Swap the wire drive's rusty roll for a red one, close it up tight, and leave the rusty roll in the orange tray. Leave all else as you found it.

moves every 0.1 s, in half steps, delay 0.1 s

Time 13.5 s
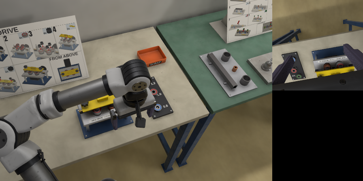C554 R502674347501600501409501459110e420645320

hold
R500496500
R500482500e500482500
R500464500e500464500
R500450500e500452500
R500446500e502452500
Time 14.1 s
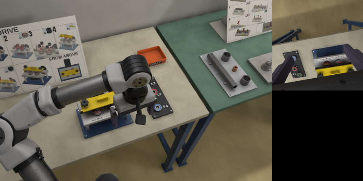C554 R501668347501600501409501459110e421639320

R500448500e502452500
R500452500e500454500
R500456500e500454500
R500460500e498456500
R500472500e496464500
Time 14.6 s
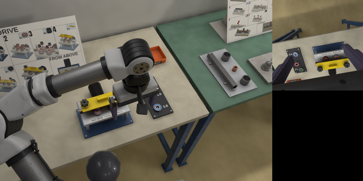C554 R502656347501600501409501460110e421627320

hold
hold
hold
hold
hold
hold
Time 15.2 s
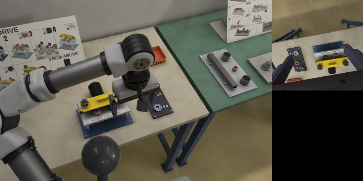C554 R501654347501600501409501460110e420625320

B500498500
B502495500
B503489499
B505483499
B506478499
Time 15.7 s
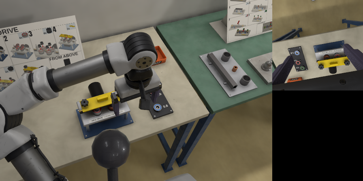C554 R505654350501600501408501460110e424625323

B507474499
B508469498
B509465497
B510462497
B511459498
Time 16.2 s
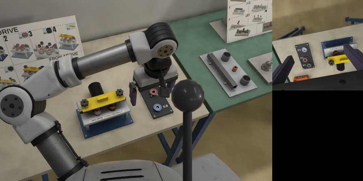C554 R519654360501600501408501460110e437625334

B512457498
B512455497
B512454497
B513454497
B513455497
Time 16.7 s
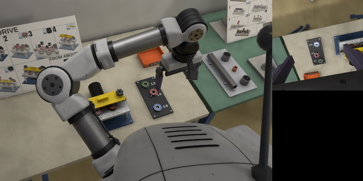C554 R539654375501600501408501461110e457625349

B512456497
B511457498
B511460498
B510463498
B509467498
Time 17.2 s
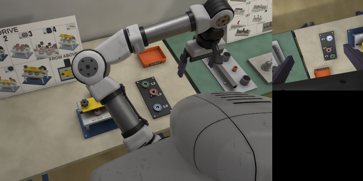C554 R557654388500600500408501462110e475625363

B508470498
B507475498
B506479499
B504485499
B502490499
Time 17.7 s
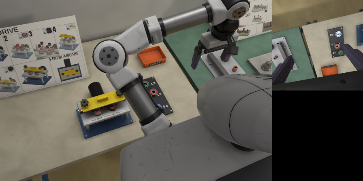C554 R568654396501600500407501462110e486625371

hold
hold
hold
hold
hold
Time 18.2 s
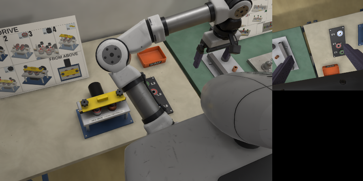C554 R569654396501600501407501463110e487625372

E501500
E517500
E545501
E578502
E601503
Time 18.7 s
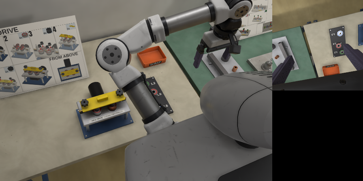C554 R569654396501600501407501463110e487625372

E603503
E582502
hold
hold
hold
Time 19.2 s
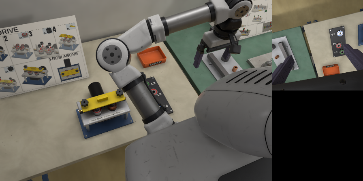C554 R569654396501600501407501463110e487625372

hold
hold
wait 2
R478506497500500500460
R451514494499500502460
R419526488499498502460
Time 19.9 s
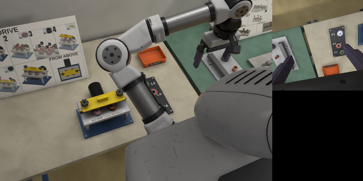C554 R566655396500600500407501463110e483627370

R395532484500498500460e419546438
R379538483500498500460e409534402
R370538482500500500465e414522377
R368540481e426514363
R368540481499498502500e440514363
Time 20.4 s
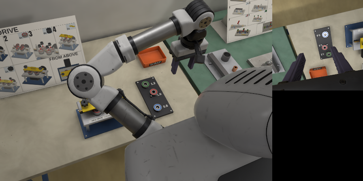C554 R538664392500600500408501462044e463636345

R370542482e456508362
R369542484500498500500e467516369
R368540481e480514376
R370540482500498500500e492508383
R370540482e501506399
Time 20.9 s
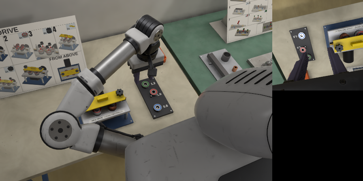C554 R504674387501600500408501461044e455639312

R369540484e498524417
R367540483e504516426
R369542484499498502500e506510437
R379540483e504516455
R394538486e499528470
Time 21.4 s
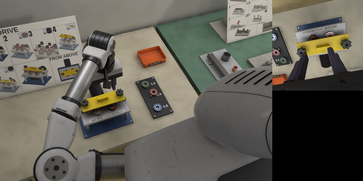C554 R471685382500600500409500459044e456643294

R423536492e497526483
R453530498
R480518501
R493506500
hold
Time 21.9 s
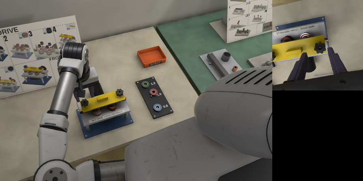C554 R457692380500600500409500459044e455648291

hold
hold
R496522502501518498500
R493544503501534498500
R494556501501532498500
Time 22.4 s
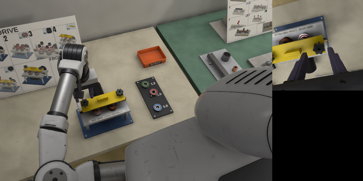C554 R456696380500600500405500470044e455651291

R497548501500518500500
R500528500
R500510500
hold
R500500500
hold
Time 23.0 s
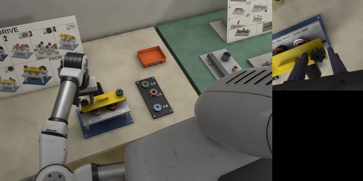C554 R455703380500600500403500477044e454655291

R500500500502498501474
R500500500502492501500
R500500500500476500500
R500500500500452500500
R500500500499424502500
R503500499500398500500
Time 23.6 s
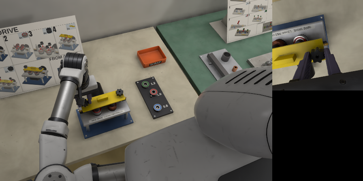C554 R455703380500600501415500448029e455653290

R503500499500380500500
R503500499500374500500
R504500501498372499500
R503500502498372499500
R503500502500372500500
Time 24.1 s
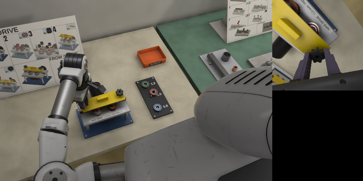C554 R455703380500600501506501400029e456646290

R505500503500374500500e512456503
R505500503500374500500
R504500505500372500500e508470506
R504500505500372500500e499496504
R503500507500374500500
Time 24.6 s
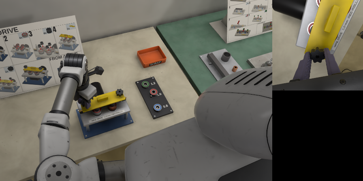C554 R455702379499600500592501461029e458639290

R503500507500374500500e498502503
R503500507500372500500e499500504
R500500507500372500500e498506503
R500500507502372501500e498506503
R500500507501372503500
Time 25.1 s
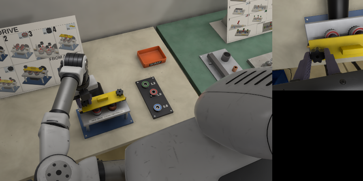C554 R456702379500600500576500565029e458639290

R498500506501372503500e499502502
R498500506501374503500
R497500505499374502500e501496503
R497500505499372502500e498502503
R498500503499372502500e499498504
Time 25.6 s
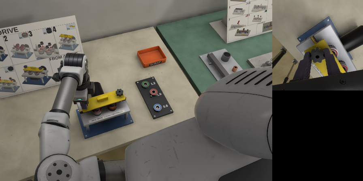C554 R456702380501600501475499597029e458639290

R498500503499372502500e498504503
R497500501497372501500e501496506
R497500501497398501500
R497500501497446501500
hold
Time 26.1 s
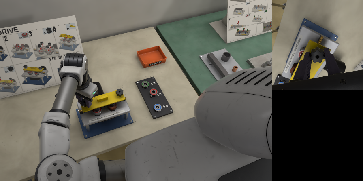C554 R455702380500600501409500541029e459637290

hold
R500500500
R500500500500502500510
R500500500500506500508
R500500500498514499500
R498500499500536500500
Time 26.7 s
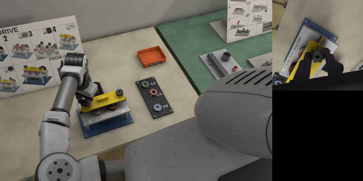C554 R455702380500600501410500544030e459637290

R500500500500562500500
R500500500500592500500
R500500500500614500500e487538501
R500500500500624500500
R500500500500628500500
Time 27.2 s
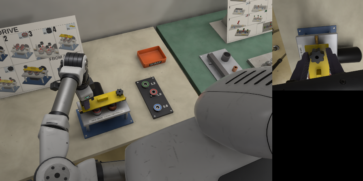C554 R455702380500600500470500595037e457644290

R500500500500628500500
R500500500500628500500
R500502500500628500500
R500500500500628500500e492536504
R500500500500628500500
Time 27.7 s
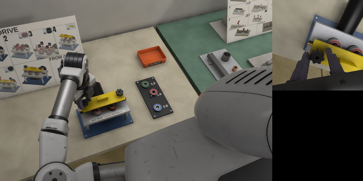C554 R455702380500600500573500568037e455652291

R500500500501628498500
R500500500500628500500
R500500500500628500500
R500500500500628500500e499508502
R500500500499628497500e502488501
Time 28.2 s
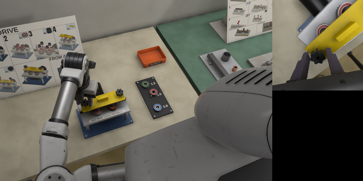C554 R455702380500600500593501464037e454658291

R500500500500628500500
R500500500500628500500
R500500500500628500500
R499500502499628497500e501490503
R500500500500628500500
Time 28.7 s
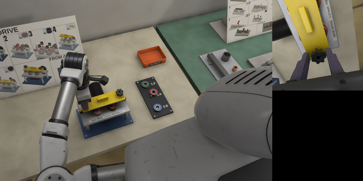C554 R455702380500600500508500400037e454658291

R500500500500628500500
R500502500500628500500
R500500500500620500500e502488497
R500500500500578500500e504472493
R501498498500532500500
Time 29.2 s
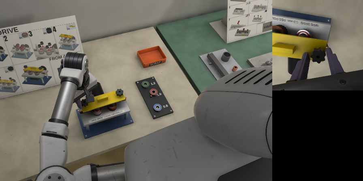C554 R455702380499600500421500439037e454656291

R500500500
hold
hold
R500500500500494500481
R500500500500484500500
R500500500500464500500
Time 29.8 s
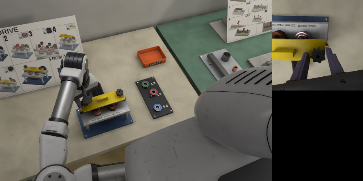C554 R455702380500600500421500439034e454655291

R502500501500440500500
R502500501500410500500
R502500501500386500500
R503500502500374500500
R503500502500370500500
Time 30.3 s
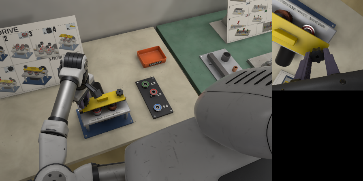C554 R455702380500600500479500402027e455651290

R503500502500372500500
R503500502499372502500
R504500505499372502500
R504500505500370500500e511458505
R504500505500370500500
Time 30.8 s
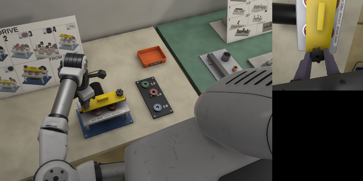C554 R455702379500600500579500439027e457642290

R503500507500372500500e506478506
R501500506500372500500e501494506
R501500506500372500500
R500500507500370500500e499500504
R500500507500370500500e498500506
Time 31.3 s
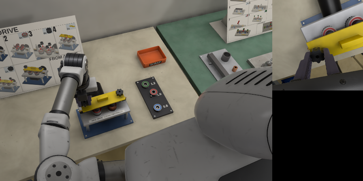C554 R455702379500600500590500544027e459638290

R498500506499370502500e495510504
R498500506499372502500e498502503
R498500506499372502500
R498500503499370502500e499498504
R498500503499370502500
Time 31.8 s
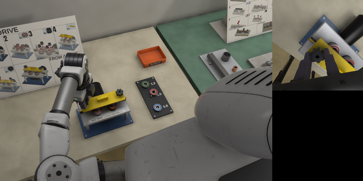C554 R456702380500600501499499600027e459638290

R498500503499370502500e495510504
R498500503497372501500e498500506
R499500502497380501500
R499500502497420501500
R500500500497466501500
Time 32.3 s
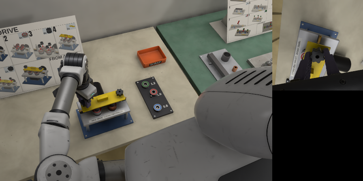C554 R455702380500600501412499547027e459636290

hold
R500500500
hold
R500500500498502499510
R500500500498508499500
R500500500497524501500
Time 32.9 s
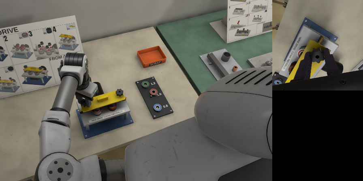C554 R455702380500600501409499542029e459636290

R500500500498548499500
R500500500500576500500e490530500
R500500500500604500500
R500500500500622500500
R500500500500628500500
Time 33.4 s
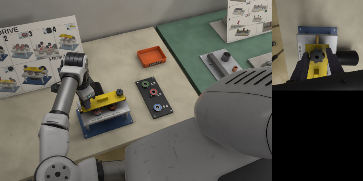C554 R455702380500600500460500592037e457643290

R500502500500628500500
R500500500500628500500
R500500500498628499500e491536503
R500500500500628500500
R500500500501628498500
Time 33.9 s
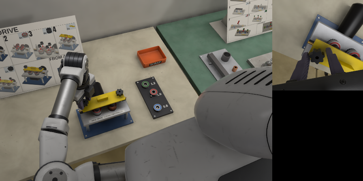C554 R455702380500600500565500576037e455651291

R500500500500628500500
R500500500500628500500
R500500500500628500500
R500502500500628500500
R500502500498628499500e499502502
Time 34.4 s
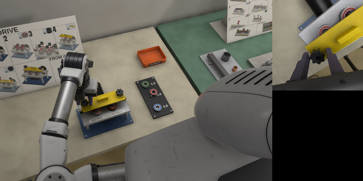C554 R455702380499600500597501474037e454657291

R500500500498628499500e500494500
R500498500501628498500
R500500500501628498500
R500502500500628500500e501494498
R499500502500628500500e503480499
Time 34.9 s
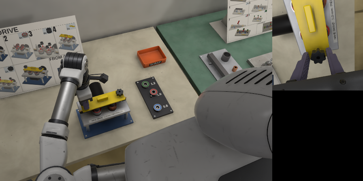C554 R455702380500600500519500402037e454658291

R500498500500628500500
R500500500500628500500
R500500500500628500500e499508502
R500500500500602500500e503482499
R500500500500554500500
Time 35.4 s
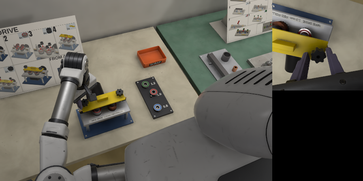C554 R455702380500600500423500436037e454657291

hold
hold
hold
R500500500500494500481
R500500500500484500500
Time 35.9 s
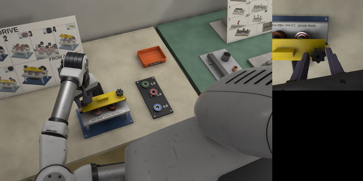C554 R455702380500600501420500441037e454656291

R500500500500464500500
R500500500500440500500
R500500500500410500500
R502500501500386500500
R503500502500374500500
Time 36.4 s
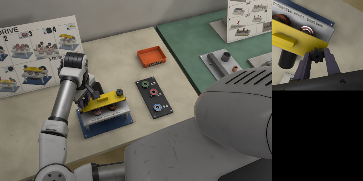C554 R455702380500600500468500405029e455652290

R503500502500372500500
R503500502500372500500e510460500
R503500502500370500500
R504500505500370500500
R504500505500372500500
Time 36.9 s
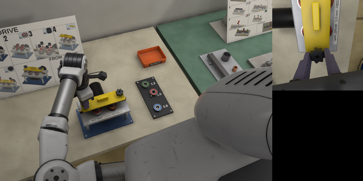C554 R455702379500600500572500431029e457643290

R504500505499372502500
R503500507499372502500e502488504
R501500506500372500500e499498504
R501500506502372501500e501496503
R500500507502370501500e499500502
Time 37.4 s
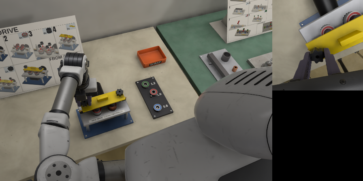C554 R455702379500600500594500534029e458638290

R500500507501370503500e501496503
R498500506501372503500e496510502
R498500506501372503500
R498500506501370503500e501496503
R498500503499370502500e501498503
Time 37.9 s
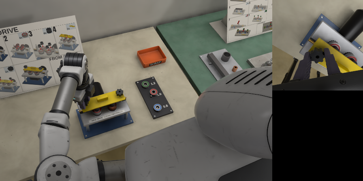C554 R456702380501600500509500600029e458638290

R498500503499372502500e501496503
R498500503499372502500e498504503
R498500503499370502500e499496504
R499500502497378501500
R499500502497422501500
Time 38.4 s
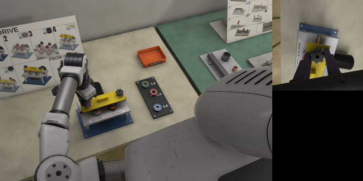C554 R455702380500600501415500553029e459637290

R500500500497468501500
hold
hold
R500500500500506500510
R500500500500514500508
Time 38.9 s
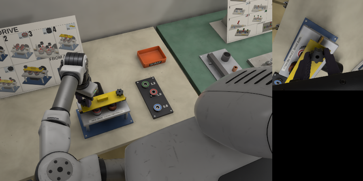C554 R455702380500600501409499542029e459636290

R500500500498536499500
R500500500498560499500
R500500500500590500500
R500500500500614500500e488538499
R500500500500626500500
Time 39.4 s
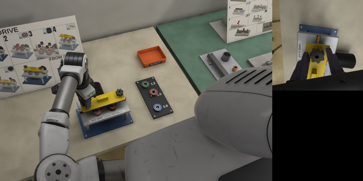C554 R455702380500600500449500586037e457641290

R499500502501628498500
R500500500501628498500
R500500500500628500500
R500500500500628500500
R500500500500628500500
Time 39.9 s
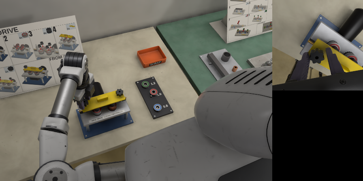C554 R455702380500600500556500583037e455649291

R500500500501628498500e493534503
R500500500500628500500
R500500500500628500500
R500500500500628500500
R500502500501628498500
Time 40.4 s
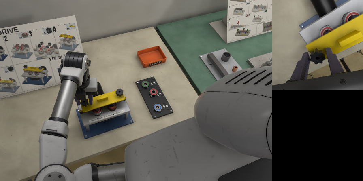C554 R455702380500600500599500486037e454656291

R500500500501628498500e501494498
R500500500500628500500
R500500500500628500500
R500502500500628500500
R499500502500628500500e502486497
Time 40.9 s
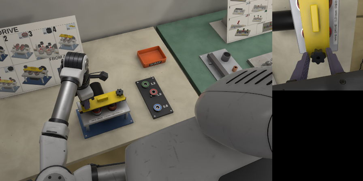C554 R455702380500600501530501405037e454659291

R500500500500628500500
R501498498498628499500
R500500500498628499500e497514501
R499500502500620500500e503482499
R500500500500578500500
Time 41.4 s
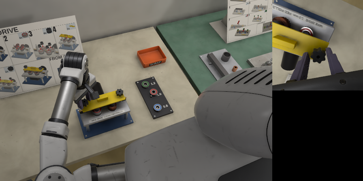C554 R455702380500600500428500430037e454657291

R501500498500532500500
hold
hold
hold
R500500500500494500481
R500500500500486500500
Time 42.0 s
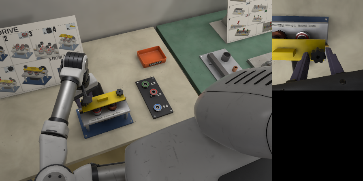C554 R455702380500600500419500441037e454655291

R500500500500464500500
R500500500500440500500
R500500500500410500500
R501500503500386500500
R501500503500374500500
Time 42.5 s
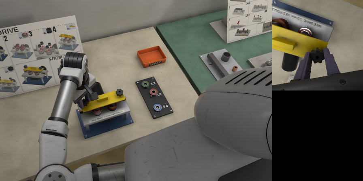C554 R455702380500600500458500409027e455652291

R501498503500372500500
R501498503499372502500
R502498504499372502500e509458504
R502500504499372502500
R502500504499372502500
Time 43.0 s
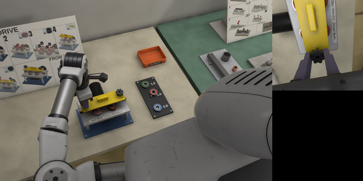C554 R455702380500600500564500423027e457643290

R502500504499372502500
R502500504499372502500e503486502
R501500506499372502500
R501498506499372502500e502490504
R499500504499372502500e499502502
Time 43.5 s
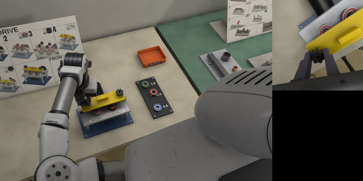C554 R455702380500600500597500524027e459638290

R499500504499372502500
R499500504499370502500e497506505
R499500504499370502500
R499500504499372502500e499500504
R499500504499372502500e499498504
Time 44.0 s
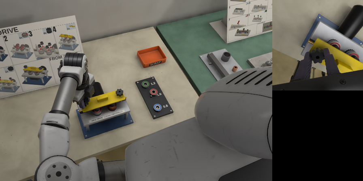C554 R455702380500600501521499598027e459638290

R499500504499372502500e499498504
R501500503497372501500e497504505
R499500502497372501500
R499500502497380501500e506480506
R499500502497420501500
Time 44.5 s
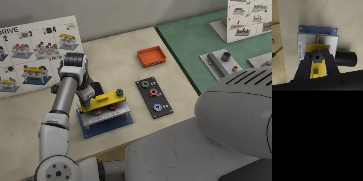C554 R455702380500600501421499562027e459637290

hold
hold
hold
R501500503498506499510
R501500503498516499500
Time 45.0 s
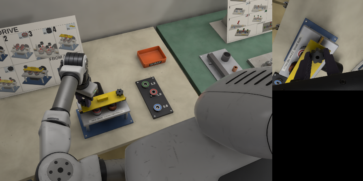C554 R455702380500600501409500541027e459636290

R501500503500538500500
R499500502500562500500
R499500502498590499500
R500500500498612499500
R502500501500624500500
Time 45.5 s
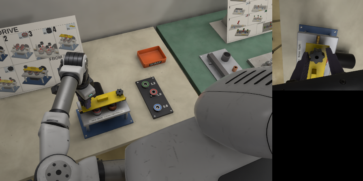C554 R455702380500600500449500586037e458641290

R500500500500624500500e488540499
R500500500500624500500
R500500500501624498500
R500500500501624498500
R500500500500624500500
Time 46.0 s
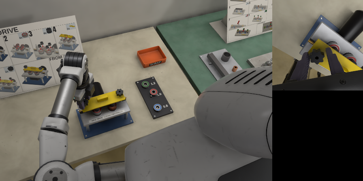C554 R455702380500600500552500585037e455650290

R500500500500624500500
R500500500500624500500
R500500500500624500500
R500500500500626500500e494530508
R500500500500626500500
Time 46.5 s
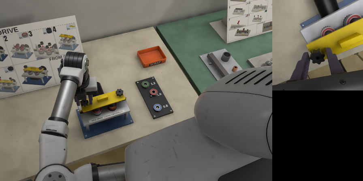C554 R455702380499600500600501493037e454656291

R500500500501624498500e501498503
R500500500501624498500
R500500500500624500500
R500500500500624500500
R500500500500624500500e503484499
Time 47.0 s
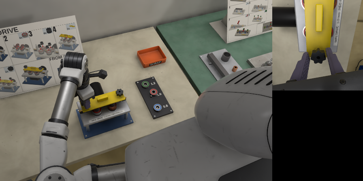C554 R455702380500600501540501408037e454659291

R500500500500624500500
R501500498500624500500e501494498
R500500500500624500500
R500500500500616500500e499504502
R500500500500576500500
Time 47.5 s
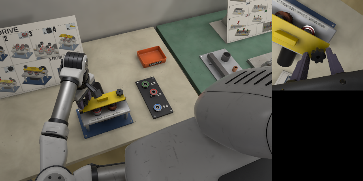C554 R455702380500600501439500421037e454658291

R500500500498532499500
hold
R500500500500500500500
hold
R500500500
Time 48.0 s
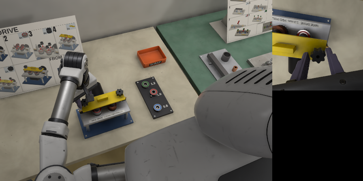C554 R455702380500600500428500431037e454658291

R500500500500496500481
R500500500500492500500
R500500500500476500500
R500500500500452500500
R502500501500424500500
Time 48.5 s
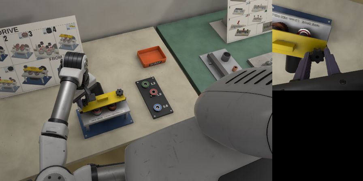C554 R455702380500600500441500419028e454657291

R502500501500398500500e506470499
R502500501500382500500
R503500502500376500500
R502500504500376500500
R502500504499376502500
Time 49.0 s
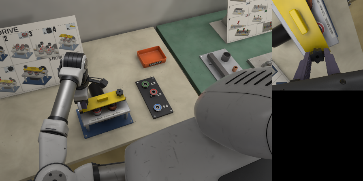C554 R455702380500600500535500406028e455650290

R502500504499374502500
R502500504500374500500
R502500504500376500500
R501500506500376500500
R501500506500374500500
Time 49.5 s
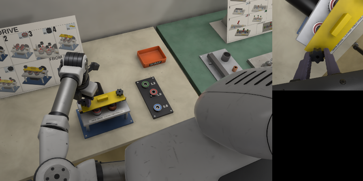C554 R455702380500600500599500487028e458641290

R501500506502374501500e503488502
R501500503502376501500e500500500
R502500501500376500500
R502500501499376502500e500500500
R502500501499376502500
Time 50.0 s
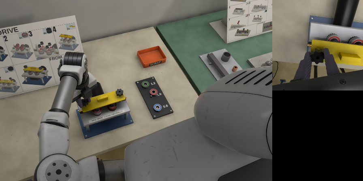C554 R455702380500600500557500582027e458638290

R502500501499374502500e499502502
R502500501499374502500e499502502
R502498504499376502500e499498504
R502498504499376502500e498502503
R502496504497376501500
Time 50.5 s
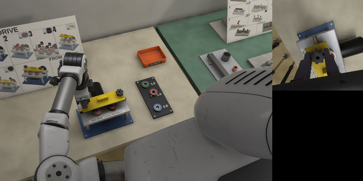C554 R455701380500600501454499589027e458639290

R502496504497376501500e507476507
R502496504497402501500
R501498503500448500500
hold
R502498504503498499500
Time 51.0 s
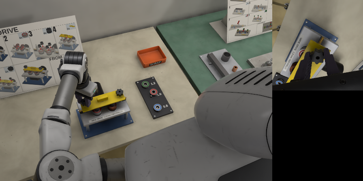C554 R455701380500600500409500541027e460634291

hold
hold
R501486503
R498470503500506500500
R484452499500528500500
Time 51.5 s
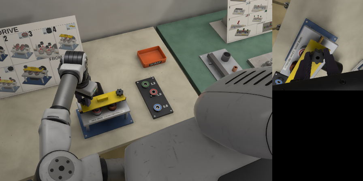C554 R455698380500600500409500542027e460633291

R465448495500556500500
R437466489501588498500
R418492486501610498500
R409516485501620498500
R414534485500622500500
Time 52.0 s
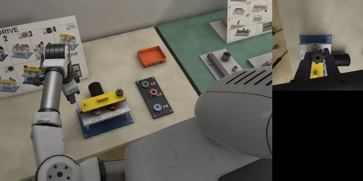C554 R439692377501600500463500593027e458641289

R431556487502622501500
R448576491502622501500
R465588495502624501500
R476594496502622501500
R485596497502616501500
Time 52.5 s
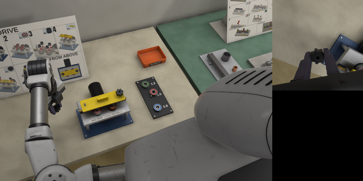C554 R427711375500600500564500577027e454656289

R491598499500604500500
R496598499500566500500
R497594501500528500500
R500572500e500544500
R502546501502500501500
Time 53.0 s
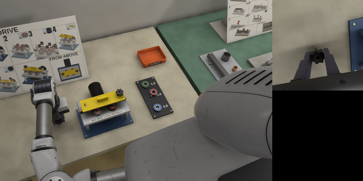C554 R425734374500600500593500537027e454669290

R500522500
hold
hold
R499502502
hold
hold
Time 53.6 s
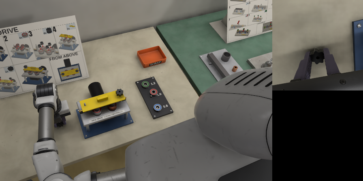C554 R425736375500600500593500537027e454671290

hold
R500500500
hold
hold
hold
R500500500500500500517
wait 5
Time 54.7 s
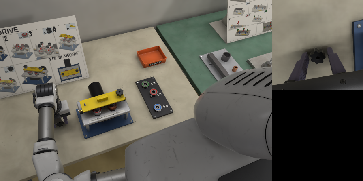C554 R425736375500600500593500537044e454671290

hold
R500488500
R498470499
R498442499500526500500
R501418498500564500500
R504402501500596500500
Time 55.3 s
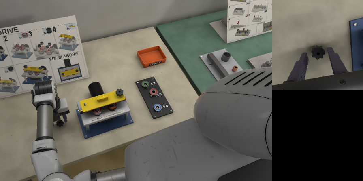C554 R425728374500600500597500526044e454665289

R506398502500608500500
R512398503499612497500
R518398505499612497500
R532404510500612500500e502472508
R546414514500612500500e504460512
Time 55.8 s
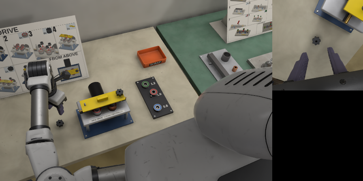C554 R428702375500600500578500437044e455655290

R565436518500612500500e507454507
R584464523498612499500e503470514
R595486528498612499500e498492518
R598496530499614497500e499482519
R599500528501612498500e499486523
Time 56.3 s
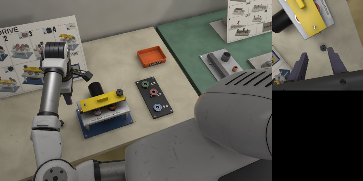C554 R448691381499600500490500401044e455648294

R600500527501612498500e494500530
R601500529501612498500
R598500530500612500500
R598500530500610500500
R595502528498606499500
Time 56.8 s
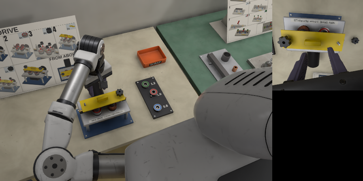C554 R473691389499600500411499454044e453650304

R581502523499588497500
R558506518498562499500
R533506508500534500500
R514504505
hold
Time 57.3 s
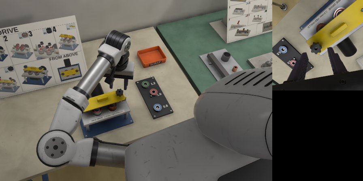C554 R489692393499600500401499510044e452653314

hold
R500504500500502500500
R501522498500510500500
R501544498501520498500
R500554500501518498500
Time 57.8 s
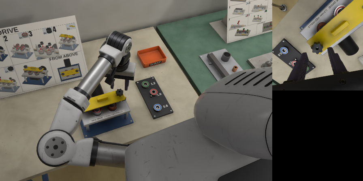C554 R489695393499600500401499515044e451656314

R500548500500510500500
R502528501
hold
R500500500
hold
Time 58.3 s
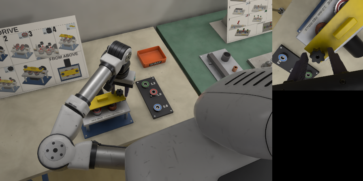C554 R489703393500600500402500522044e451660313

hold
R500500500500494500474
R500500500500484500500
R500500500498464499500
R500500500500440500500
R500500500500410500500
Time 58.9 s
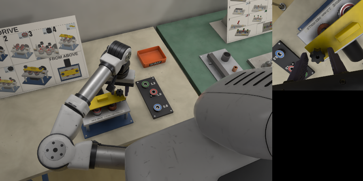C554 R489703393500600500400500498030e451658313

R500500500500388500500
R500500500500376500500
R500500500500372500500
R500500500500372500500e511454495
R502500501499372502500
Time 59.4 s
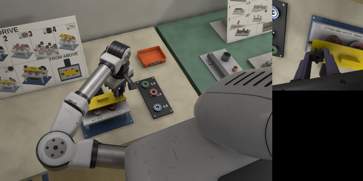C554 R489703393500600500453500412027e453650311

R502500501499372502500
R502500501500374500500
R502500501500374500500
R502500501499372502500e510466500
R502500501499372502500e503490502
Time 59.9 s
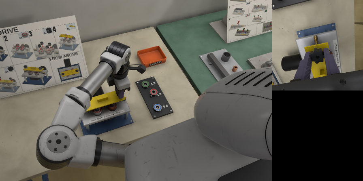C554 R489703393500600500558500419027e455639310

R502500501500372500500e501500503
R501500503500374500500e498508503
R501500503500374500500
R501500503499372502500e499504504
R501500503499372502500e501498503
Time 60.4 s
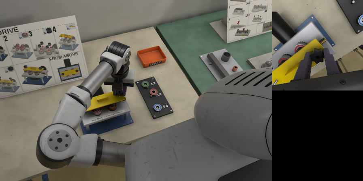C554 R489703393500600500599500516027e456639310

R501500503499372502500e496508502
R501500503499372502500e501496503
R498500503499374502500e497510505
R498500503499374502500e501498506
R499500502499372502500e501498506
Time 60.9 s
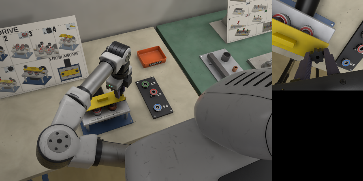C554 R489703393501600501529499596027e455640310

R499500502497372501500e501496506
R499500502497372501500
R497500501497380501500e512468503
R497500501497422501500
R498500499497468501500
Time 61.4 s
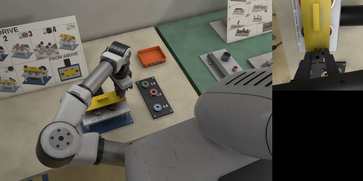C554 R489703393500600501436499577027e457635309

hold
hold
R498500499497506501510
R498500499497516501500
R498500499498538499500
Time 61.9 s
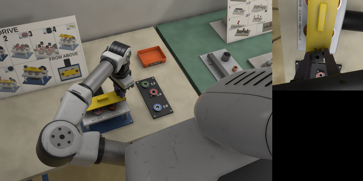C554 R489703393500600501437500578027e457635310

R498500499498562499500
R500500500500592500500
R502500501500614500500e486544507
R500500500500624500500
R499500502500628500500
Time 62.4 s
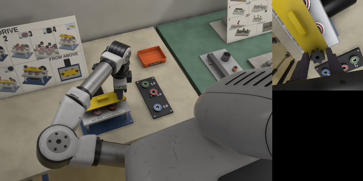C554 R489703393500600500512500599037e454644311

R500500500500628500500
R500500500500628500500
R500500500501628498500e491544506
R500500500501628498500
R500500500500628500500
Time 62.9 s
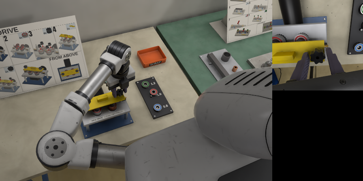C554 R489702393501600500595499532037e452654312

R500500500500628500500
R500500500500628500500e499510504
R500500500500628500500e500498500
R500500500500628500500
R500500500500628500500e500500500
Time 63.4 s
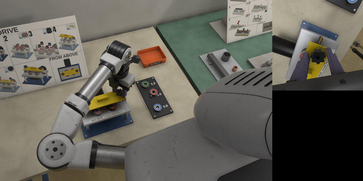C554 R489702393500600500570500428037e451657313

R500502500501628498500e503492499
R500500500498628499500
R500500500500628500500e501502503
R500500500500628500500e501492498
R500500500501628498500
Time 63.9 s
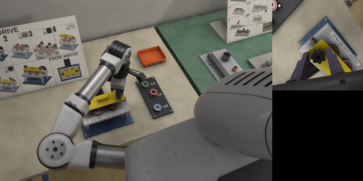C554 R489703393500600500466500406037e451657313

R500498500498628499500e497508501
R500500500500628500500e502492501
R500500500500620500500
R500500500500578500500
R500500500500532500500
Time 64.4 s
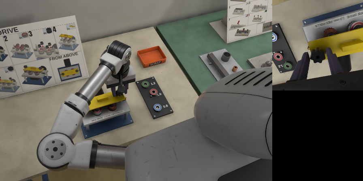C554 R489702393500600500403500478037e451658313

R500500500500506500500
hold
R500500500
R500500500500496500481
R500502500500492500500
R500500500500476500500
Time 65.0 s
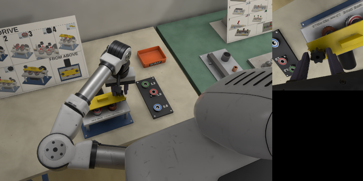C554 R489702393500600500402500479037e451658313

R500500500500452500500
R500500500500426500500
R500498500500402500500
R500498500500388500500
R500498500499384502500
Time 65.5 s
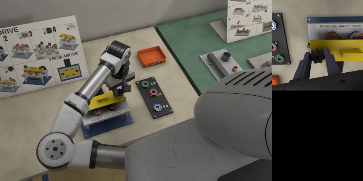C554 R489703393500600500430500428029e452653312

R502498501499384502500
R502498501499382502500
R502498501499382502500e511456498
R502498501499382502500
R502498501499382502500
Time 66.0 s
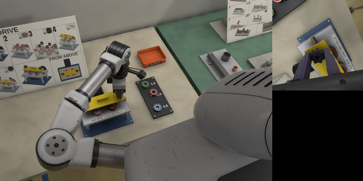C554 R489703393500600501525500403029e454643310

R502498501497382501500e509468501
R502498501497384501500e502490501
R501498503500384500500
R501498503500382500500e499506502
R501498503500382500500
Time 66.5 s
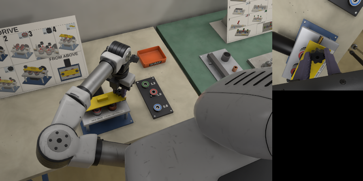C554 R489703393500600500596500471029e456639310

R501498503500382500500e496510502
R501498503499382502500e498502503
R501498503499382502500
R501498503499382502500e501498503
R499500502499382502500
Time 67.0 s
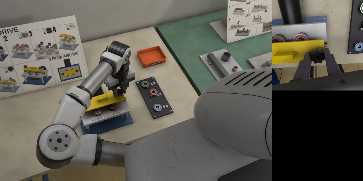C554 R489702393501600500573499568029e456639310

R499498502499384502500e498506503
R499500502499382502500e499500504
R499500502499382502500e499502504
R499500502499382502500e501498506
R499500502497382501500
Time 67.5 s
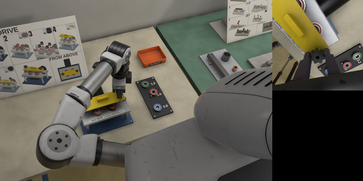C554 R489702393501600501480499598029e455639310

R499500502497408501500
R499500502497452501500e505484503
R500500500497486501500
hold
hold
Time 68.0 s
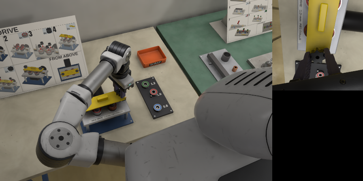C554 R489702393500600501433500574029e456636310

R500500500500506500510
R500500500500514500508
R500500500498536499500
R500500500498562499500
R500500500500592500500
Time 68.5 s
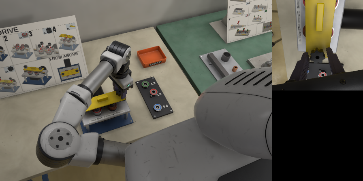C554 R489702393501600500447500585039e456639310

R500500500500614500500e487542505
R500500500500624500500
R499500502501628498500
R500500500501628498500
R500500500500628500500
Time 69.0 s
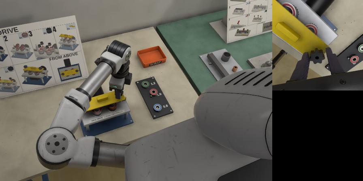C554 R489702393501600500544500590037e453649311

R500500500500628500500e492542509
R500500500500628500500
R500500500501628498500
R500500500500628500500e499508502
R500500500500628500500e499496497
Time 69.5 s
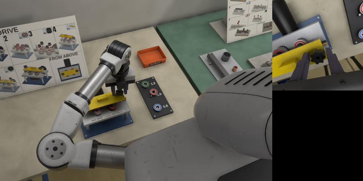C554 R489702393500600500600500499037e451657313

R500500500500628500500
R500500500501628498500e500506500
R500502500501628498500e503492499
R498500499500628500500
R500498500500628500500e499506504
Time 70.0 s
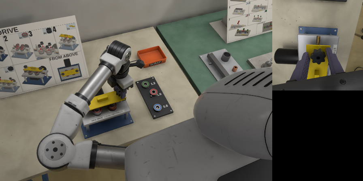C554 R489702393500600500543500410037e451656313

R500500500498628499500e500496500
R500500500498628499500
R500500500500628500500e499508502
R500500500501628498500e501494498
R500500500501628498500
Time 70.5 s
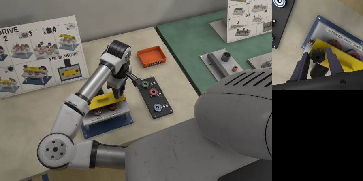C554 R489702393500600500437500422037e451657313

R500500500500620500500
R500500500500578500500
R500500500500532500500
hold
hold
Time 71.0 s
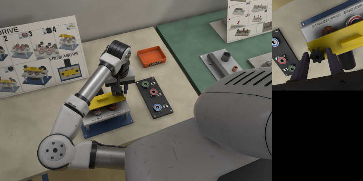C554 R489702393500600500402500480037e451659313

hold
R500502500500494500481
R500500500500486500500
R500500500500464500500
R500500500500438500500
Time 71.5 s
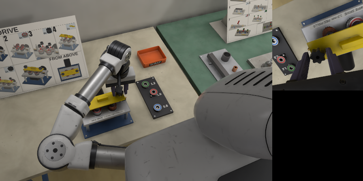C554 R489702393500600500405500469028e451658313

R500500500500408500500
R500500500500386500500
R500500500499376502500e506460492
R500500500499372502500
R502500501499372502500
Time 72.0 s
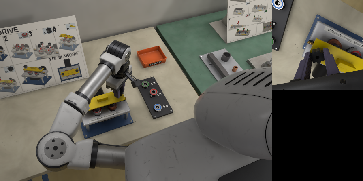C554 R489702393500600500471500404027e452651311

R502500501499372502500
R502500501499372502500
R502500501499372502500
R502500501497372501500
R502500501497372501500e506478502
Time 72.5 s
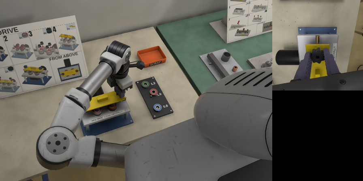C554 R489702393500600501574500433027e455640310

R501500503497372501500e505484503
R501500503499372502500e498506503
R501500503499372502500e499500502
R501500503499372502500e498502503
R501500503499372502500e501496503
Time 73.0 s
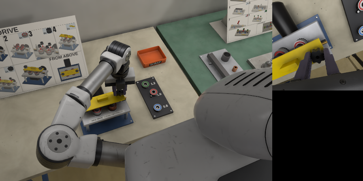C554 R489702393500600500593500537027e455639310

R501500503499372502500e502494504
R499500502499372502500e501498503
R499500502499372502500e501498503
R499500502499372502500e499504504
R499500502497372501500
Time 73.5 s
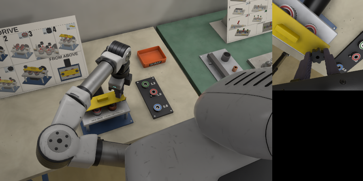C554 R489702393500600501507499600027e455639310

R499500502497372501500e503486502
R499500502497380501500e501494503
R499500502497422501500
R500500500497468501500
hold
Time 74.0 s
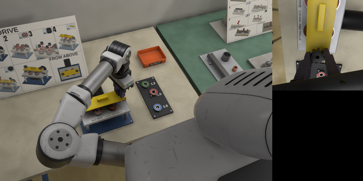C554 R489702393500600501434500575027e456637310

hold
R500500500498506499510
R500500500498514499500
R500500500498536499500e494518506
R500500500498562499500
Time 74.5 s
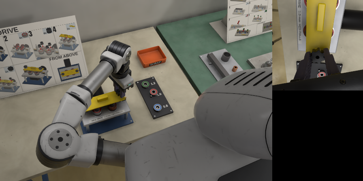C554 R489702393500600501442500582035e456639310

R500502500500592500500
R500500500500614500500
R500500500500624500500e487548508
R500500500500628500500
R500502500500628500500
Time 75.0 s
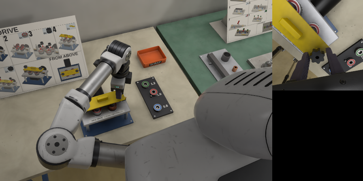C554 R489702393500600500534500594037e453649311

R500500500500628500500
R500500500500628500500
R499500502501628498500
R500500500498628499500
R500500500498628499500e499502502
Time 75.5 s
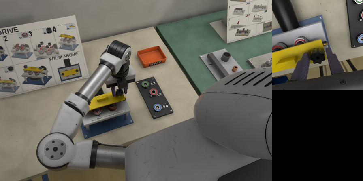C554 R489702393500600500599500510037e451657313

R500500500500628500500
R500500500501628498500
R500500500501628498500e501496498
R500500500500628500500
R498500499500628500500
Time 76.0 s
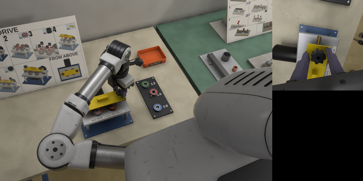C554 R489702393500600500553500415037e451657313

R500500500501628498500e501496498
R500502500501628498500
R501500498500628500500e500500500
R500500500500628500500e502492501
R499500502500628500500e502490501
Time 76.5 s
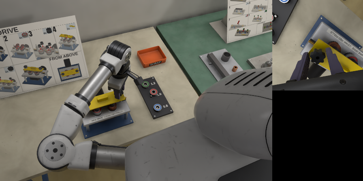C554 R489702393500600500446500416037e451657313

R500500500500628500500
R500500500500620500500e499510504
R500500500500578500500
R500500500500532500500
hold
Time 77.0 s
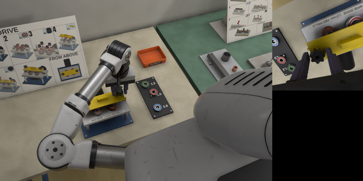C554 R489702393500600500402500480037e451658313

hold
R500500500500494500481
R500500500500484500500
R500500500500464500500
R500500500500440500500
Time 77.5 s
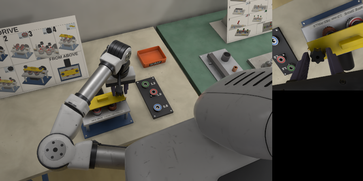C554 R489702393500600500405500469030e451657313

R500500500500414500500e504470493
R500500500500394500500
R500500500500384500500
R500500500500382500500
R502500501499384502500
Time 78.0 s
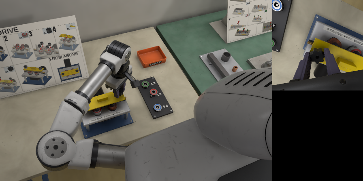C554 R489702393500600500465500406029e453649311

R502500501499384502500
R502500501500382500500
R502500501500382500500
R502500501500382500500
R502500501500382500500e506484502
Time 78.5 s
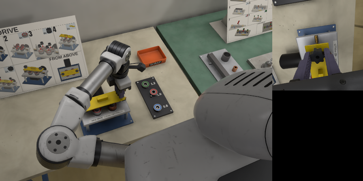C554 R489702393500600500562500422029e455640310

R501500503500382500500e503490502
R501500503500384500500e499502504
R501500503499384502500e499500504
R501500503499382502500e501498503
R501500503500382500500e499504504
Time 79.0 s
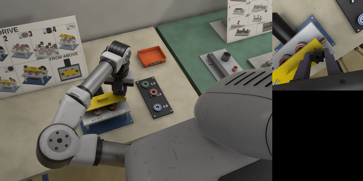C554 R489702393500600500599500513029e456639310

R501500503500382500500
R499500504499382502500e497508505
R498500503499382502500
R498500503499384502500e498506503
R499500502499384502500e499502502
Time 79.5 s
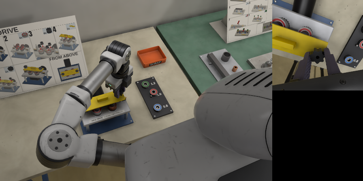C554 R489702393501600500540500592029e456639310

R499500502499382502500e501498503
R499500502499382502500e501498503
R499500502499382502500e503492502
R497500501499390502500
R497500501497428501500
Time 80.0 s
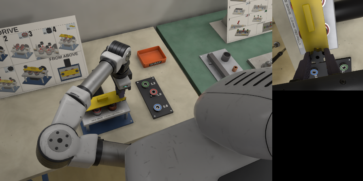C554 R489702393500600501444499583029e456637309

R498500499497470501500
hold
hold
R498500499497506501510
R498500499497516501508
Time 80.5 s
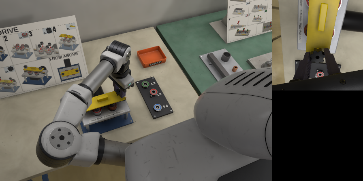C554 R489702393500600501434500575029e457635309

R498500499497536501500
R500500500500560500500
R502500501500590500500
R500500500500612500500e484548506
R499500502500624500500
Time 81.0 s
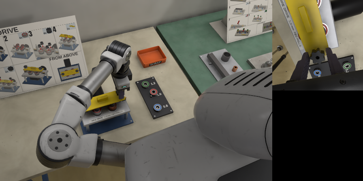C554 R489702393500600500489500599037e455642310

R500500500501626498500
R500500500498626499500
R500500500500626500500
R500500500500626500500
R500500500501626498500
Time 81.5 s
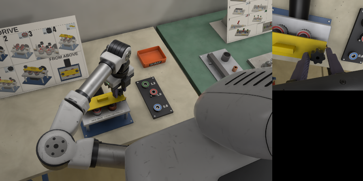C554 R489702393500600500584500555037e452652312

R500500500500626500500e495538511
R500502500500626500500e496530507
R502500501500626500500e501498503
R500500500500624500500
R500500500500624500500
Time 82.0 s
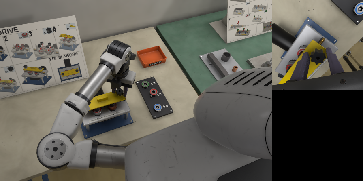C554 R489702393499600500587501450037e451656313

R500500500499626497500e499500497
R499500502499626497500
R498500499500626500500e500502500
R500500500500626500500e501490498
R500500500500626500500
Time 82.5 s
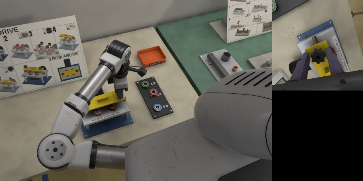C554 R489702393500600500495500400037e451657313

R500500500500626500500
R501500498501626498500e501498498
R500500500500626500500e501490496
R500500500500618500500
R502500501500578500500
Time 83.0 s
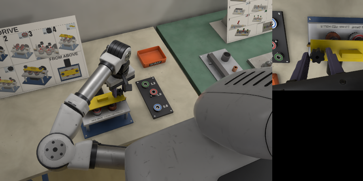C554 R489702393500600500409500458037e451657313

hold
hold
hold
R500500500498494499481
R500500500498486499500
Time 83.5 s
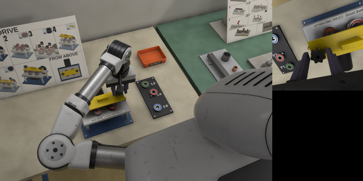C554 R489702393500600500405500470037e451658313

R500500500500464500500
R500500500502440501500
R500500500500410500500
R500500500500388500500
R500500500500376500500
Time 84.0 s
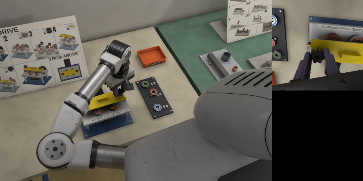C554 R489702393500600500439500421028e452654312

R500500500499374502500
R502500501499374502500e509456497
R502500501499374502500
R502500501500374500500
R502500501500374500500
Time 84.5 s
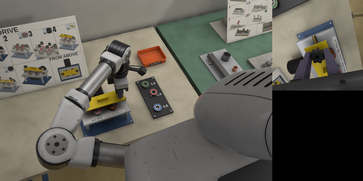C554 R489702393500600500543500410028e454644310

R502500501500374500500
R501500503500374500500e506484502
R501500503499376502500e502494501
R501500503499376502500e496510502
R501500503500374500500
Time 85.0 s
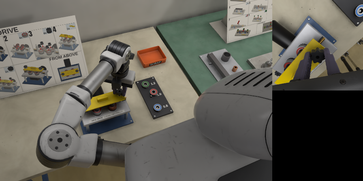C554 R489702393500600500600500497028e456639310

R501500503502374501500e497506501
R501500503501374503500e501498503
R501500503499374502500e498504503
R499500502499374502500e502496504
R499498502499374502500e498506503
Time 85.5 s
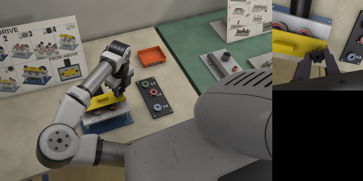C554 R489702393501600500548499588028e455639310

R499498502499374502500e501500503
R499496502499374502500e504492505
R499496502499374502500e502496504
R499496502499382502500
R500498500499424502500
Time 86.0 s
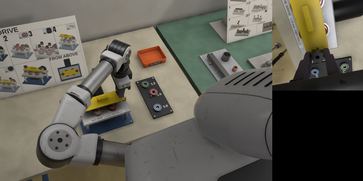C554 R489701393500600500445500583028e456638310

R498498499500468500500
hold
hold
hold
R500488500
R497472501500502500500e501496498
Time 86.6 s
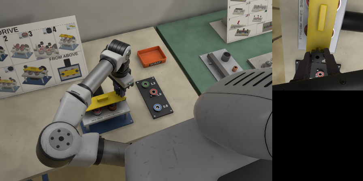C554 R489701393500600500433500575028e457636309

R484454499500514500500e501496491
R461448498500528500500e500502486
R420462494500552500500
R383486491498572499500
R361504488498584499500
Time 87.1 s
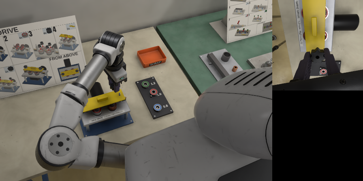C554 R478691392500600500455500589028e456640304

R355508489500588500500
R355508489502588501500
R355508489502588501500
R360520490502588501500
R369540491502588501500
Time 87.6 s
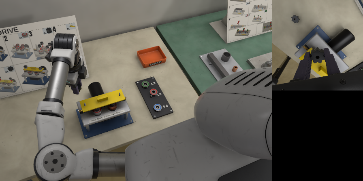C554 R441692389501600500529500596028e453651302

R396578493502588501500
R427612494502586501500
R458634498501584503500
R476638500501574503500
R492626502502548501500
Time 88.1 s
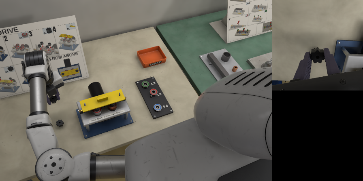C554 R421716387501600500586500550028e451666303

R497606501e501558498
R500574500e501542503
R500546500e502530501
R502520501e501514503
Re500504500
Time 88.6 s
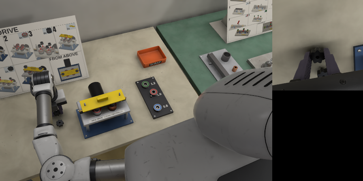C554 R420736387500600500593500538028e451676303

hold
hold
hold
R500500500
hold
hold
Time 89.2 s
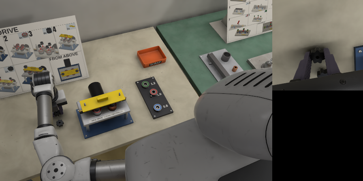C554 R420736387500600500593500538028e451675303

hold
R499502502500500500528
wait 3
R500500500
hold
R500492500
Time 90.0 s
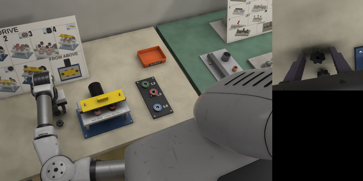C554 R420737387500600500593500538056e451675303

R500476500
R502448501
R503414499
R506388499
R511372498
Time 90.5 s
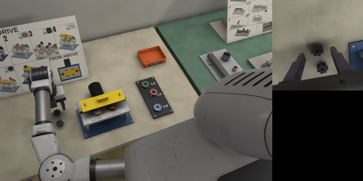C554 R420724387500600500593500538056e451667303

R524370500
R542374499
R569394498e513422487
R599432497e515434478
R623468496e512458479
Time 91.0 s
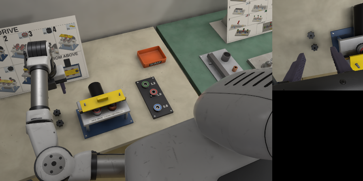C554 R431694387500600500593500538056e454649300

R634490499e507484483
R632498497
R623502496
R606504497
R576506498500500500500
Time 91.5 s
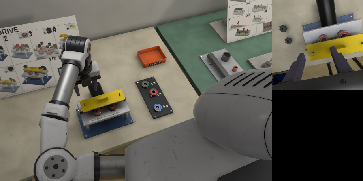C554 R463691386500600500593500537056e455645298

R546508500
R521506502
hold
hold
hold
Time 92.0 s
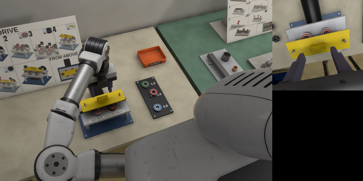C554 R472693387500600500593500538056e455645299

R501514498
R502528497
R501542498
R500548500
R500542500
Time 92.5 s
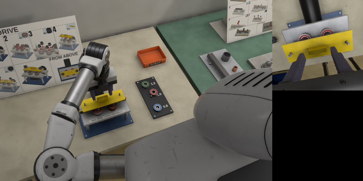C554 R472700386500600500593500538056e454648299

R501530498
R500514500
hold
R500500500
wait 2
R500500500500500500477
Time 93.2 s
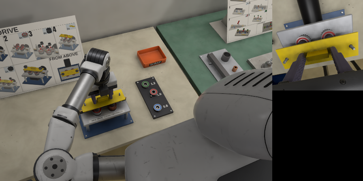C554 R472704386500600500593500538056e454650298

hold
hold
hold
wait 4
R500494500
R500482500
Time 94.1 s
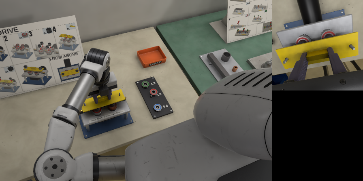C554 R472704386500600500593500538043e454650298

R494464498
R487448494
R462448477
R428464454
R400484437
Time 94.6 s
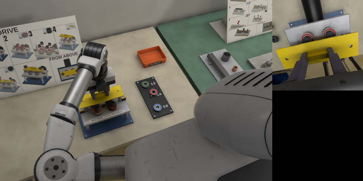C554 R467694383500600500593500537043e456646293

R388496429
R385500427
R386502426498500499500
R388512429e510526461
R397530435
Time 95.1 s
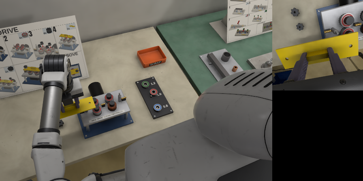C554 R439693365501600500593499537043e459651278

R418564450
R449600468
R475626483
R490634493
R497624498
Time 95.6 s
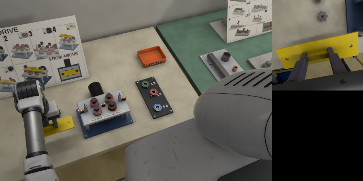C554 R424715355501600499593500538043e460665273

R500606500
R500578500
R500552500
R500528500
R502512501
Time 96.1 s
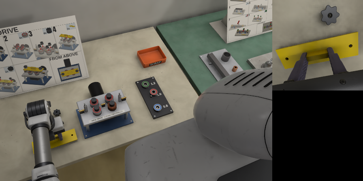C554 R423736355500600500593500538043e460673273

hold
hold
R500500500500500500500
hold
hold
hold
R500500500500500500510
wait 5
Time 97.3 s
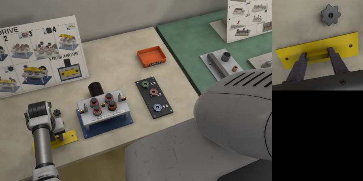C554 R423737355500600500593500538053e460673273

R500494500
R500476500
R500448500
R502414501
R507390504
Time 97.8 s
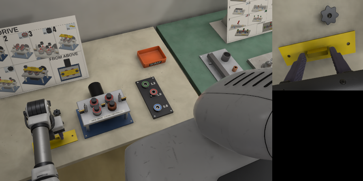C554 R423730355500600500593500538053e460668273

R516376508
R532378517
R553386526
R574404538
R595434549
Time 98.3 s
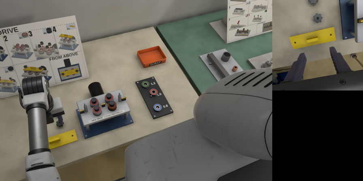C554 R432700359500600500593500538053e460652275

R610464555
R617486559e486486542
R618496561
R620500562
R617502559
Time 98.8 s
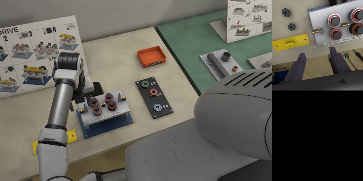C554 R460693374500600500593500538053e457646287

R607508553
R585518543
R553528526
R524530514
R507518504
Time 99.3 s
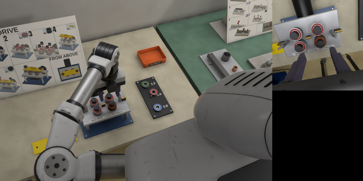C554 R481697384500600499593500538053e455644299

hold
hold
hold
R500514500500500500483
R502530501
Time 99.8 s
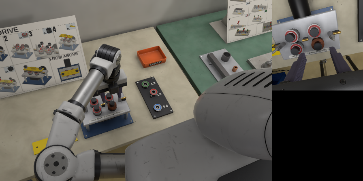C554 R481699385500600500593500538053e455645299

R502544501
R500548500
R500542500
R500530500
R500514500
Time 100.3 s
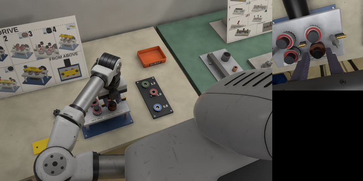C554 R481709385500600500593500538036e454650300

hold
R500500500
hold
hold
R500500500500500500475
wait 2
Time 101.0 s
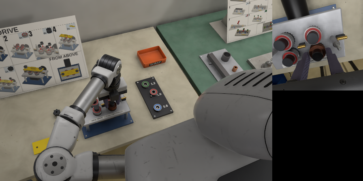C554 R481710385500600500593500538031e453650300

hold
hold
hold
R500494500
R500482500
R500460500
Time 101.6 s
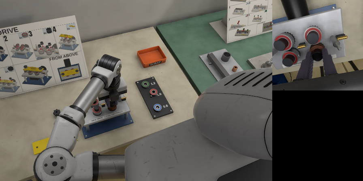C554 R481709385500600500593500538021e454649299

R498438499
R476432496
R441436487
R406452478
R382476471
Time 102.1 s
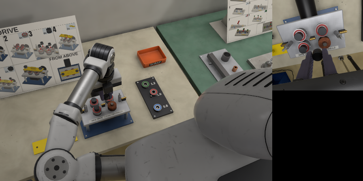C554 R471694382500600500593500537021e456644294

R370496470
R366504470
R366506470
R366510470
R370526470
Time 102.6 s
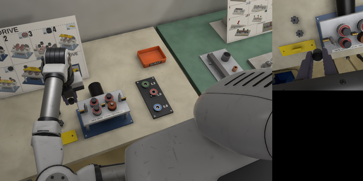C554 R438694374501600500593499538021e457649288

R378548473
R395574477
R413598482e489562505
R437618486e491570503
R460630492500500500500e493570503
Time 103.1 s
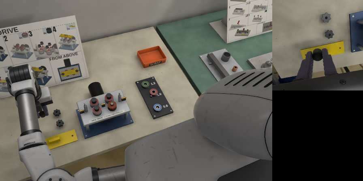C554 R413713368501600500593500538021e454661289

R478624497
R492608502
R498584503
R501556503
R502530501
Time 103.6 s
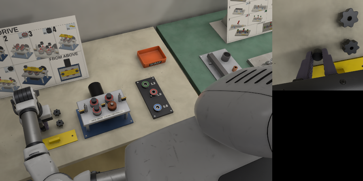C554 R409737367501600500593500538021e454673290

R502512501
hold
hold
R499502502500500500500
hold
hold
hold
R500500500
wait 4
R500500500500500500525
hold
hold
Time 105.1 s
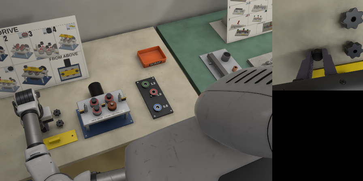C554 R409738368500600500593500538021e454673290

hold
hold
hold
R500490500
R503470499
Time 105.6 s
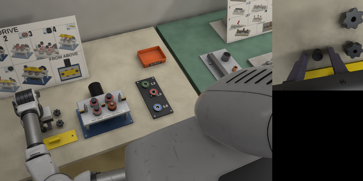C554 R409737368500600500593500538046e454673290

R503436499
R504400501
R515376503
R533368508
R557376512
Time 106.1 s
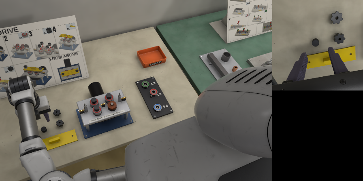C554 R413713368500600500593500538046e454660289

R581390519
R604416524
R624444528
R634470530e502484504
R640488532
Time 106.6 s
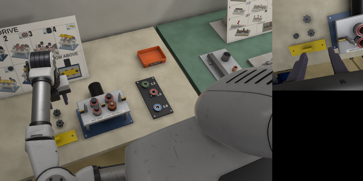C554 R440693375499600500593501538046e456649287

R642498533
R642502533
R636506531
R624514531
R595526523501500498500
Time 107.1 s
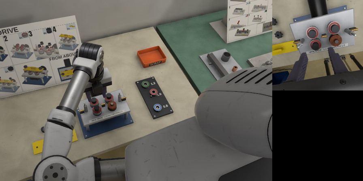C554 R474694383500600500593500538046e455645296

R556536514
R523534506
hold
R502506501
hold
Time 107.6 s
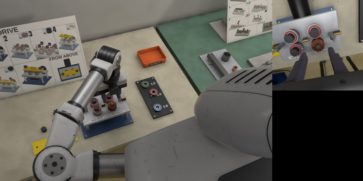C554 R481700385500600500593500538046e454646299

hold
R500516500
R502534501
R502552501
R502558501
R500550500
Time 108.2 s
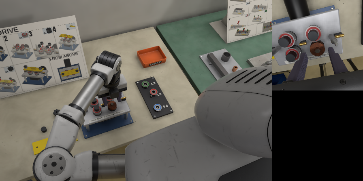C554 R481709385500600500593500538046e453650300

R500536500
R500518500
hold
hold
R500500500500500500480
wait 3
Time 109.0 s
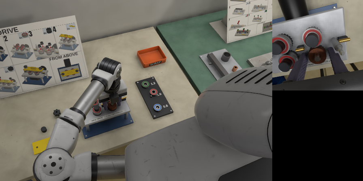C554 R481714385500600500593500538046e453652300

hold
hold
R500498500
R500488500
R500472500
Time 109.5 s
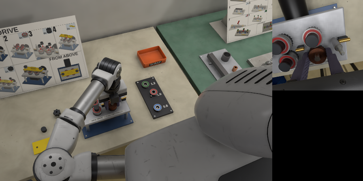C554 R481713385500600500593500538036e453652300

R500452500
R501436503
R509418518
R522412542
R542440577499500502500
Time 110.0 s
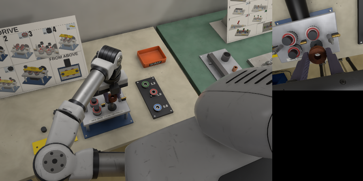C554 R483696389500600500593499538036e454643304

R558476604e505480629
R568498618e511490640
R568502621
R568504618
R568506618
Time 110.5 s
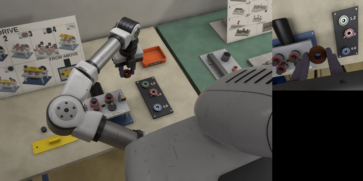C554 R499693417500600499593500538036e459639338

R566510620
R566516620
R565524619
R564530616
R564540613
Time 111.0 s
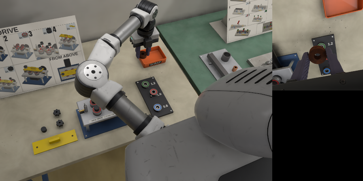C554 R516697447500600499593500538036e474642368

R561552609
R556570603502502501500
R551588592
R538606572
R527616552
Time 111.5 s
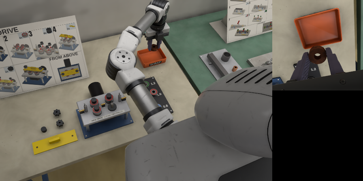C554 R530715472500600499593500537036e494654389

R514610529
R505596513
R498568503
R497544501
R498520499
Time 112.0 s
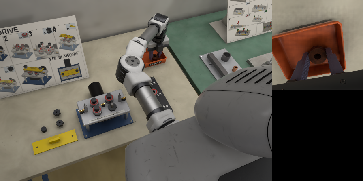C554 R531736476500600500593500537036e499666393

hold
hold
R500506500499500502511
hold
hold
hold
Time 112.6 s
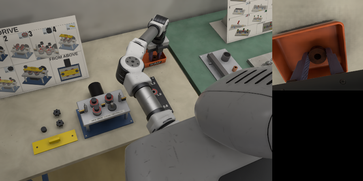C554 R531737476500600500593500537039e499666393

hold
hold
R500490500
R500470500
R498440492500502500500
R497414479500508500500
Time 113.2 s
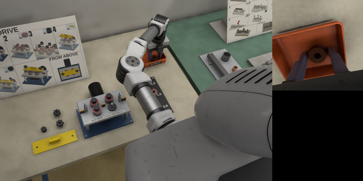C554 R531733476499600500593500537047e498663392

R495418446500514500500
R493450406498516499500
R490482375498516499500
R491496366498518499500e410484422
R491500363498518499500
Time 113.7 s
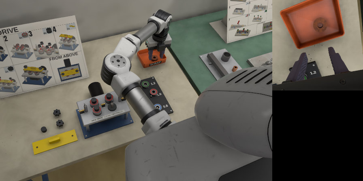C554 R530720455499600501597501525047e480653378

R492500365498518499500
R492502369498516499500
R494506380498514499500
R495516407498512499500
R496526445498508499500
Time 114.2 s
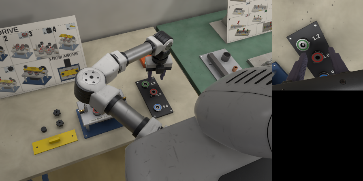C554 R529721423499600501599501511047e465650359

R500526476498504499500
R500516493498502499500
hold
hold
hold
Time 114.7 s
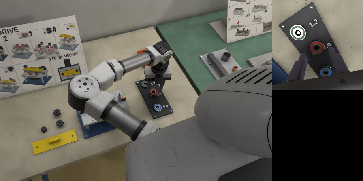C554 R528725418500600500600500508047e464652358

R498524499
R496546499
R497554501
R499546502
R500528500
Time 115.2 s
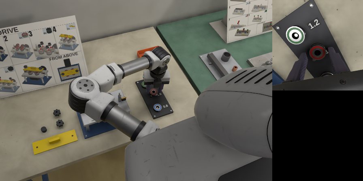C554 R528734418500600500600500508047e464656359

hold
hold
hold
R500500500500500500479
hold
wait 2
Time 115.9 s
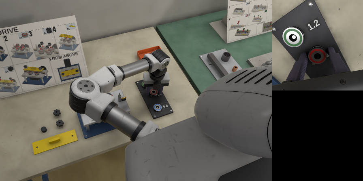C554 R528736418500600500600500508037e464657359

hold
hold
R500496500
R500484500
R500466500
R498438499
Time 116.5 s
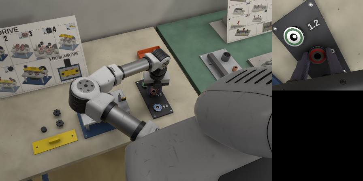C554 R528733418500600500600500508036e464655358

R497412498500498500500
R488390492500492500500e496450473
R477380484500488500500
R456382473500484500500
R439394459500484500500
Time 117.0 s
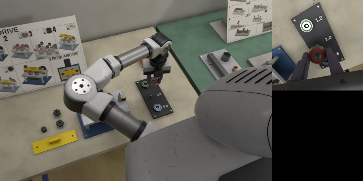C554 R523706415500600501599500516036e462643349

R418418442499484502500
R403444432497484501500
R393470426498484499500
R390486423498484499500e475518372
R390496421500484500500
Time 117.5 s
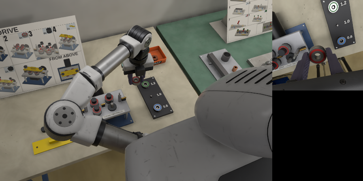C554 R500693398500600500596500529036e455639320

R395506427499486502500
R417536441499488502500
R445562460
R473566482500496500500
R492550494
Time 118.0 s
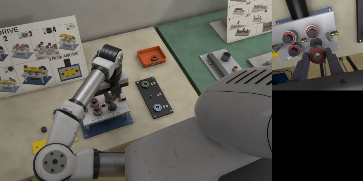C554 R481702385500600500593500537036e454647299

R500526500
hold
R500500500
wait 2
R500502500
R500506500
R500510500
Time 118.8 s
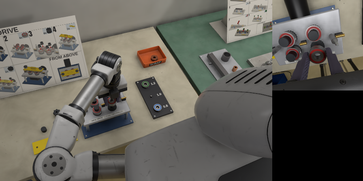C554 R481706385500600500593500538036e454649299

R500512500
R500512500
R500512500
R502512501
R500512500
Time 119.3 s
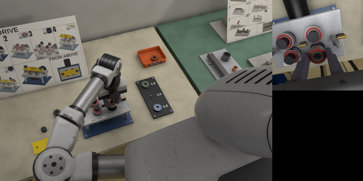C554 R481709385500600500593500538036e453650299

R500512500
R500512500
R500512500
R500510500
R500510500
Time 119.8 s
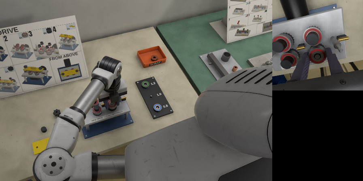C554 R481713385500600500593500538036e453651300

R500510500
hold
hold
R500502500500500500510
R500502500500500500509
hold
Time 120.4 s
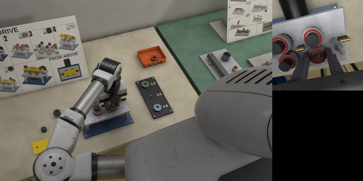C554 R481714385500600500593500538036e453652300

hold
R500500500
R500480500
R500454500
R491418499
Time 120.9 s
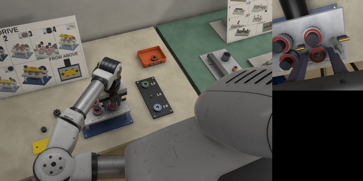C554 R481710385500600500593500538045e453650299

R479394495
R440410486e512474472
R396450476498500499500e508502460
R364484469
R357498469
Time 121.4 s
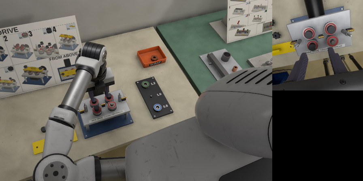C554 R463693380500600500593500538045e456646292

R358504467
R357506466
R357518466
R362536469
R378566473
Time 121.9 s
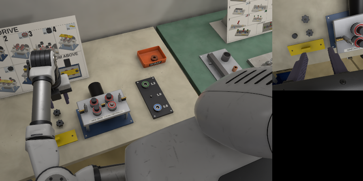C554 R427696372501600500593500538045e456651288

R395592477
R424612485
R451618491
R476600496
R491572499
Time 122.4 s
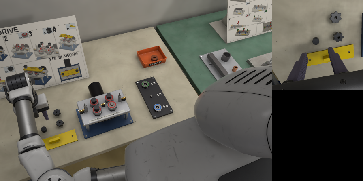C554 R410721367500600500593500538045e454664290

R497538501
R500516500
hold
hold
R499514502501500498491
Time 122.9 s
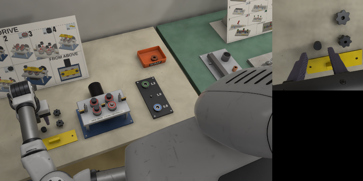C554 R409726367500600500593501538045e454666289

R499530502
R501546503
R502550501
R502544501
R500530500
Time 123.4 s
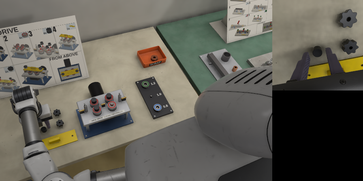C554 R409736368500600500593500538036e454671290

R500516500
hold
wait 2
R500500500500502500475
hold
hold
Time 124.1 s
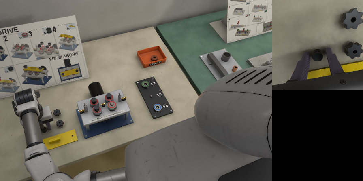C554 R409738368500600500593500537036e454672290

hold
hold
hold
hold
hold
R500490500
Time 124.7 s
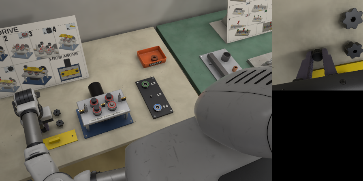C554 R409738368500600500593500537021e454672290

R500474500
R500446500e501478496
R503420499e499468497
R509394501
R521378505
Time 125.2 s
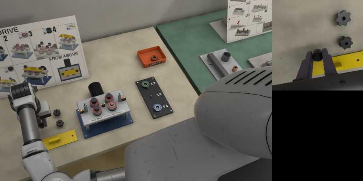C554 R410722368500600500593500537021e454665289

R542378509
R564384516
R586404519
R608428522
R623456525500498500500
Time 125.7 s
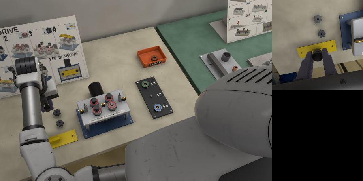C554 R428696372500600500593500537021e456651288

R632478529
R634492530
R636498531
R636500531
R636502531
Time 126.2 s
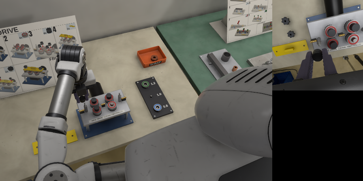C554 R461693380499600500593500538021e456645291

R621520528e492496548
R592550521e489514541
R556568514e489526527
R524560507e493526514
R509540501500502500500e496518507
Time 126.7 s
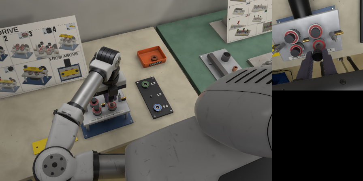C554 R481704385500600500593500538021e454648299

Re497510501
hold
hold
R498502499
R499506502
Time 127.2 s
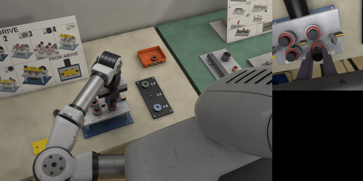C554 R481706384500600500593500537021e453649299

R499510502
R499510502
R499512502
R499512502
R499512502
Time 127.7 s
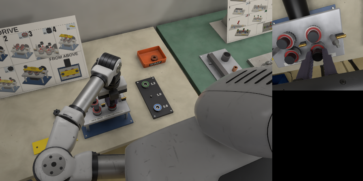C554 R481709385500600500593500537021e453650300

R500510500
hold
hold
R500508500
R500514500
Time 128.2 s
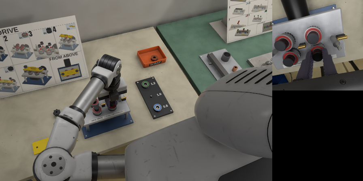C554 R481710385500600500593500537021e453651300

R500518500
R500520500
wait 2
R500514500
R500506500
R498502499
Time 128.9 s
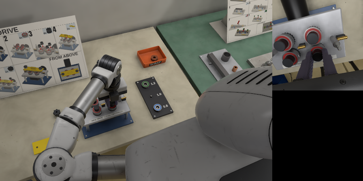C554 R481710385500600500593500537021e453651300

R498498499
hold
hold
R500498500500500500529
hold
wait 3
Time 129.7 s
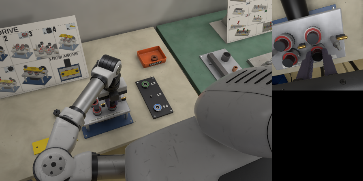C554 R481710385500600500593500537025e453651300

hold
R500500500
hold
R500496500
R500478500
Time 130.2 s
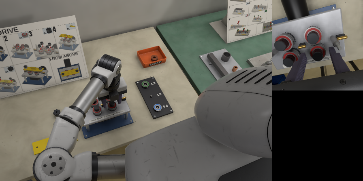C554 R481710385500600500593500537050e453651300

R497456498
R486428493
R468414483500498500500
R435436468
R403472451
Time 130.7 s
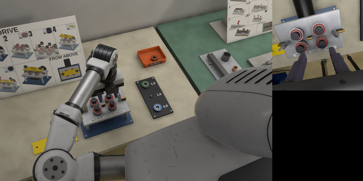C554 R475694382500600501593500537050e456644294

R383494441
R380500438
R380502438
R382508439
R385524442
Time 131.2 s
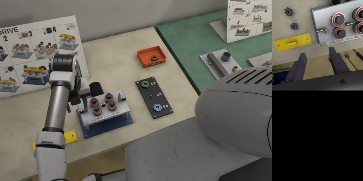C554 R445693366500600500593500537050e459649278

R392546446
R409576456e501548481
R433600467e498562484
R457610481500500500500
R477606492
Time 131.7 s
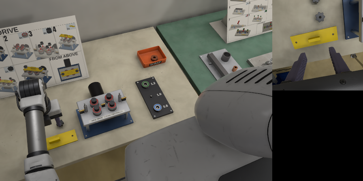C554 R424712355501600500593499538050e460661273

R491582496
R498554499
R500526500
hold
hold
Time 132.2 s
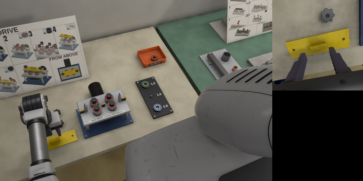C554 R423725354500600500593500538050e460668273

hold
R501514503500500500506
R501528503
R502544501
R502548501
R502542501
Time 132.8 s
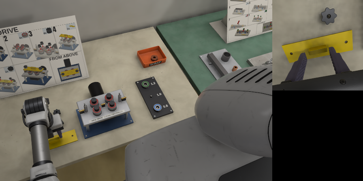C554 R423733355500600500593500538056e460671273

R500528500
R500514500499500502500
hold
hold
hold
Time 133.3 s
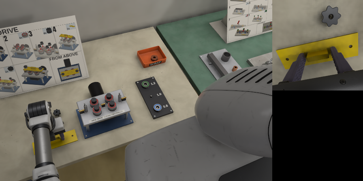C554 R423736355500600500593500538056e460673273

R500500500500500500477
hold
hold
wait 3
R500492500
R500476500
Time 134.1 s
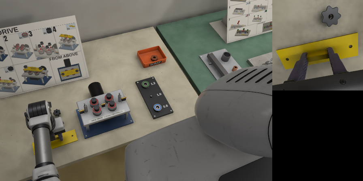C554 R423736355500600500593500538043e460672273

R500450500
R498424499
R500400500
R503380502
R512370508e501444506
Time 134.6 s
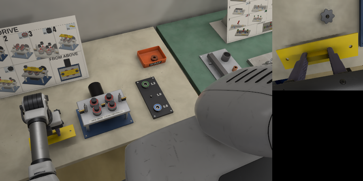C554 R423719355499600500593501538043e460662273

R520368513e500442514
R543394526e498448521
R574432548e495458525
R600470563
R610488569
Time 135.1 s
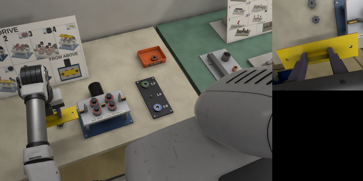C554 R435694362499600500593501538043e459650279

R612498571
R615500573
R610502569
R600504563
R578512548
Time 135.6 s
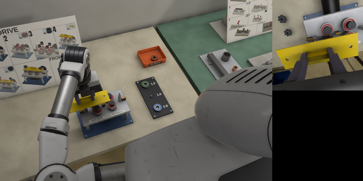C554 R463693380500600499593501538043e455646294

R549522531
R523522513
R507512504
hold
R500500500
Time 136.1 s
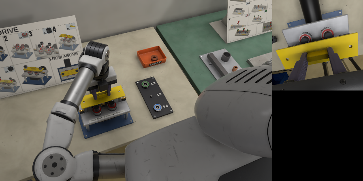C554 R472697386500600500593500538043e454646299

hold
hold
R500504500
R499510502
R499512502
R500512500
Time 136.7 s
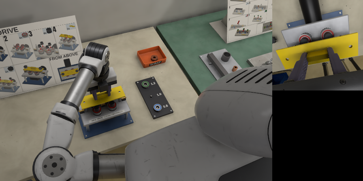C554 R472699386500600500593500538043e454647299

R502512501
R502512501
R502512501
R500512500
R500512500
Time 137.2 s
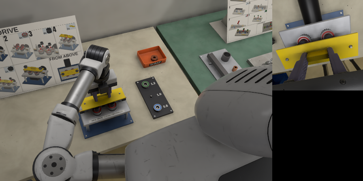C554 R472702387500600500593500538043e454648299

R500512500
R500512500
R500510500
hold
hold
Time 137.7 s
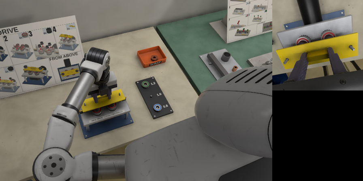C554 R472704387500600500593500538043e453649299

R500500500
hold
hold
hold
R500500500500500500511
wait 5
R500494500
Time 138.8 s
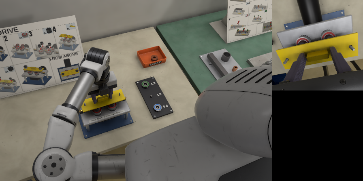C554 R472704387500600500593500538054e453649299

R498474499
R488454497
R453448488
R414454478
R380474470
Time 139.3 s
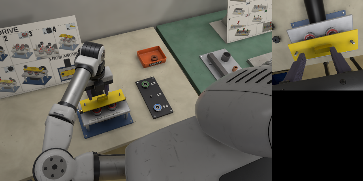C554 R463694384500600500593500538054e455646295

R365494467
R362512465
R370528468
R395570473
R427608482
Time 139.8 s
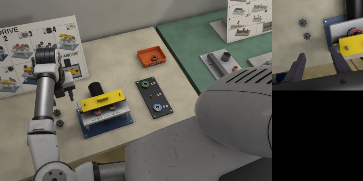C554 R431699376500600500593500538054e455651290

R459626489
R481618497
R493592500
R499560502e498540499
R500530500e497522498
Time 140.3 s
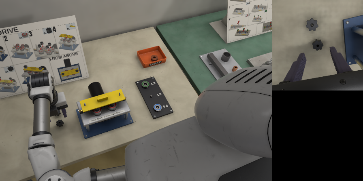C554 R425724374500600500593500538054e454664289

hold
hold
hold
R500504500500500500490
R500522500
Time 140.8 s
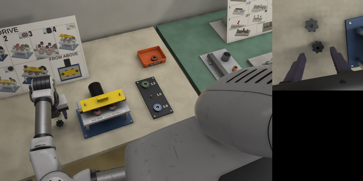C554 R425726374500600500593500538054e454665289

R501544503
R501552503
R502548501
R500528500
hold
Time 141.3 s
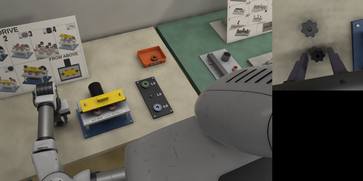C554 R425736374500600500593500538044e454670290

hold
hold
hold
hold
R500500500501500498474
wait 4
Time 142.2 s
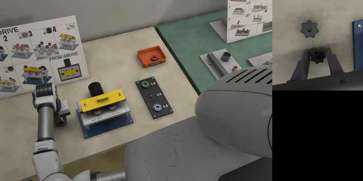C554 R425736374500600500593499538027e454671290

hold
R500490500
R500474500
R500450500500496500500
R501424498500488500500
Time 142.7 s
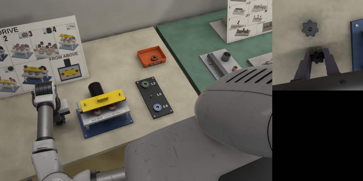C554 R425731374500600500592500538027e454668289

R501408498500462500500
R503402499499424502500
R509402501497394501500
R515402503498384499500
R522404503500384500500
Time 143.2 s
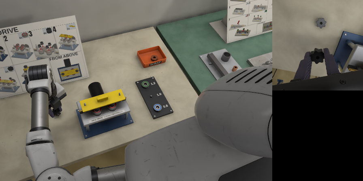C554 R427707375500600500548500588027e455654289

R531408504500384500500e511442502
R549422506498382499500
R570446511498382499500
R585468514497384501500
R592486514499384502500
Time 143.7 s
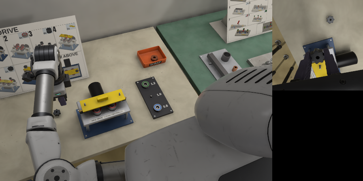C554 R441690377500600500451500587027e458639289

R583498513500400500500
R564506509501428498500
R539508507501458498500
hold
R504502501500494500500
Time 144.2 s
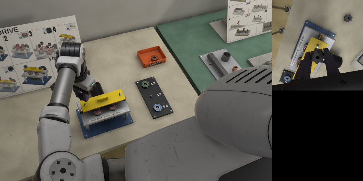C554 R455691379500600501412500548027e461631289

R500500500
hold
hold
R500506500
R499510502
R499512502
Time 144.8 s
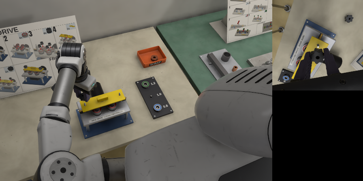C554 R455692379500600500412500547027e461632289

R499512502
R500512500
R500512500
R500512500
R502512501e494512501
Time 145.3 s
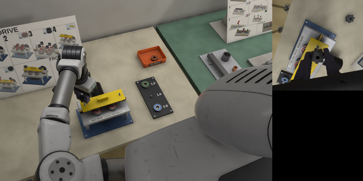C554 R455695380500600500412500547027e460633290

R500512500
R500512500
R500512500
R500512500
R500512500
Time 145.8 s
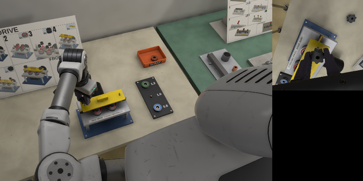C554 R455698380500600500412500547027e459635290

R500512500
R500512500
R500512500
R500512500
R500512500
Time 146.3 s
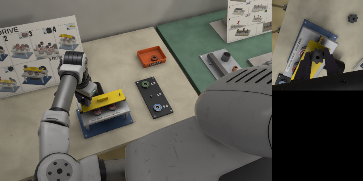C554 R455701380500600500412500547027e459636290

R500508500
hold
hold
R500504500498534499500
R500504500498570499500
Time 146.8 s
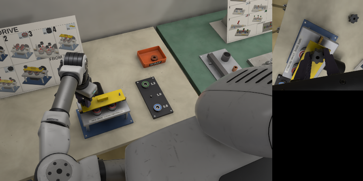C554 R455701380500600500415500553027e459637290

R500504500500600500500
R500504500500616500500
R500504500498624499500e487542501
R500504500499626497500
R500504500501626498500
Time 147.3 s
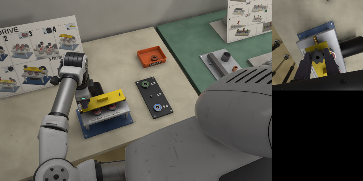C554 R455702380500600500497500600027e456646290

R500504500500626500500
R500504500498626499500
R500504500499626497500
R500504500501626498500
R500504500501626498500
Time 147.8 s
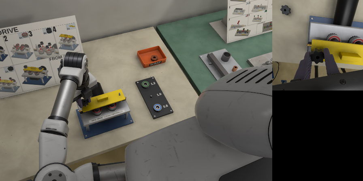C554 R455702380500600501587500549027e455652290

R500504500498626499500
R500504500498626499500e494532506
R500504500499626497500
R500504500499626497500e500500500
R500504500499626497500e502486497
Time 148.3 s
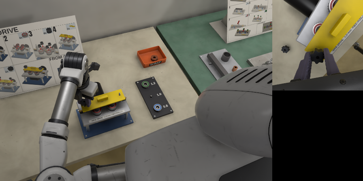C554 R455702380500600500584501445027e454657291

R498504499499624497500
R498504499498624499500
R500504500498626499500e499502502
R500504500499626497500e501490498
R500504500498626499500
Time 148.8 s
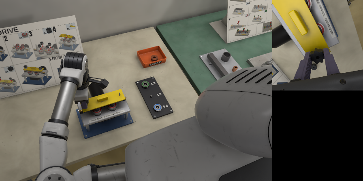C554 R455702380500600501491501400027e454656291

R498504499498626499500
R499504502499626497500
R499504502500626500500
R499504502500618500500
R499504502498578499500
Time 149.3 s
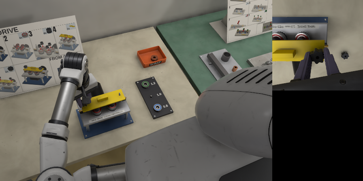C554 R455702380500600500408500460027e453660291

R499504502500534500500
hold
hold
R500500500
hold
hold
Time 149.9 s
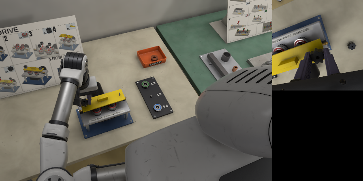C554 R455702380500600500403500474027e453661291

hold
R499502502500494500510
R499504502500486500500
R499504502500464500500
R499504502500440500500e504468493
R500504500500410500500e508448496
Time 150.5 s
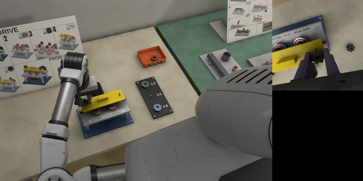C554 R455702380500600500409500458037e454658291

R501498498500388500500
R501498498500378500500
R498500499500376500500
R499500502500376500500
R500500500500376500500
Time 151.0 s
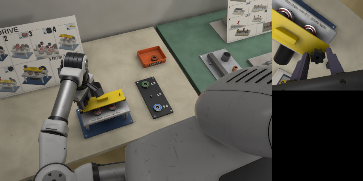C554 R455702380500600500485500401037e455649290

R500500500500376500500
R500500500500376500500e506480499
R500500500500376500500
R500500500500376500500
R500500500500376500500
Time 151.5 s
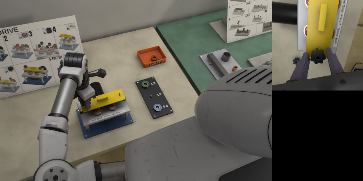C554 R455702380500600500581500441037e457643290

R500500500499376502500
R500500500499376502500e509470501
R500500500500376500500e504486501
R500500500500376500500e497510498
R500500500500376500500e498506499
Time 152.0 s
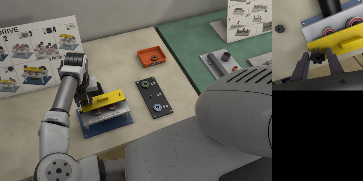C554 R455702380500600500590500544037e458638290

R500500500500376500500e500500500
R500500500499376502500e500500500
R500500500499376502500
R500500500500376500500e499504502
R500500500500374500500e499502497
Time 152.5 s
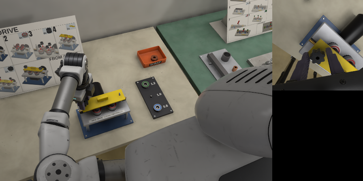C554 R455702380500600500503500600037e459637290

R500500500500376500500e497510498
R500500500497376501500e499502502
R500500500498384499500
R500500500500424500500
R500500500500468500500
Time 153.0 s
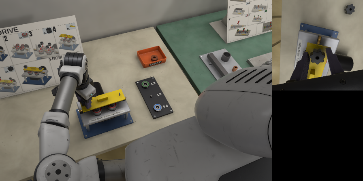C554 R455702380501600500415500553037e459637290

hold
R500500500
hold
R500500500500504500481
R500500500500508500500
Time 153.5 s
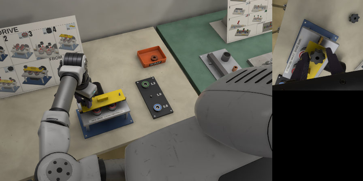C554 R455702380501600500412500548037e459636290

R500500500500524500500
R500500500500548500500
R500500500500576500500e490528500
R500500500500602500500
R500500500502616501500
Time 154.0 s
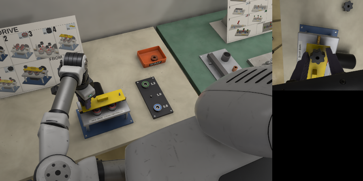C554 R455702380500600500447500585037e457641290

R500500500503622499500
R500500500500624500500
R500502500500624500500
R500502500500624500500e492536502
R500502500501624498500
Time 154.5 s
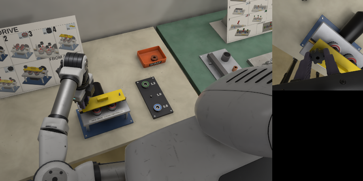C554 R455702380500600500549500587027e455649290

R500502500501624498500
R500502500501624498500
R500502500501624498500
R500502500501624498500
R500502500499624497500
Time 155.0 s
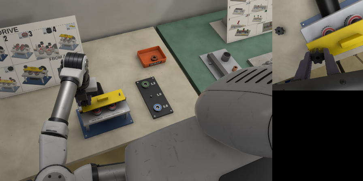C554 R455702380500600500600500497027e454655291

R500502500499624497500
R500502500499626497500e500498500
R500502500499626497500
R500502500499624497500
R500502500499624497500
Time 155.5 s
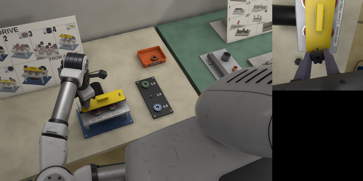C554 R455702380499600501543501410027e454658291

R500500500499624497500e500496500
R500502500499624497500e503478499
R500502500498624499500
R500502500498624499500
R499502502498624499500
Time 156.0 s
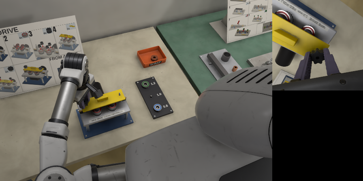C554 R455702380500600501440500420027e454657291

R499502502498624499500
R499500502498598499500
R499500502498552499500
R500500500500516500500
hold
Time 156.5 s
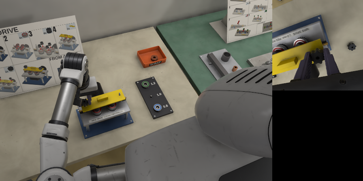C554 R455702380500600500403500474027e453660291

hold
R499500502500494500510
R499500502500486500500
R499500502500464500500
R500502500498440499500
R500500500500412500500
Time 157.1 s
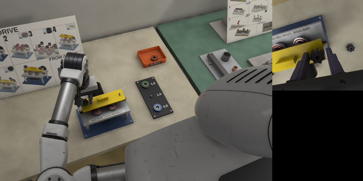C554 R455702380500600500409500458037e453659291

R500500500500392500500
R500500500500380500500
R500500500500378500500
R501500498500378500500
R501500498500380500500
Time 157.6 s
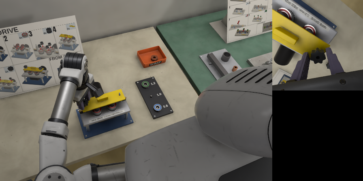C554 R455702380500600500483500401037e454654290

R500500500500380500500
R500500500499378502500
R500500500497378501500
R500498500500380500500
R500500500500380500500
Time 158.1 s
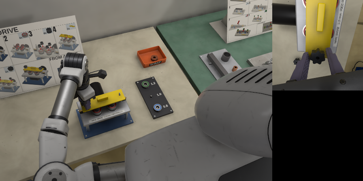C554 R455702380500600500578500437037e456647290

R500500500500378500500
R500500500500378500500
R500500500499378502500
R500500500499380502500
R500498500500380500500
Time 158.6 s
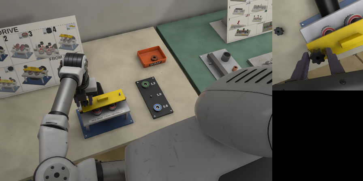C554 R455702380500600500593500538037e458639290

R500500500500380500500e501498498
R500500500499378502500e498504499
R500502500499378502500e497506501
R500500500499378502500e499502497
R500500500500380500500e501500498
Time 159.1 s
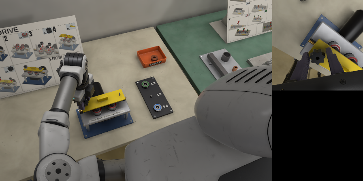C554 R455702380500600500512500599037e458638290

R500500500500380500500e498508499
R498498499499378502500e500498500
R500500500499386502500
R500500500500426500500
R500500500500470500500
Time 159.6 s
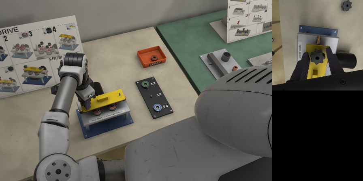C554 R455702380500600500422500563037e459636290

R500500500
hold
hold
R500500500500506500481
R500500500500514500500
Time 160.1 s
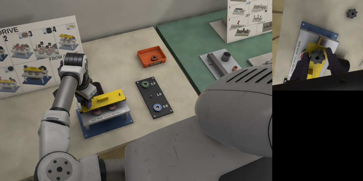C554 R455702380500600500419500559037e459636290

R500500500500536500500
R500500500501560498500
R500500500501588498500
R500500500500608500500
R500500500500620500500e488538499
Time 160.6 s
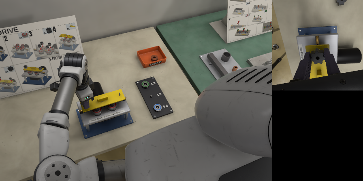C554 R455702380500600500466500594028e458640290

R500500500500622500500
R500500500501622498500
R500500500501622498500
R500500500501622498500
R500500500501620498500
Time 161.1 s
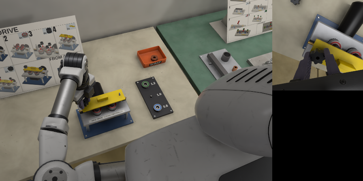C554 R455702380500600500566500575028e455649290

R500500500501620498500
R500500500501622498500
R500500500501622498500e494534501
R500500500501620498500
R500500500499620497500
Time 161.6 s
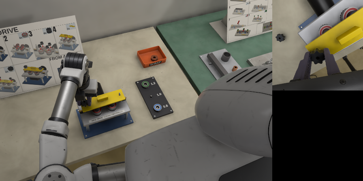C554 R455702380499600500598501479028e454656291

R500500500499622497500
R500500500499622497500e499506502
R500500500499622497500e501490498
R500500500499620497500
R498500499500620500500
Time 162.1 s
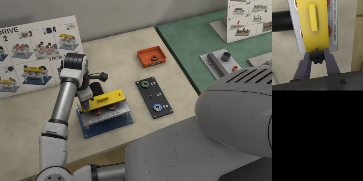C554 R455702380500600500530500404028e454657291

R499500502500622500500
R499500502500622500500e502484501
R499500502500622500500
R499500502501622498500
R499500502501622498500
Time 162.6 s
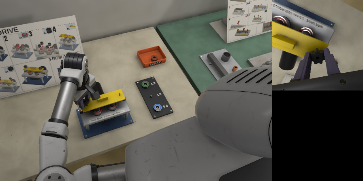C554 R455703380500600500431500428028e454658291

R499500502501614498500
R499500502503574499500
hold
R499500502500506500500
R499500502500500500500
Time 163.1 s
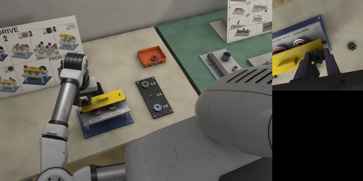C554 R455703380500600500403500474028e453660291

hold
R499500502500496500510
R499500502500490500509
R499500502500474500500
R499500502500452500500
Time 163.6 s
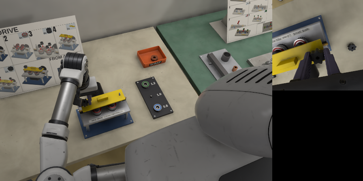C554 R455702380500600500406500467037e453660291

R500500500500426500500
R501500498500402500500
R501500498500386500500
R500500500499382502500
R500500500499382502500
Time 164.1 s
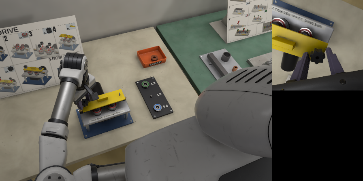C554 R455703380500600500461500408037e454656291

R500500500500382500500
R500500500500382500500
R500500500500382500500
R500500500500382500500
R500500500499382502500
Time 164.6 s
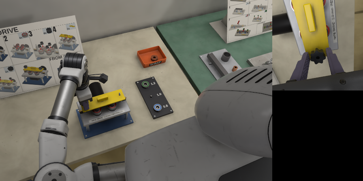C554 R455703380500600500560500420037e455649290

R500500500499382502500
R502500501500382500500e510462500
R500500500500382500500
R500498500500382500500
R500500500499382502500
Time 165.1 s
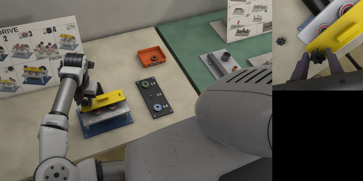C554 R455703380500600500599500510037e458640290

R500500500499382502500e506482499
R500500500499382502500e499502502
R500500500500382500500
R500500500500382500500e499502497
R500500500499382502500e499502497
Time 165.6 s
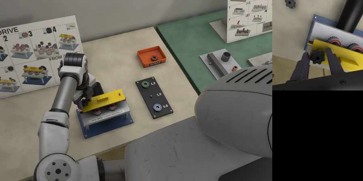C554 R455703380500600500542500591037e458638290

R500500500499382502500
R500500500499382502500e500502500
R500498500500382500500
R500500500500382500500e498504499
R498500499499408502500e496512499
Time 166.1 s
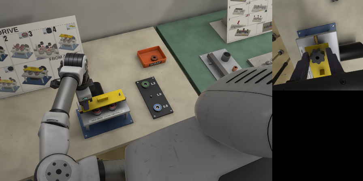C554 R455702380500600500443500582037e459637290

R500500500500452500500
R500500500500486500500
R500500500
hold
R500500500500502500481
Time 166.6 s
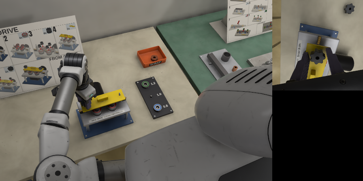C554 R455703380500600500427500568037e458639290

R500500500500506500500
R500500500500514500500
R500500500500536500500
R500500500500560500500
R500500500500586500500
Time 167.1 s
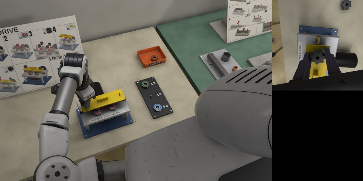C554 R455703380500600500445500584029e457641290

R500500500501606498500e490536500
R500500500501616498500
R500500500501618498500
R500500500500618500500
R500500500501618498500
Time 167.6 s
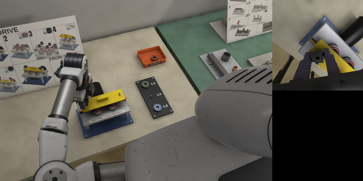C554 R455703380500600500539500592029e455649290

R500500500501618498500
R500500500501618498500
R500500500501620498500
R500500500501620498500
R500500500501618498500e496530499
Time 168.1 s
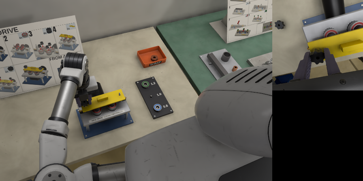C554 R455703380499600500599501513029e454654291

R500500500501618498500
R500500500499618497500
R500500500499618497500e501492498
R500500500499618497500
R500500500499618497500
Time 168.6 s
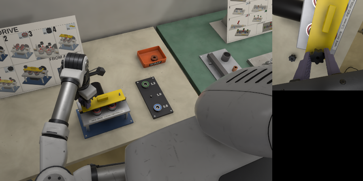C554 R455703380499600500562501421029e454657291

R500500500499618497500
R500500500499618497500e499504502
R500500500499620497500e503478499
R500500500498620499500
R499500502500618500500
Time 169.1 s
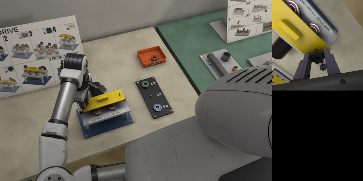C554 R455703380500600500463500407029e454657291

R499500502500618500500
R499500502500618500500
R499500502500612500500
R499500502500572500500
R499500502500530500500
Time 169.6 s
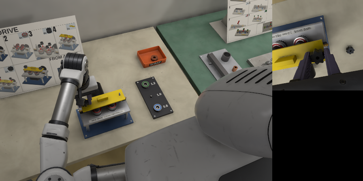C554 R455703380500600500404500473029e453661291

hold
hold
R500500500500500500500
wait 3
R500500500500494500510
R499500502500484500508
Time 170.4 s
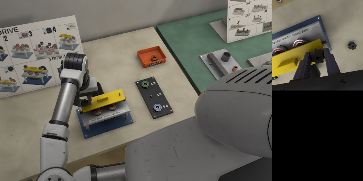C554 R455703380500600500403500476029e453661291

R499500502500462500500
R499500502500438500500
R500500500500410500500
R501500498500390500500
R501500498500378500500
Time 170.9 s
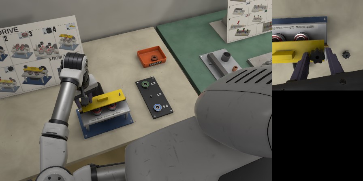C554 R455703380500600500428500431037e454658291

R500500500500376500500
R500500500500376500500
R500500500500376500500
R500500500499376502500
R500500500499376502500
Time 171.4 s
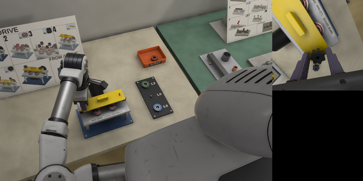C554 R455703380500600500527500404037e455652290

R500500500500376500500
R500500500500376500500
R500500500500376500500
R500500500500376500500
R500500500500376500500
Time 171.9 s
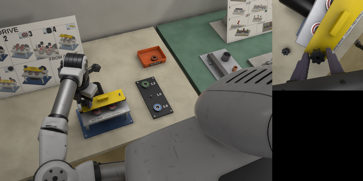C554 R455703380500600500598500479037e457644290

R500500500499376502500
R500498500499376502500
R500498500500376500500e509474501
R500500500500376500500e501498498
R498500499499376502500e500500500
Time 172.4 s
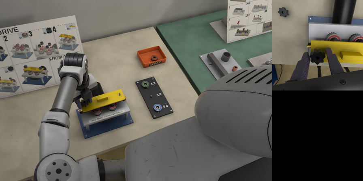C554 R455703380500600500564500577037e458638290

R500500500499376502500e497510498
R500500500499374502500e500500500
R500500500500374500500e500502500
R500500500500384500500e498504499
R500500500500424500500
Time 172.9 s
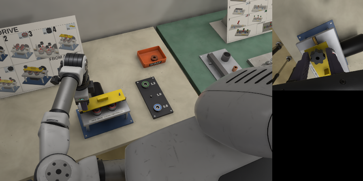C554 R455703380500600500461500592037e458639290

hold
hold
hold
R500500500500506500482
R500500500500514500500
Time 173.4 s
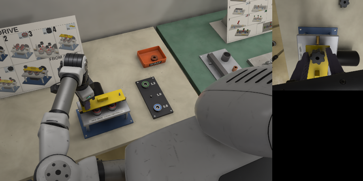C554 R455703380500600500441500581037e458639290

R500500500500536500500
R500500500500560500500
R500500500500590500500e491532499
R500500500500612500500
R500500500501622498500
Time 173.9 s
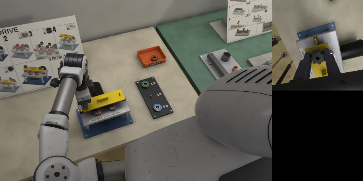C554 R455703380500600500488500599028e457644290

R500500500501624498500
R500500500501624498500
R500500500501624498500
R500500500501624498500
R500500500501626498500
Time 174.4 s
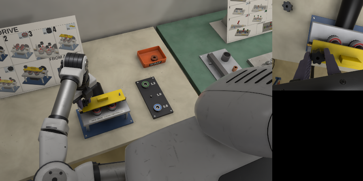C554 R455703380500600500582501557028e455651290

R500500500501626498500
R500500500499624497500
R500500500499624497500e494532501
R498500499499624497500
R498500499499624497500
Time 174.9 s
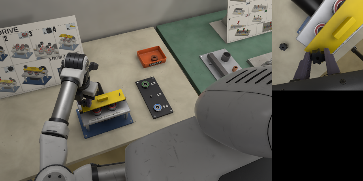C554 R455703380499600500588501453028e454658291

R498500499499624497500e502488501
R498500499499626497500
R498500499499620497500
R497500501500596500500
R497500501500570500500
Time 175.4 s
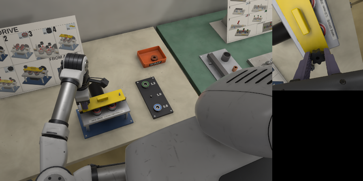C554 R455703380500600500502500400028e454659291

R497500501500556500500
R497500501500554500500
R497500501500552500500e503474495
R497500501500552500500
R497500501500552500500e502482497
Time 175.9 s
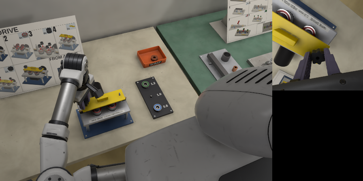C554 R455703380500600500454500411028e454657291

R497500501500552500500
R499500502500552500500
R499500502500552500500
R499500502501554498500
R499500502501554498500
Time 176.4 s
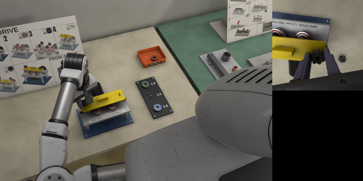C554 R455703379500600500420500441028e454658291

R499500502501554498500
R499500502501550498500
R499500502501534498500
R500500500500490500500
hold
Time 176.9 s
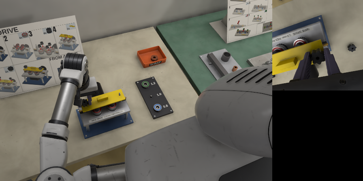C554 R455703380500600500404500472029e454659291

hold
hold
hold
R500500500500498500516
hold
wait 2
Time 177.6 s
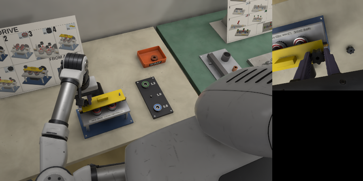C554 R455703380500600500407500464041e454659291

hold
hold
R500494500
R498472499
R492452502500486500500
R471448507500444500500e508436506
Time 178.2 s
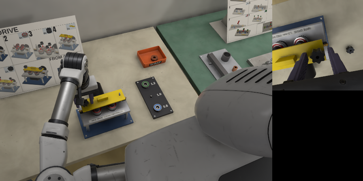C554 R455699379500600500407500463044e454656291

R448460513500404500500e512424508
R429478515499384502500
R424496516499380502500
R423506518499380502500
R424512516501380503500
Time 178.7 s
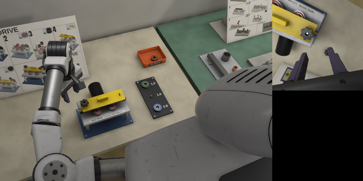C554 R440693383500600499469500405044e455644296

R429524515501380503500
R438540514501380503500e492514526
R449556511499380502500e491524520
R460568509499380502500
R471572507501380503500
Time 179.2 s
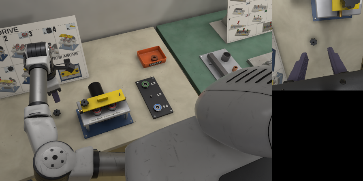C554 R424702386500600499567499426044e453647302

R481576504501380503500
R487578501501380503500
R492576502501386503500
R496564502502408501500
R499548502500438500500
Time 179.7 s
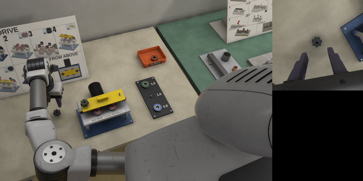C554 R420721387500600500598500519044e452652304

R500524500500468500500
hold
hold
hold
R499522502
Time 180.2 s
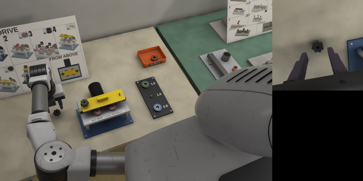C554 R420726387500600500592500538044e452653304

R498546503
R499556504
R499546502
R500528500
hold
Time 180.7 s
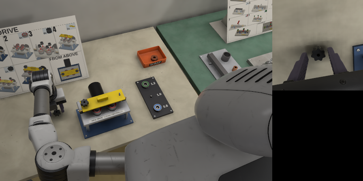C554 R419736387500600500592500538044e451659306

hold
hold
R500498500500502500474
hold
hold
hold
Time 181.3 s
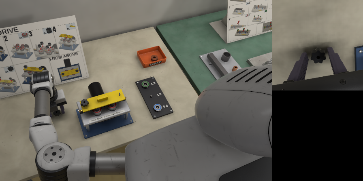C554 R419736387500600500593500537037e451659306

hold
hold
R500490500
R500474500
R500444500499494502500
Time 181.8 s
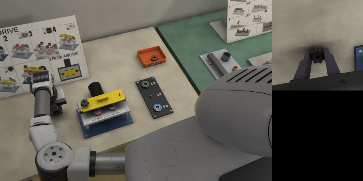C554 R419734387500600500593500537028e451658305

R503414499499486502500
R504386501500468500500
R512368501500444500500
R525362502500426500500
R545364504500418500500e522430493
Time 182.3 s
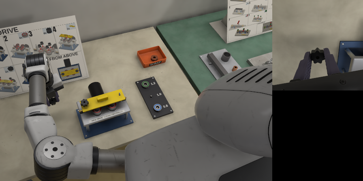C554 R422706388499600500573500568028e455641304

R576392505498418499500e518452488
R608434508498418499500e508482484
R631470509498418499500e505492486
R643490510500416500500e500504493
R646498509500416500500e496510502
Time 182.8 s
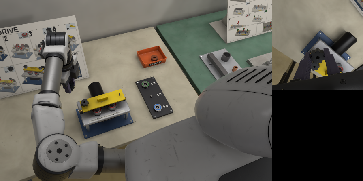C554 R449689390499600500510500600028e457635301

R646502509500416500500e497504515
R642502511500420500500e495504528
R635502511500426500500e497496537
R610504509501440498500e501488534
R578508507499458497500
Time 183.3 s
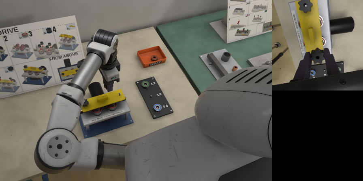C554 R483690393499600500447499585028e457634307

R545508504499476497500
R521506502
hold
hold
hold
hold
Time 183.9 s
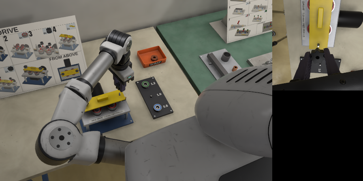C554 R489691393500600500438500579028e457632309

R499504502
R499510502
R499512502
R499512502
R499512502
R502512501
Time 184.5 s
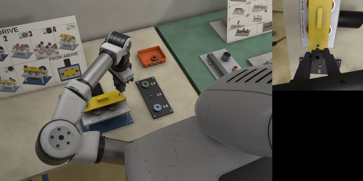C554 R489693393500600500438500579028e457633309

R502512501
R500512500
R500512500
R500512500
R500512500
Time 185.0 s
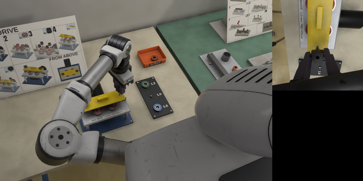C554 R489696393500600500438500579028e457634310

R500512500
R500512500
R500512500
R500512500
R500512500
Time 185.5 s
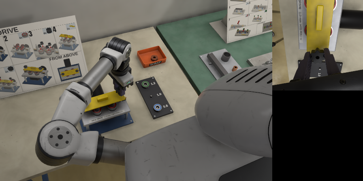C554 R489699393500600500438500579028e456635310

R500512500
R500512500
hold
hold
R499502502500532500500
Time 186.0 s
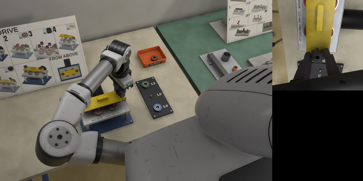C554 R489702393500600500438500579028e456636310

R499502502500568500500
R499502502500600500500e486542503
R499502502501616498500
R499502502501624498500
R499502502501624498500
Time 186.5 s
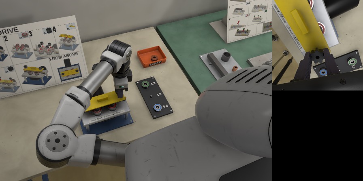C554 R489702393500600500505500600027e453645311

R499502502499626497500
R499502502499626497500
R499502502498626499500
R499502502500626500500e494538508
R499502502498626499500
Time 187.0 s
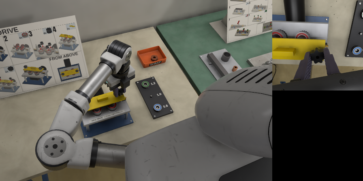C554 R489702393499600500591500542027e452653312

R499502502498626499500
R501502503498624499500e499500502
R501502503498624499500
R501502503499626497500
R501502503499626497500e500500500
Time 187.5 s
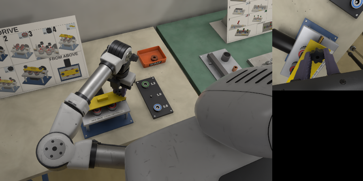C554 R489702393499600500579501439027e451657313

R501502503498626499500e501486498
R501502503498626499500
R501502503498626499500e498514503
R502502501498626499500e502490501
R502502501498626499500
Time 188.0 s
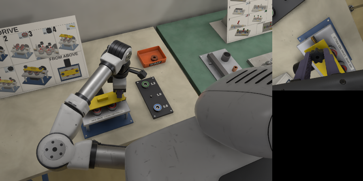C554 R489702393499600501482500402027e451656313

R502502501497626498500
R502502501497626498500e498510503
R500502500498626499500e502490501
R500502500498626499500
R500502500498616499500
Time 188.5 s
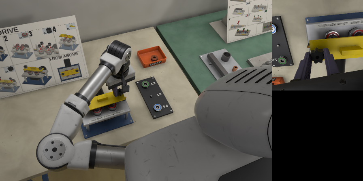C554 R489702393500600501404500471027e451657313

R500502500498576499500
hold
hold
hold
R500502500497494501510
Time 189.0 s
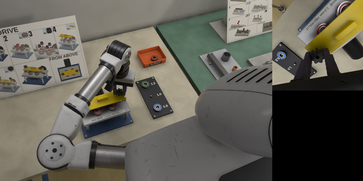C554 R489702393500600501401500515027e451659313

R500502500499486502500
R500502500500464500500
R500502500500438500500
R500500500499408502500
R500498500499388502500
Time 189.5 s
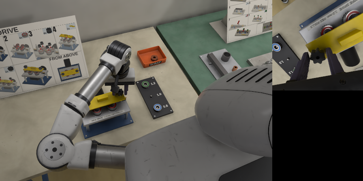C554 R489702393500600500403500475037e451656313

R500500500500378500500
R498500499500376500500e507462493
R498500499500374500500
R500498500500374500500
R500500500502376501500
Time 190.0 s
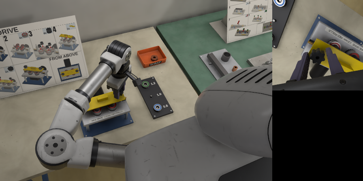C554 R489702393500600500477500403037e453647311

R500500500501376503500
R500500500500376500500
R500500500500376500500
R500500500500374500500e509470497
R500500500502374501500e504490501
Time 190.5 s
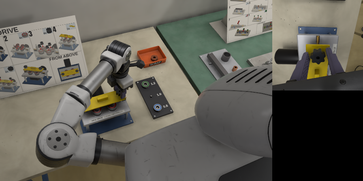C554 R489702393500600500576500435037e455638310

R500500500502376501500e502494497
R500500500500376500500e499506502
R500500500500376500500e502496501
R500500500500374500500e498510503
R500500500499374502500e500498500
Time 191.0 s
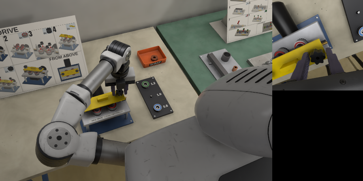C554 R489702393500600500593500538037e455638310

R500500500499376502500e499504502
R500500500501376503500e500500500
R500500500502376501500e501498498
R500500500502374501500e500502500
R500500500500374500500
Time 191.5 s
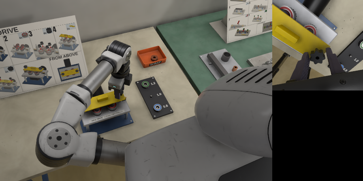C554 R489702393500600500509500600037e455638310

R500500500500376500500e507480500
R500500500499384502500e501496503
R500500500500424500500
R500500500500468500500
hold
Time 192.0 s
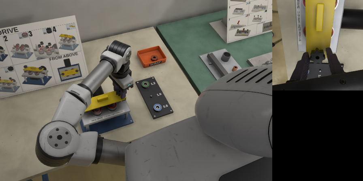C554 R489702393500600500436500577037e456636310

hold
hold
R500500500500506500481
R500500500500514500500
R500500500500536500500e493520503
R500500500500560500500
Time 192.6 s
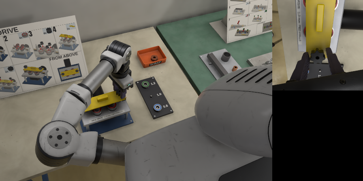C554 R489702393500600500442500581036e455638310

R499502502500590500500
R499502502498612499500
R499502502499622497500
R499502502499624497500e489544505
R500502500500626500500
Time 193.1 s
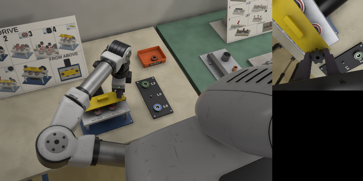C554 R489702393500600500525500597028e453647311

R500502500500626500500
R502502501500626500500
R500502500500624500500
R500502500499624497500e494540506
R500502500499626497500
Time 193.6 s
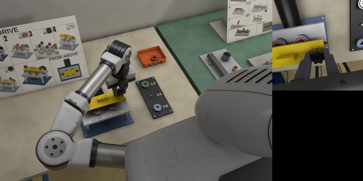C554 R489702393499600500598501522027e451655313

R500502500498626499500e500498500
R500502500498624499500
R500502500499624497500
R500502500498626499500e498504499
R500502500498626499500e501488498
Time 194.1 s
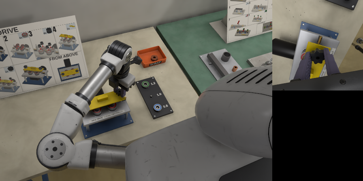C554 R489702393499600501564501423027e451657313

R499502502498624499500
R499502502498624499500e500510507
R499502502498626499500e502490501
R499502502498626499500
R499502502498626499500
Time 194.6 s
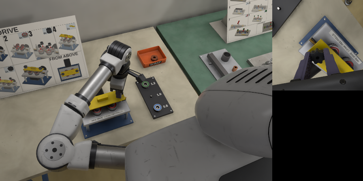C554 R489702393500600501461501408027e451656312

R499502502498626499500e501496503
R499502502500624500500e503482502
R499502502500624500500
R499502502500618500500
R501502503500578500500
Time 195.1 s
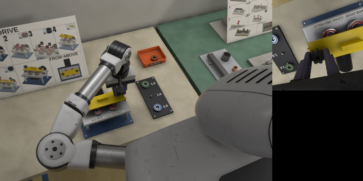C554 R489702393500600500400500492027e451657313

R501502503500532500500
hold
hold
R500500500500500500500
hold
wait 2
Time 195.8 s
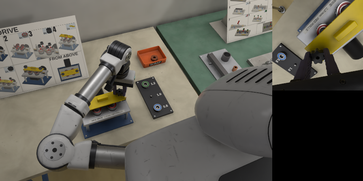C554 R489702393500600500401500517027e451658313

R501500503500494500510
R501502503500484500500
R501502503500462500500
R499500502500438500500
R500498500500410500500
R500500500500390500500
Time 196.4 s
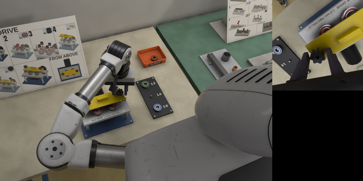C554 R489702394500600500401500485037e451656313

R500502500500380500500
R500500500500378500500
R500498500500376500500
R500500500500376500500
R500500500499378502500
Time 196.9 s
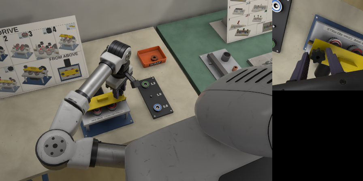C554 R489702393500600500465500406037e453648311

R500500500499378502500
R500500500502376501500
R500500500502376501500
R501500498500378500500
R500500500500378500500e504488498
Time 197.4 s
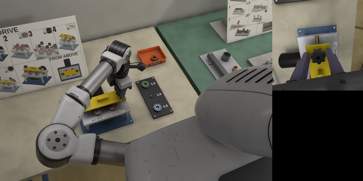C554 R489702393500600500566500425037e455638311

R500500500502376501500
R500500500502376501500e498506499
R500498500499376502500e499502502
R500500500500378500500e496512502
R500500500500378500500e500502500
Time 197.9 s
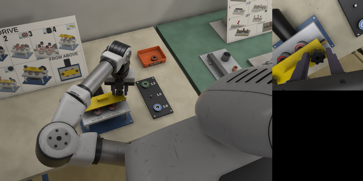C554 R489702393500600500597500523037e455638311

R500500500500378500500e504488498
R500500500499376502500e499500502
R500500500499376502500e500498500
R500502500501376503500e497508501
R498500499501376503500e499500497
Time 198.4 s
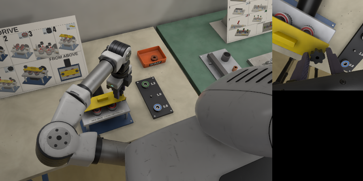C554 R489702394500600500526500597037e455638310

R500500500500378500500
R500500500500386500500
R500500500500424500500
hold
hold
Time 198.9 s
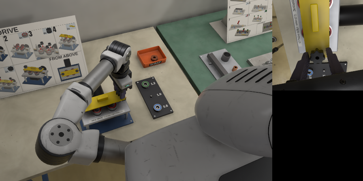C554 R489702393500600500443500582037e457633310

R500500500500500500500
hold
hold
R500500500500506500481
R500500500500516500500
R500500500500536500500
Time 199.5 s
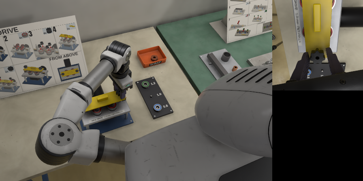C554 R489702393500600500446500584037e457633310

R502500501500560500500
R500500500500588500500
R499500502500610500500e485544504
R499500502500620500500
R499500502499622497500
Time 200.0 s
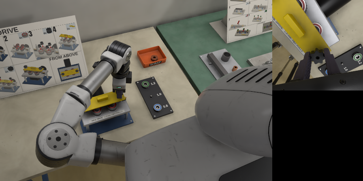C554 R489702393499600500521500598028e454642311

R499500502498624499500
R499500502500624500500
R499500502501622498500
R499500502501622498500e494538508
R501500503501622498500
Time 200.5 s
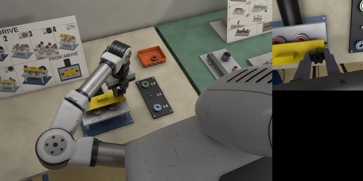C554 R489702393499600500596501528028e452650312

R501500503501624498500
R501500503499624497500
R501500503499622497500
R501500503499622497500e499508502
R499500502499622497500e499498497
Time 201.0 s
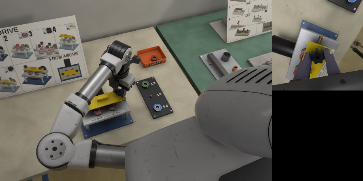C554 R489702393499600500570500429028e451657313

R499500502499622497500
R499500502498622499500e499506502
R501500503498624499500e500492500
R501500503498624499500
R499500502498622499500
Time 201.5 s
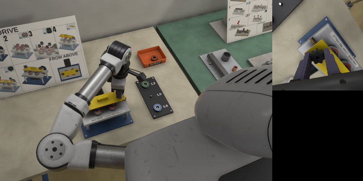C554 R489703393500600500470500405028e451657313

R499500502498622499500e501496503
R499500502500622500500e502480497
R501500503500622500500
R501500503500624500500
R501500503500616500500
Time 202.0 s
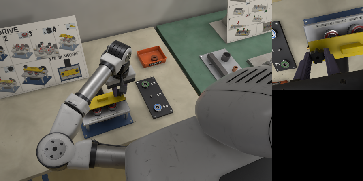C554 R489703393500600500402500481028e451658313

R499500502501576498500
hold
hold
R501500503500500500500
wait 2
R500500500
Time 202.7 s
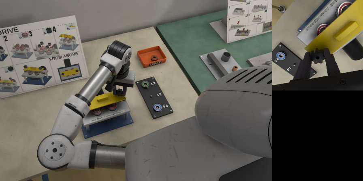C554 R489703393499600500401499515028e451660314

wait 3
R499500502500494500510
R499500502500484500509
R499500502500462500500
R500500500500438500500
R500500500500412500500
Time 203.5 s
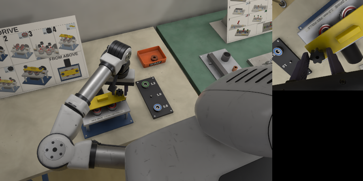C554 R489703393500600500401500490038e451658313

R500500500500392500500
R500500500500382500500
R501500498500378500500
R500500500502378501500
R500500500501378503500
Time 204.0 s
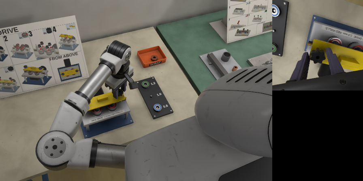C554 R489703393500600500455500410037e452651312

R500500500500380500500
R500500500500380500500
R500500500500378500500
R500498500500378500500
R500498500502378501500
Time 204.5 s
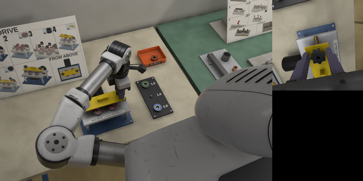C554 R489703393500600500557500418037e454642311

R500500500502378501500
R501500498500378500500e506484499
R500500500500378500500e502496501
R500500500500380500500e501502503
R500500500499380502500e499504502
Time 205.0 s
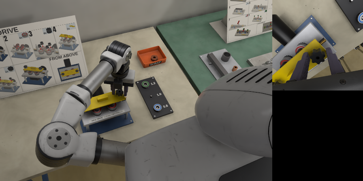C554 R489703393500600500600500510037e455638310

R500500500499378502500
R499500502502378501500e500502500
R500500500502378501500e499500497
R501500498500378500500e497508501
R500500500499378502500e499500502
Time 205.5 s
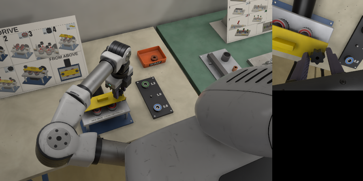C554 R489703393500600500540500592037e455638310

R500500500499380502500
R500500500499380502500e500500500
R500500500500386500500e500502500
R500500500500424500500
hold
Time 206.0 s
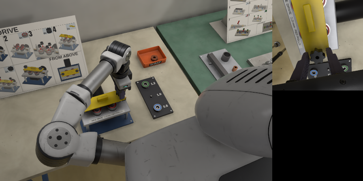C554 R489703393500600500449500586037e456637310

R500500500
hold
hold
R500500500500506500481
R500500500500514500500
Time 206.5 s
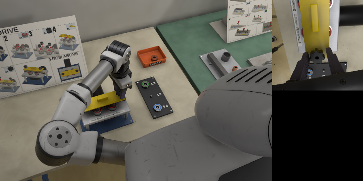C554 R489703393500600500448500585037e456637311

R500500500500536500500
R500500500500560500500
R500500500500588500500e488534499
R499500502501608498500
R499500502501620498500
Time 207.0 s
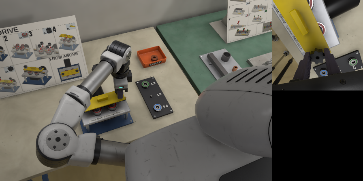C554 R489703393500600499505501600029e454643311

R499500502501622498500
R499500502501622498500
R499500502501622498500
R499500502501622498500e494538508
R499500502501622498500
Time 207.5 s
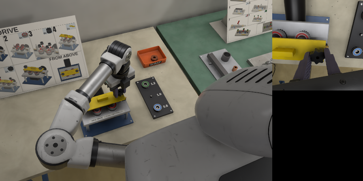C554 R489703393499600500590501544029e452651312

R499500502501622498500
R499500502499622497500
R499500502499622497500
R499500502499622497500e500500500
R499500502499622497500
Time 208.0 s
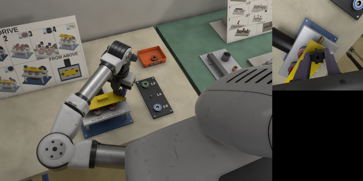C554 R489703393499600500582501442029e451657313

R499500502499622497500
R499500502499622497500e501504503
R499500502499622497500e503484499
R499500502498622499500
R499500502498622499500
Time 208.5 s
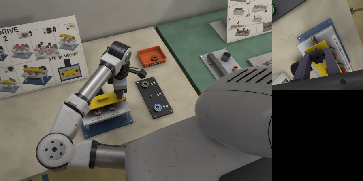C554 R489703393499600500489500401029e451656313

R499500502498622499500e500496500
R499500502498622499500e502488501
R499500502498622499500
R499500502498622499500
R499500502500622500500
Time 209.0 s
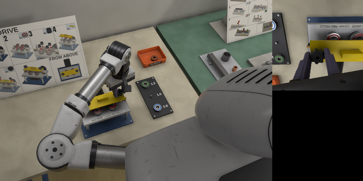C554 R489703393500600500407500462029e451659313

R499500502500614500500
R499500502500574500500
R499500502500530500500
hold
hold
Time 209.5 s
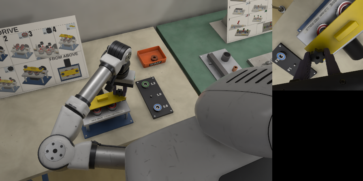C554 R489703393500600500401500516029e451662314

R500500500500500500500
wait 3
R500500500500494500510
R499500502500484500508
R499500502500462500500e501470491
R499500502500438500500e505448489
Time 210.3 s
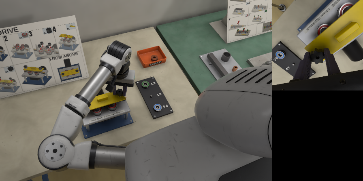C554 R489703393500600500400500504037e451660314

R500500500500412500500
R501500498500394500500
R500498500500384500500
R500500500500382500500
R500500500500382500500
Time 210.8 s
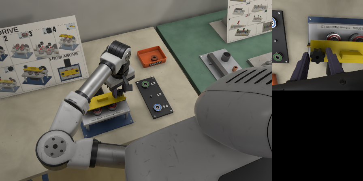C554 R489703393500600500435500424037e452650312

R500500500501382503500
R500500500501382503500e506476499
R500500500500382500500
R500500500500382500500
R500498500500382500500
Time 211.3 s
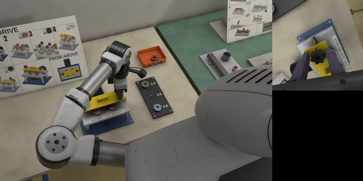C554 R489703393500600500532500405037e454642311

R500500500502382501500
R500500500502382501500e508474496
R500500500500382500500e500500500
R500500500500382500500e496512502
R500500500500380500500
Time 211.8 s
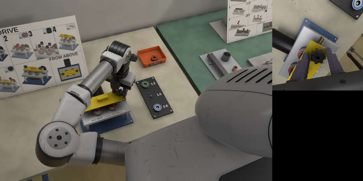C554 R489703393500600500598500479037e455639310

R500500500501380503500e500502500
R500500500499382502500
R500500500500382500500e497508501
R500498500500382500500e498504499
R501500498502382501500
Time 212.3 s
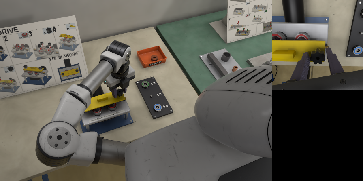C554 R489703393500600500567500574037e455638310

R500500500501382503500e500500500
R500500500499382502500e499500502
R502502501500382500500e496510502
R499500502500388500500e499504502
R500500500500428500500
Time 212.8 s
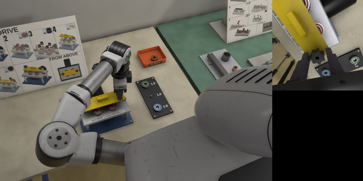C554 R489703393500600500472500596037e455638310

R500500500500470500500
hold
hold
R500500500500506500481
R500500500500516500500
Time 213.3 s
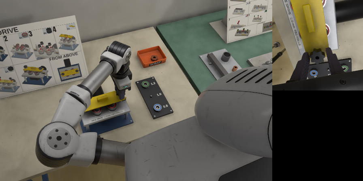C554 R489703393500600500460500592037e455638310

R500500500500538500500
R500500500500560500500
R500500500500586500500e491534503
R499500502500604500500
R499500502500614500500
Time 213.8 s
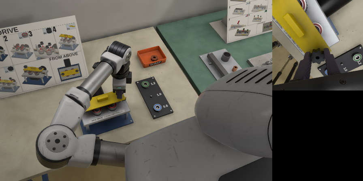C554 R489703393500600500518500598028e454644311

R499500502500616500500
R499500502500616500500
R499500502498616499500
R499500502498618499500e493536507
R499500502501618498500
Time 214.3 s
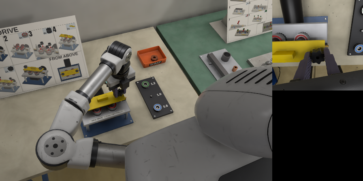C554 R489703393499600499593501536028e452652312

R501500503501616498500
R501500503501616498500
R501500503499616497500
R499500502499618497500e502494501
R499500502499618497500
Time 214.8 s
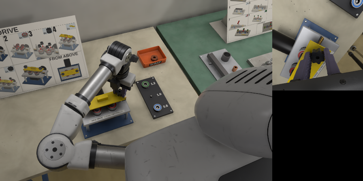C554 R489703393500600500579500439028e451657313

R499500502500616500500
R501500503500616500500e501498503
R501500503498616499500e499488497
R501500503498616499500
R499500502498612499500
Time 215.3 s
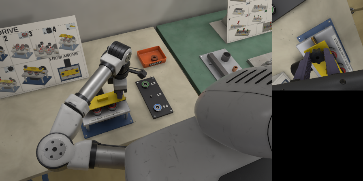C554 R489703393500600500490500401028e451657313

R499500502498592499500
R499500502500570500500e502490501
R499500502500558500500e503470495
R499500502500552500500
R499500502500540500500
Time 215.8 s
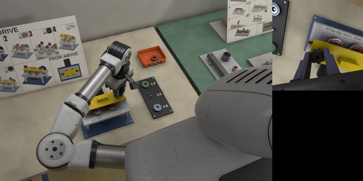C554 R489703393500600500433500426028e451656313

R499500502500528500500
R500500500500522500500
R500500500500498500500
hold
hold
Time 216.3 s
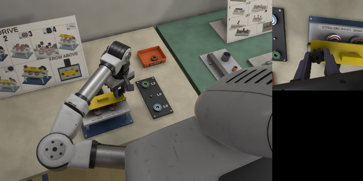C554 R489703393500600500426500432028e451656313

hold
hold
R500500500500500500523
hold
hold
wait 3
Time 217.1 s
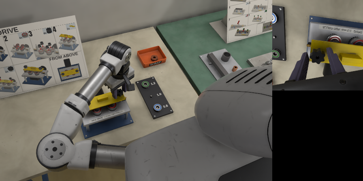C554 R489703393500600500426500432050e451656313

hold
R500484500
R501462498
R502434489500502500500e511440491
R508414477500504500500e517420478
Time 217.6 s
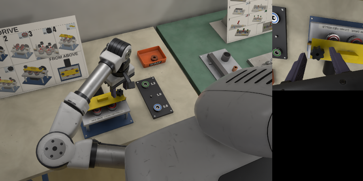C554 R489696393500600500426500433050e452651312

R516412458500506500500
R522424442498506499500
R520444449498506499500
R513462463
R509482480500502500500
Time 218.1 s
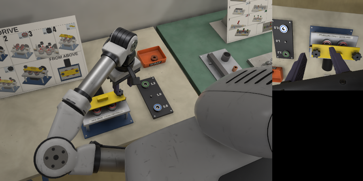C554 R494679382500600500423500436050e455641303

R503494492
hold
hold
hold
hold
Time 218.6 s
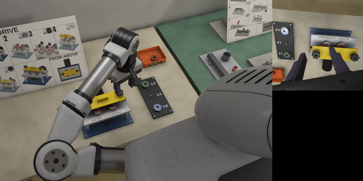C554 R494678381500600500423500436050e455641302

hold
hold
hold
hold
hold
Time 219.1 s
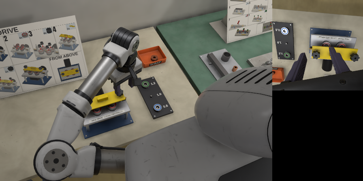C554 R494678381500600500423500436050e455641302

done
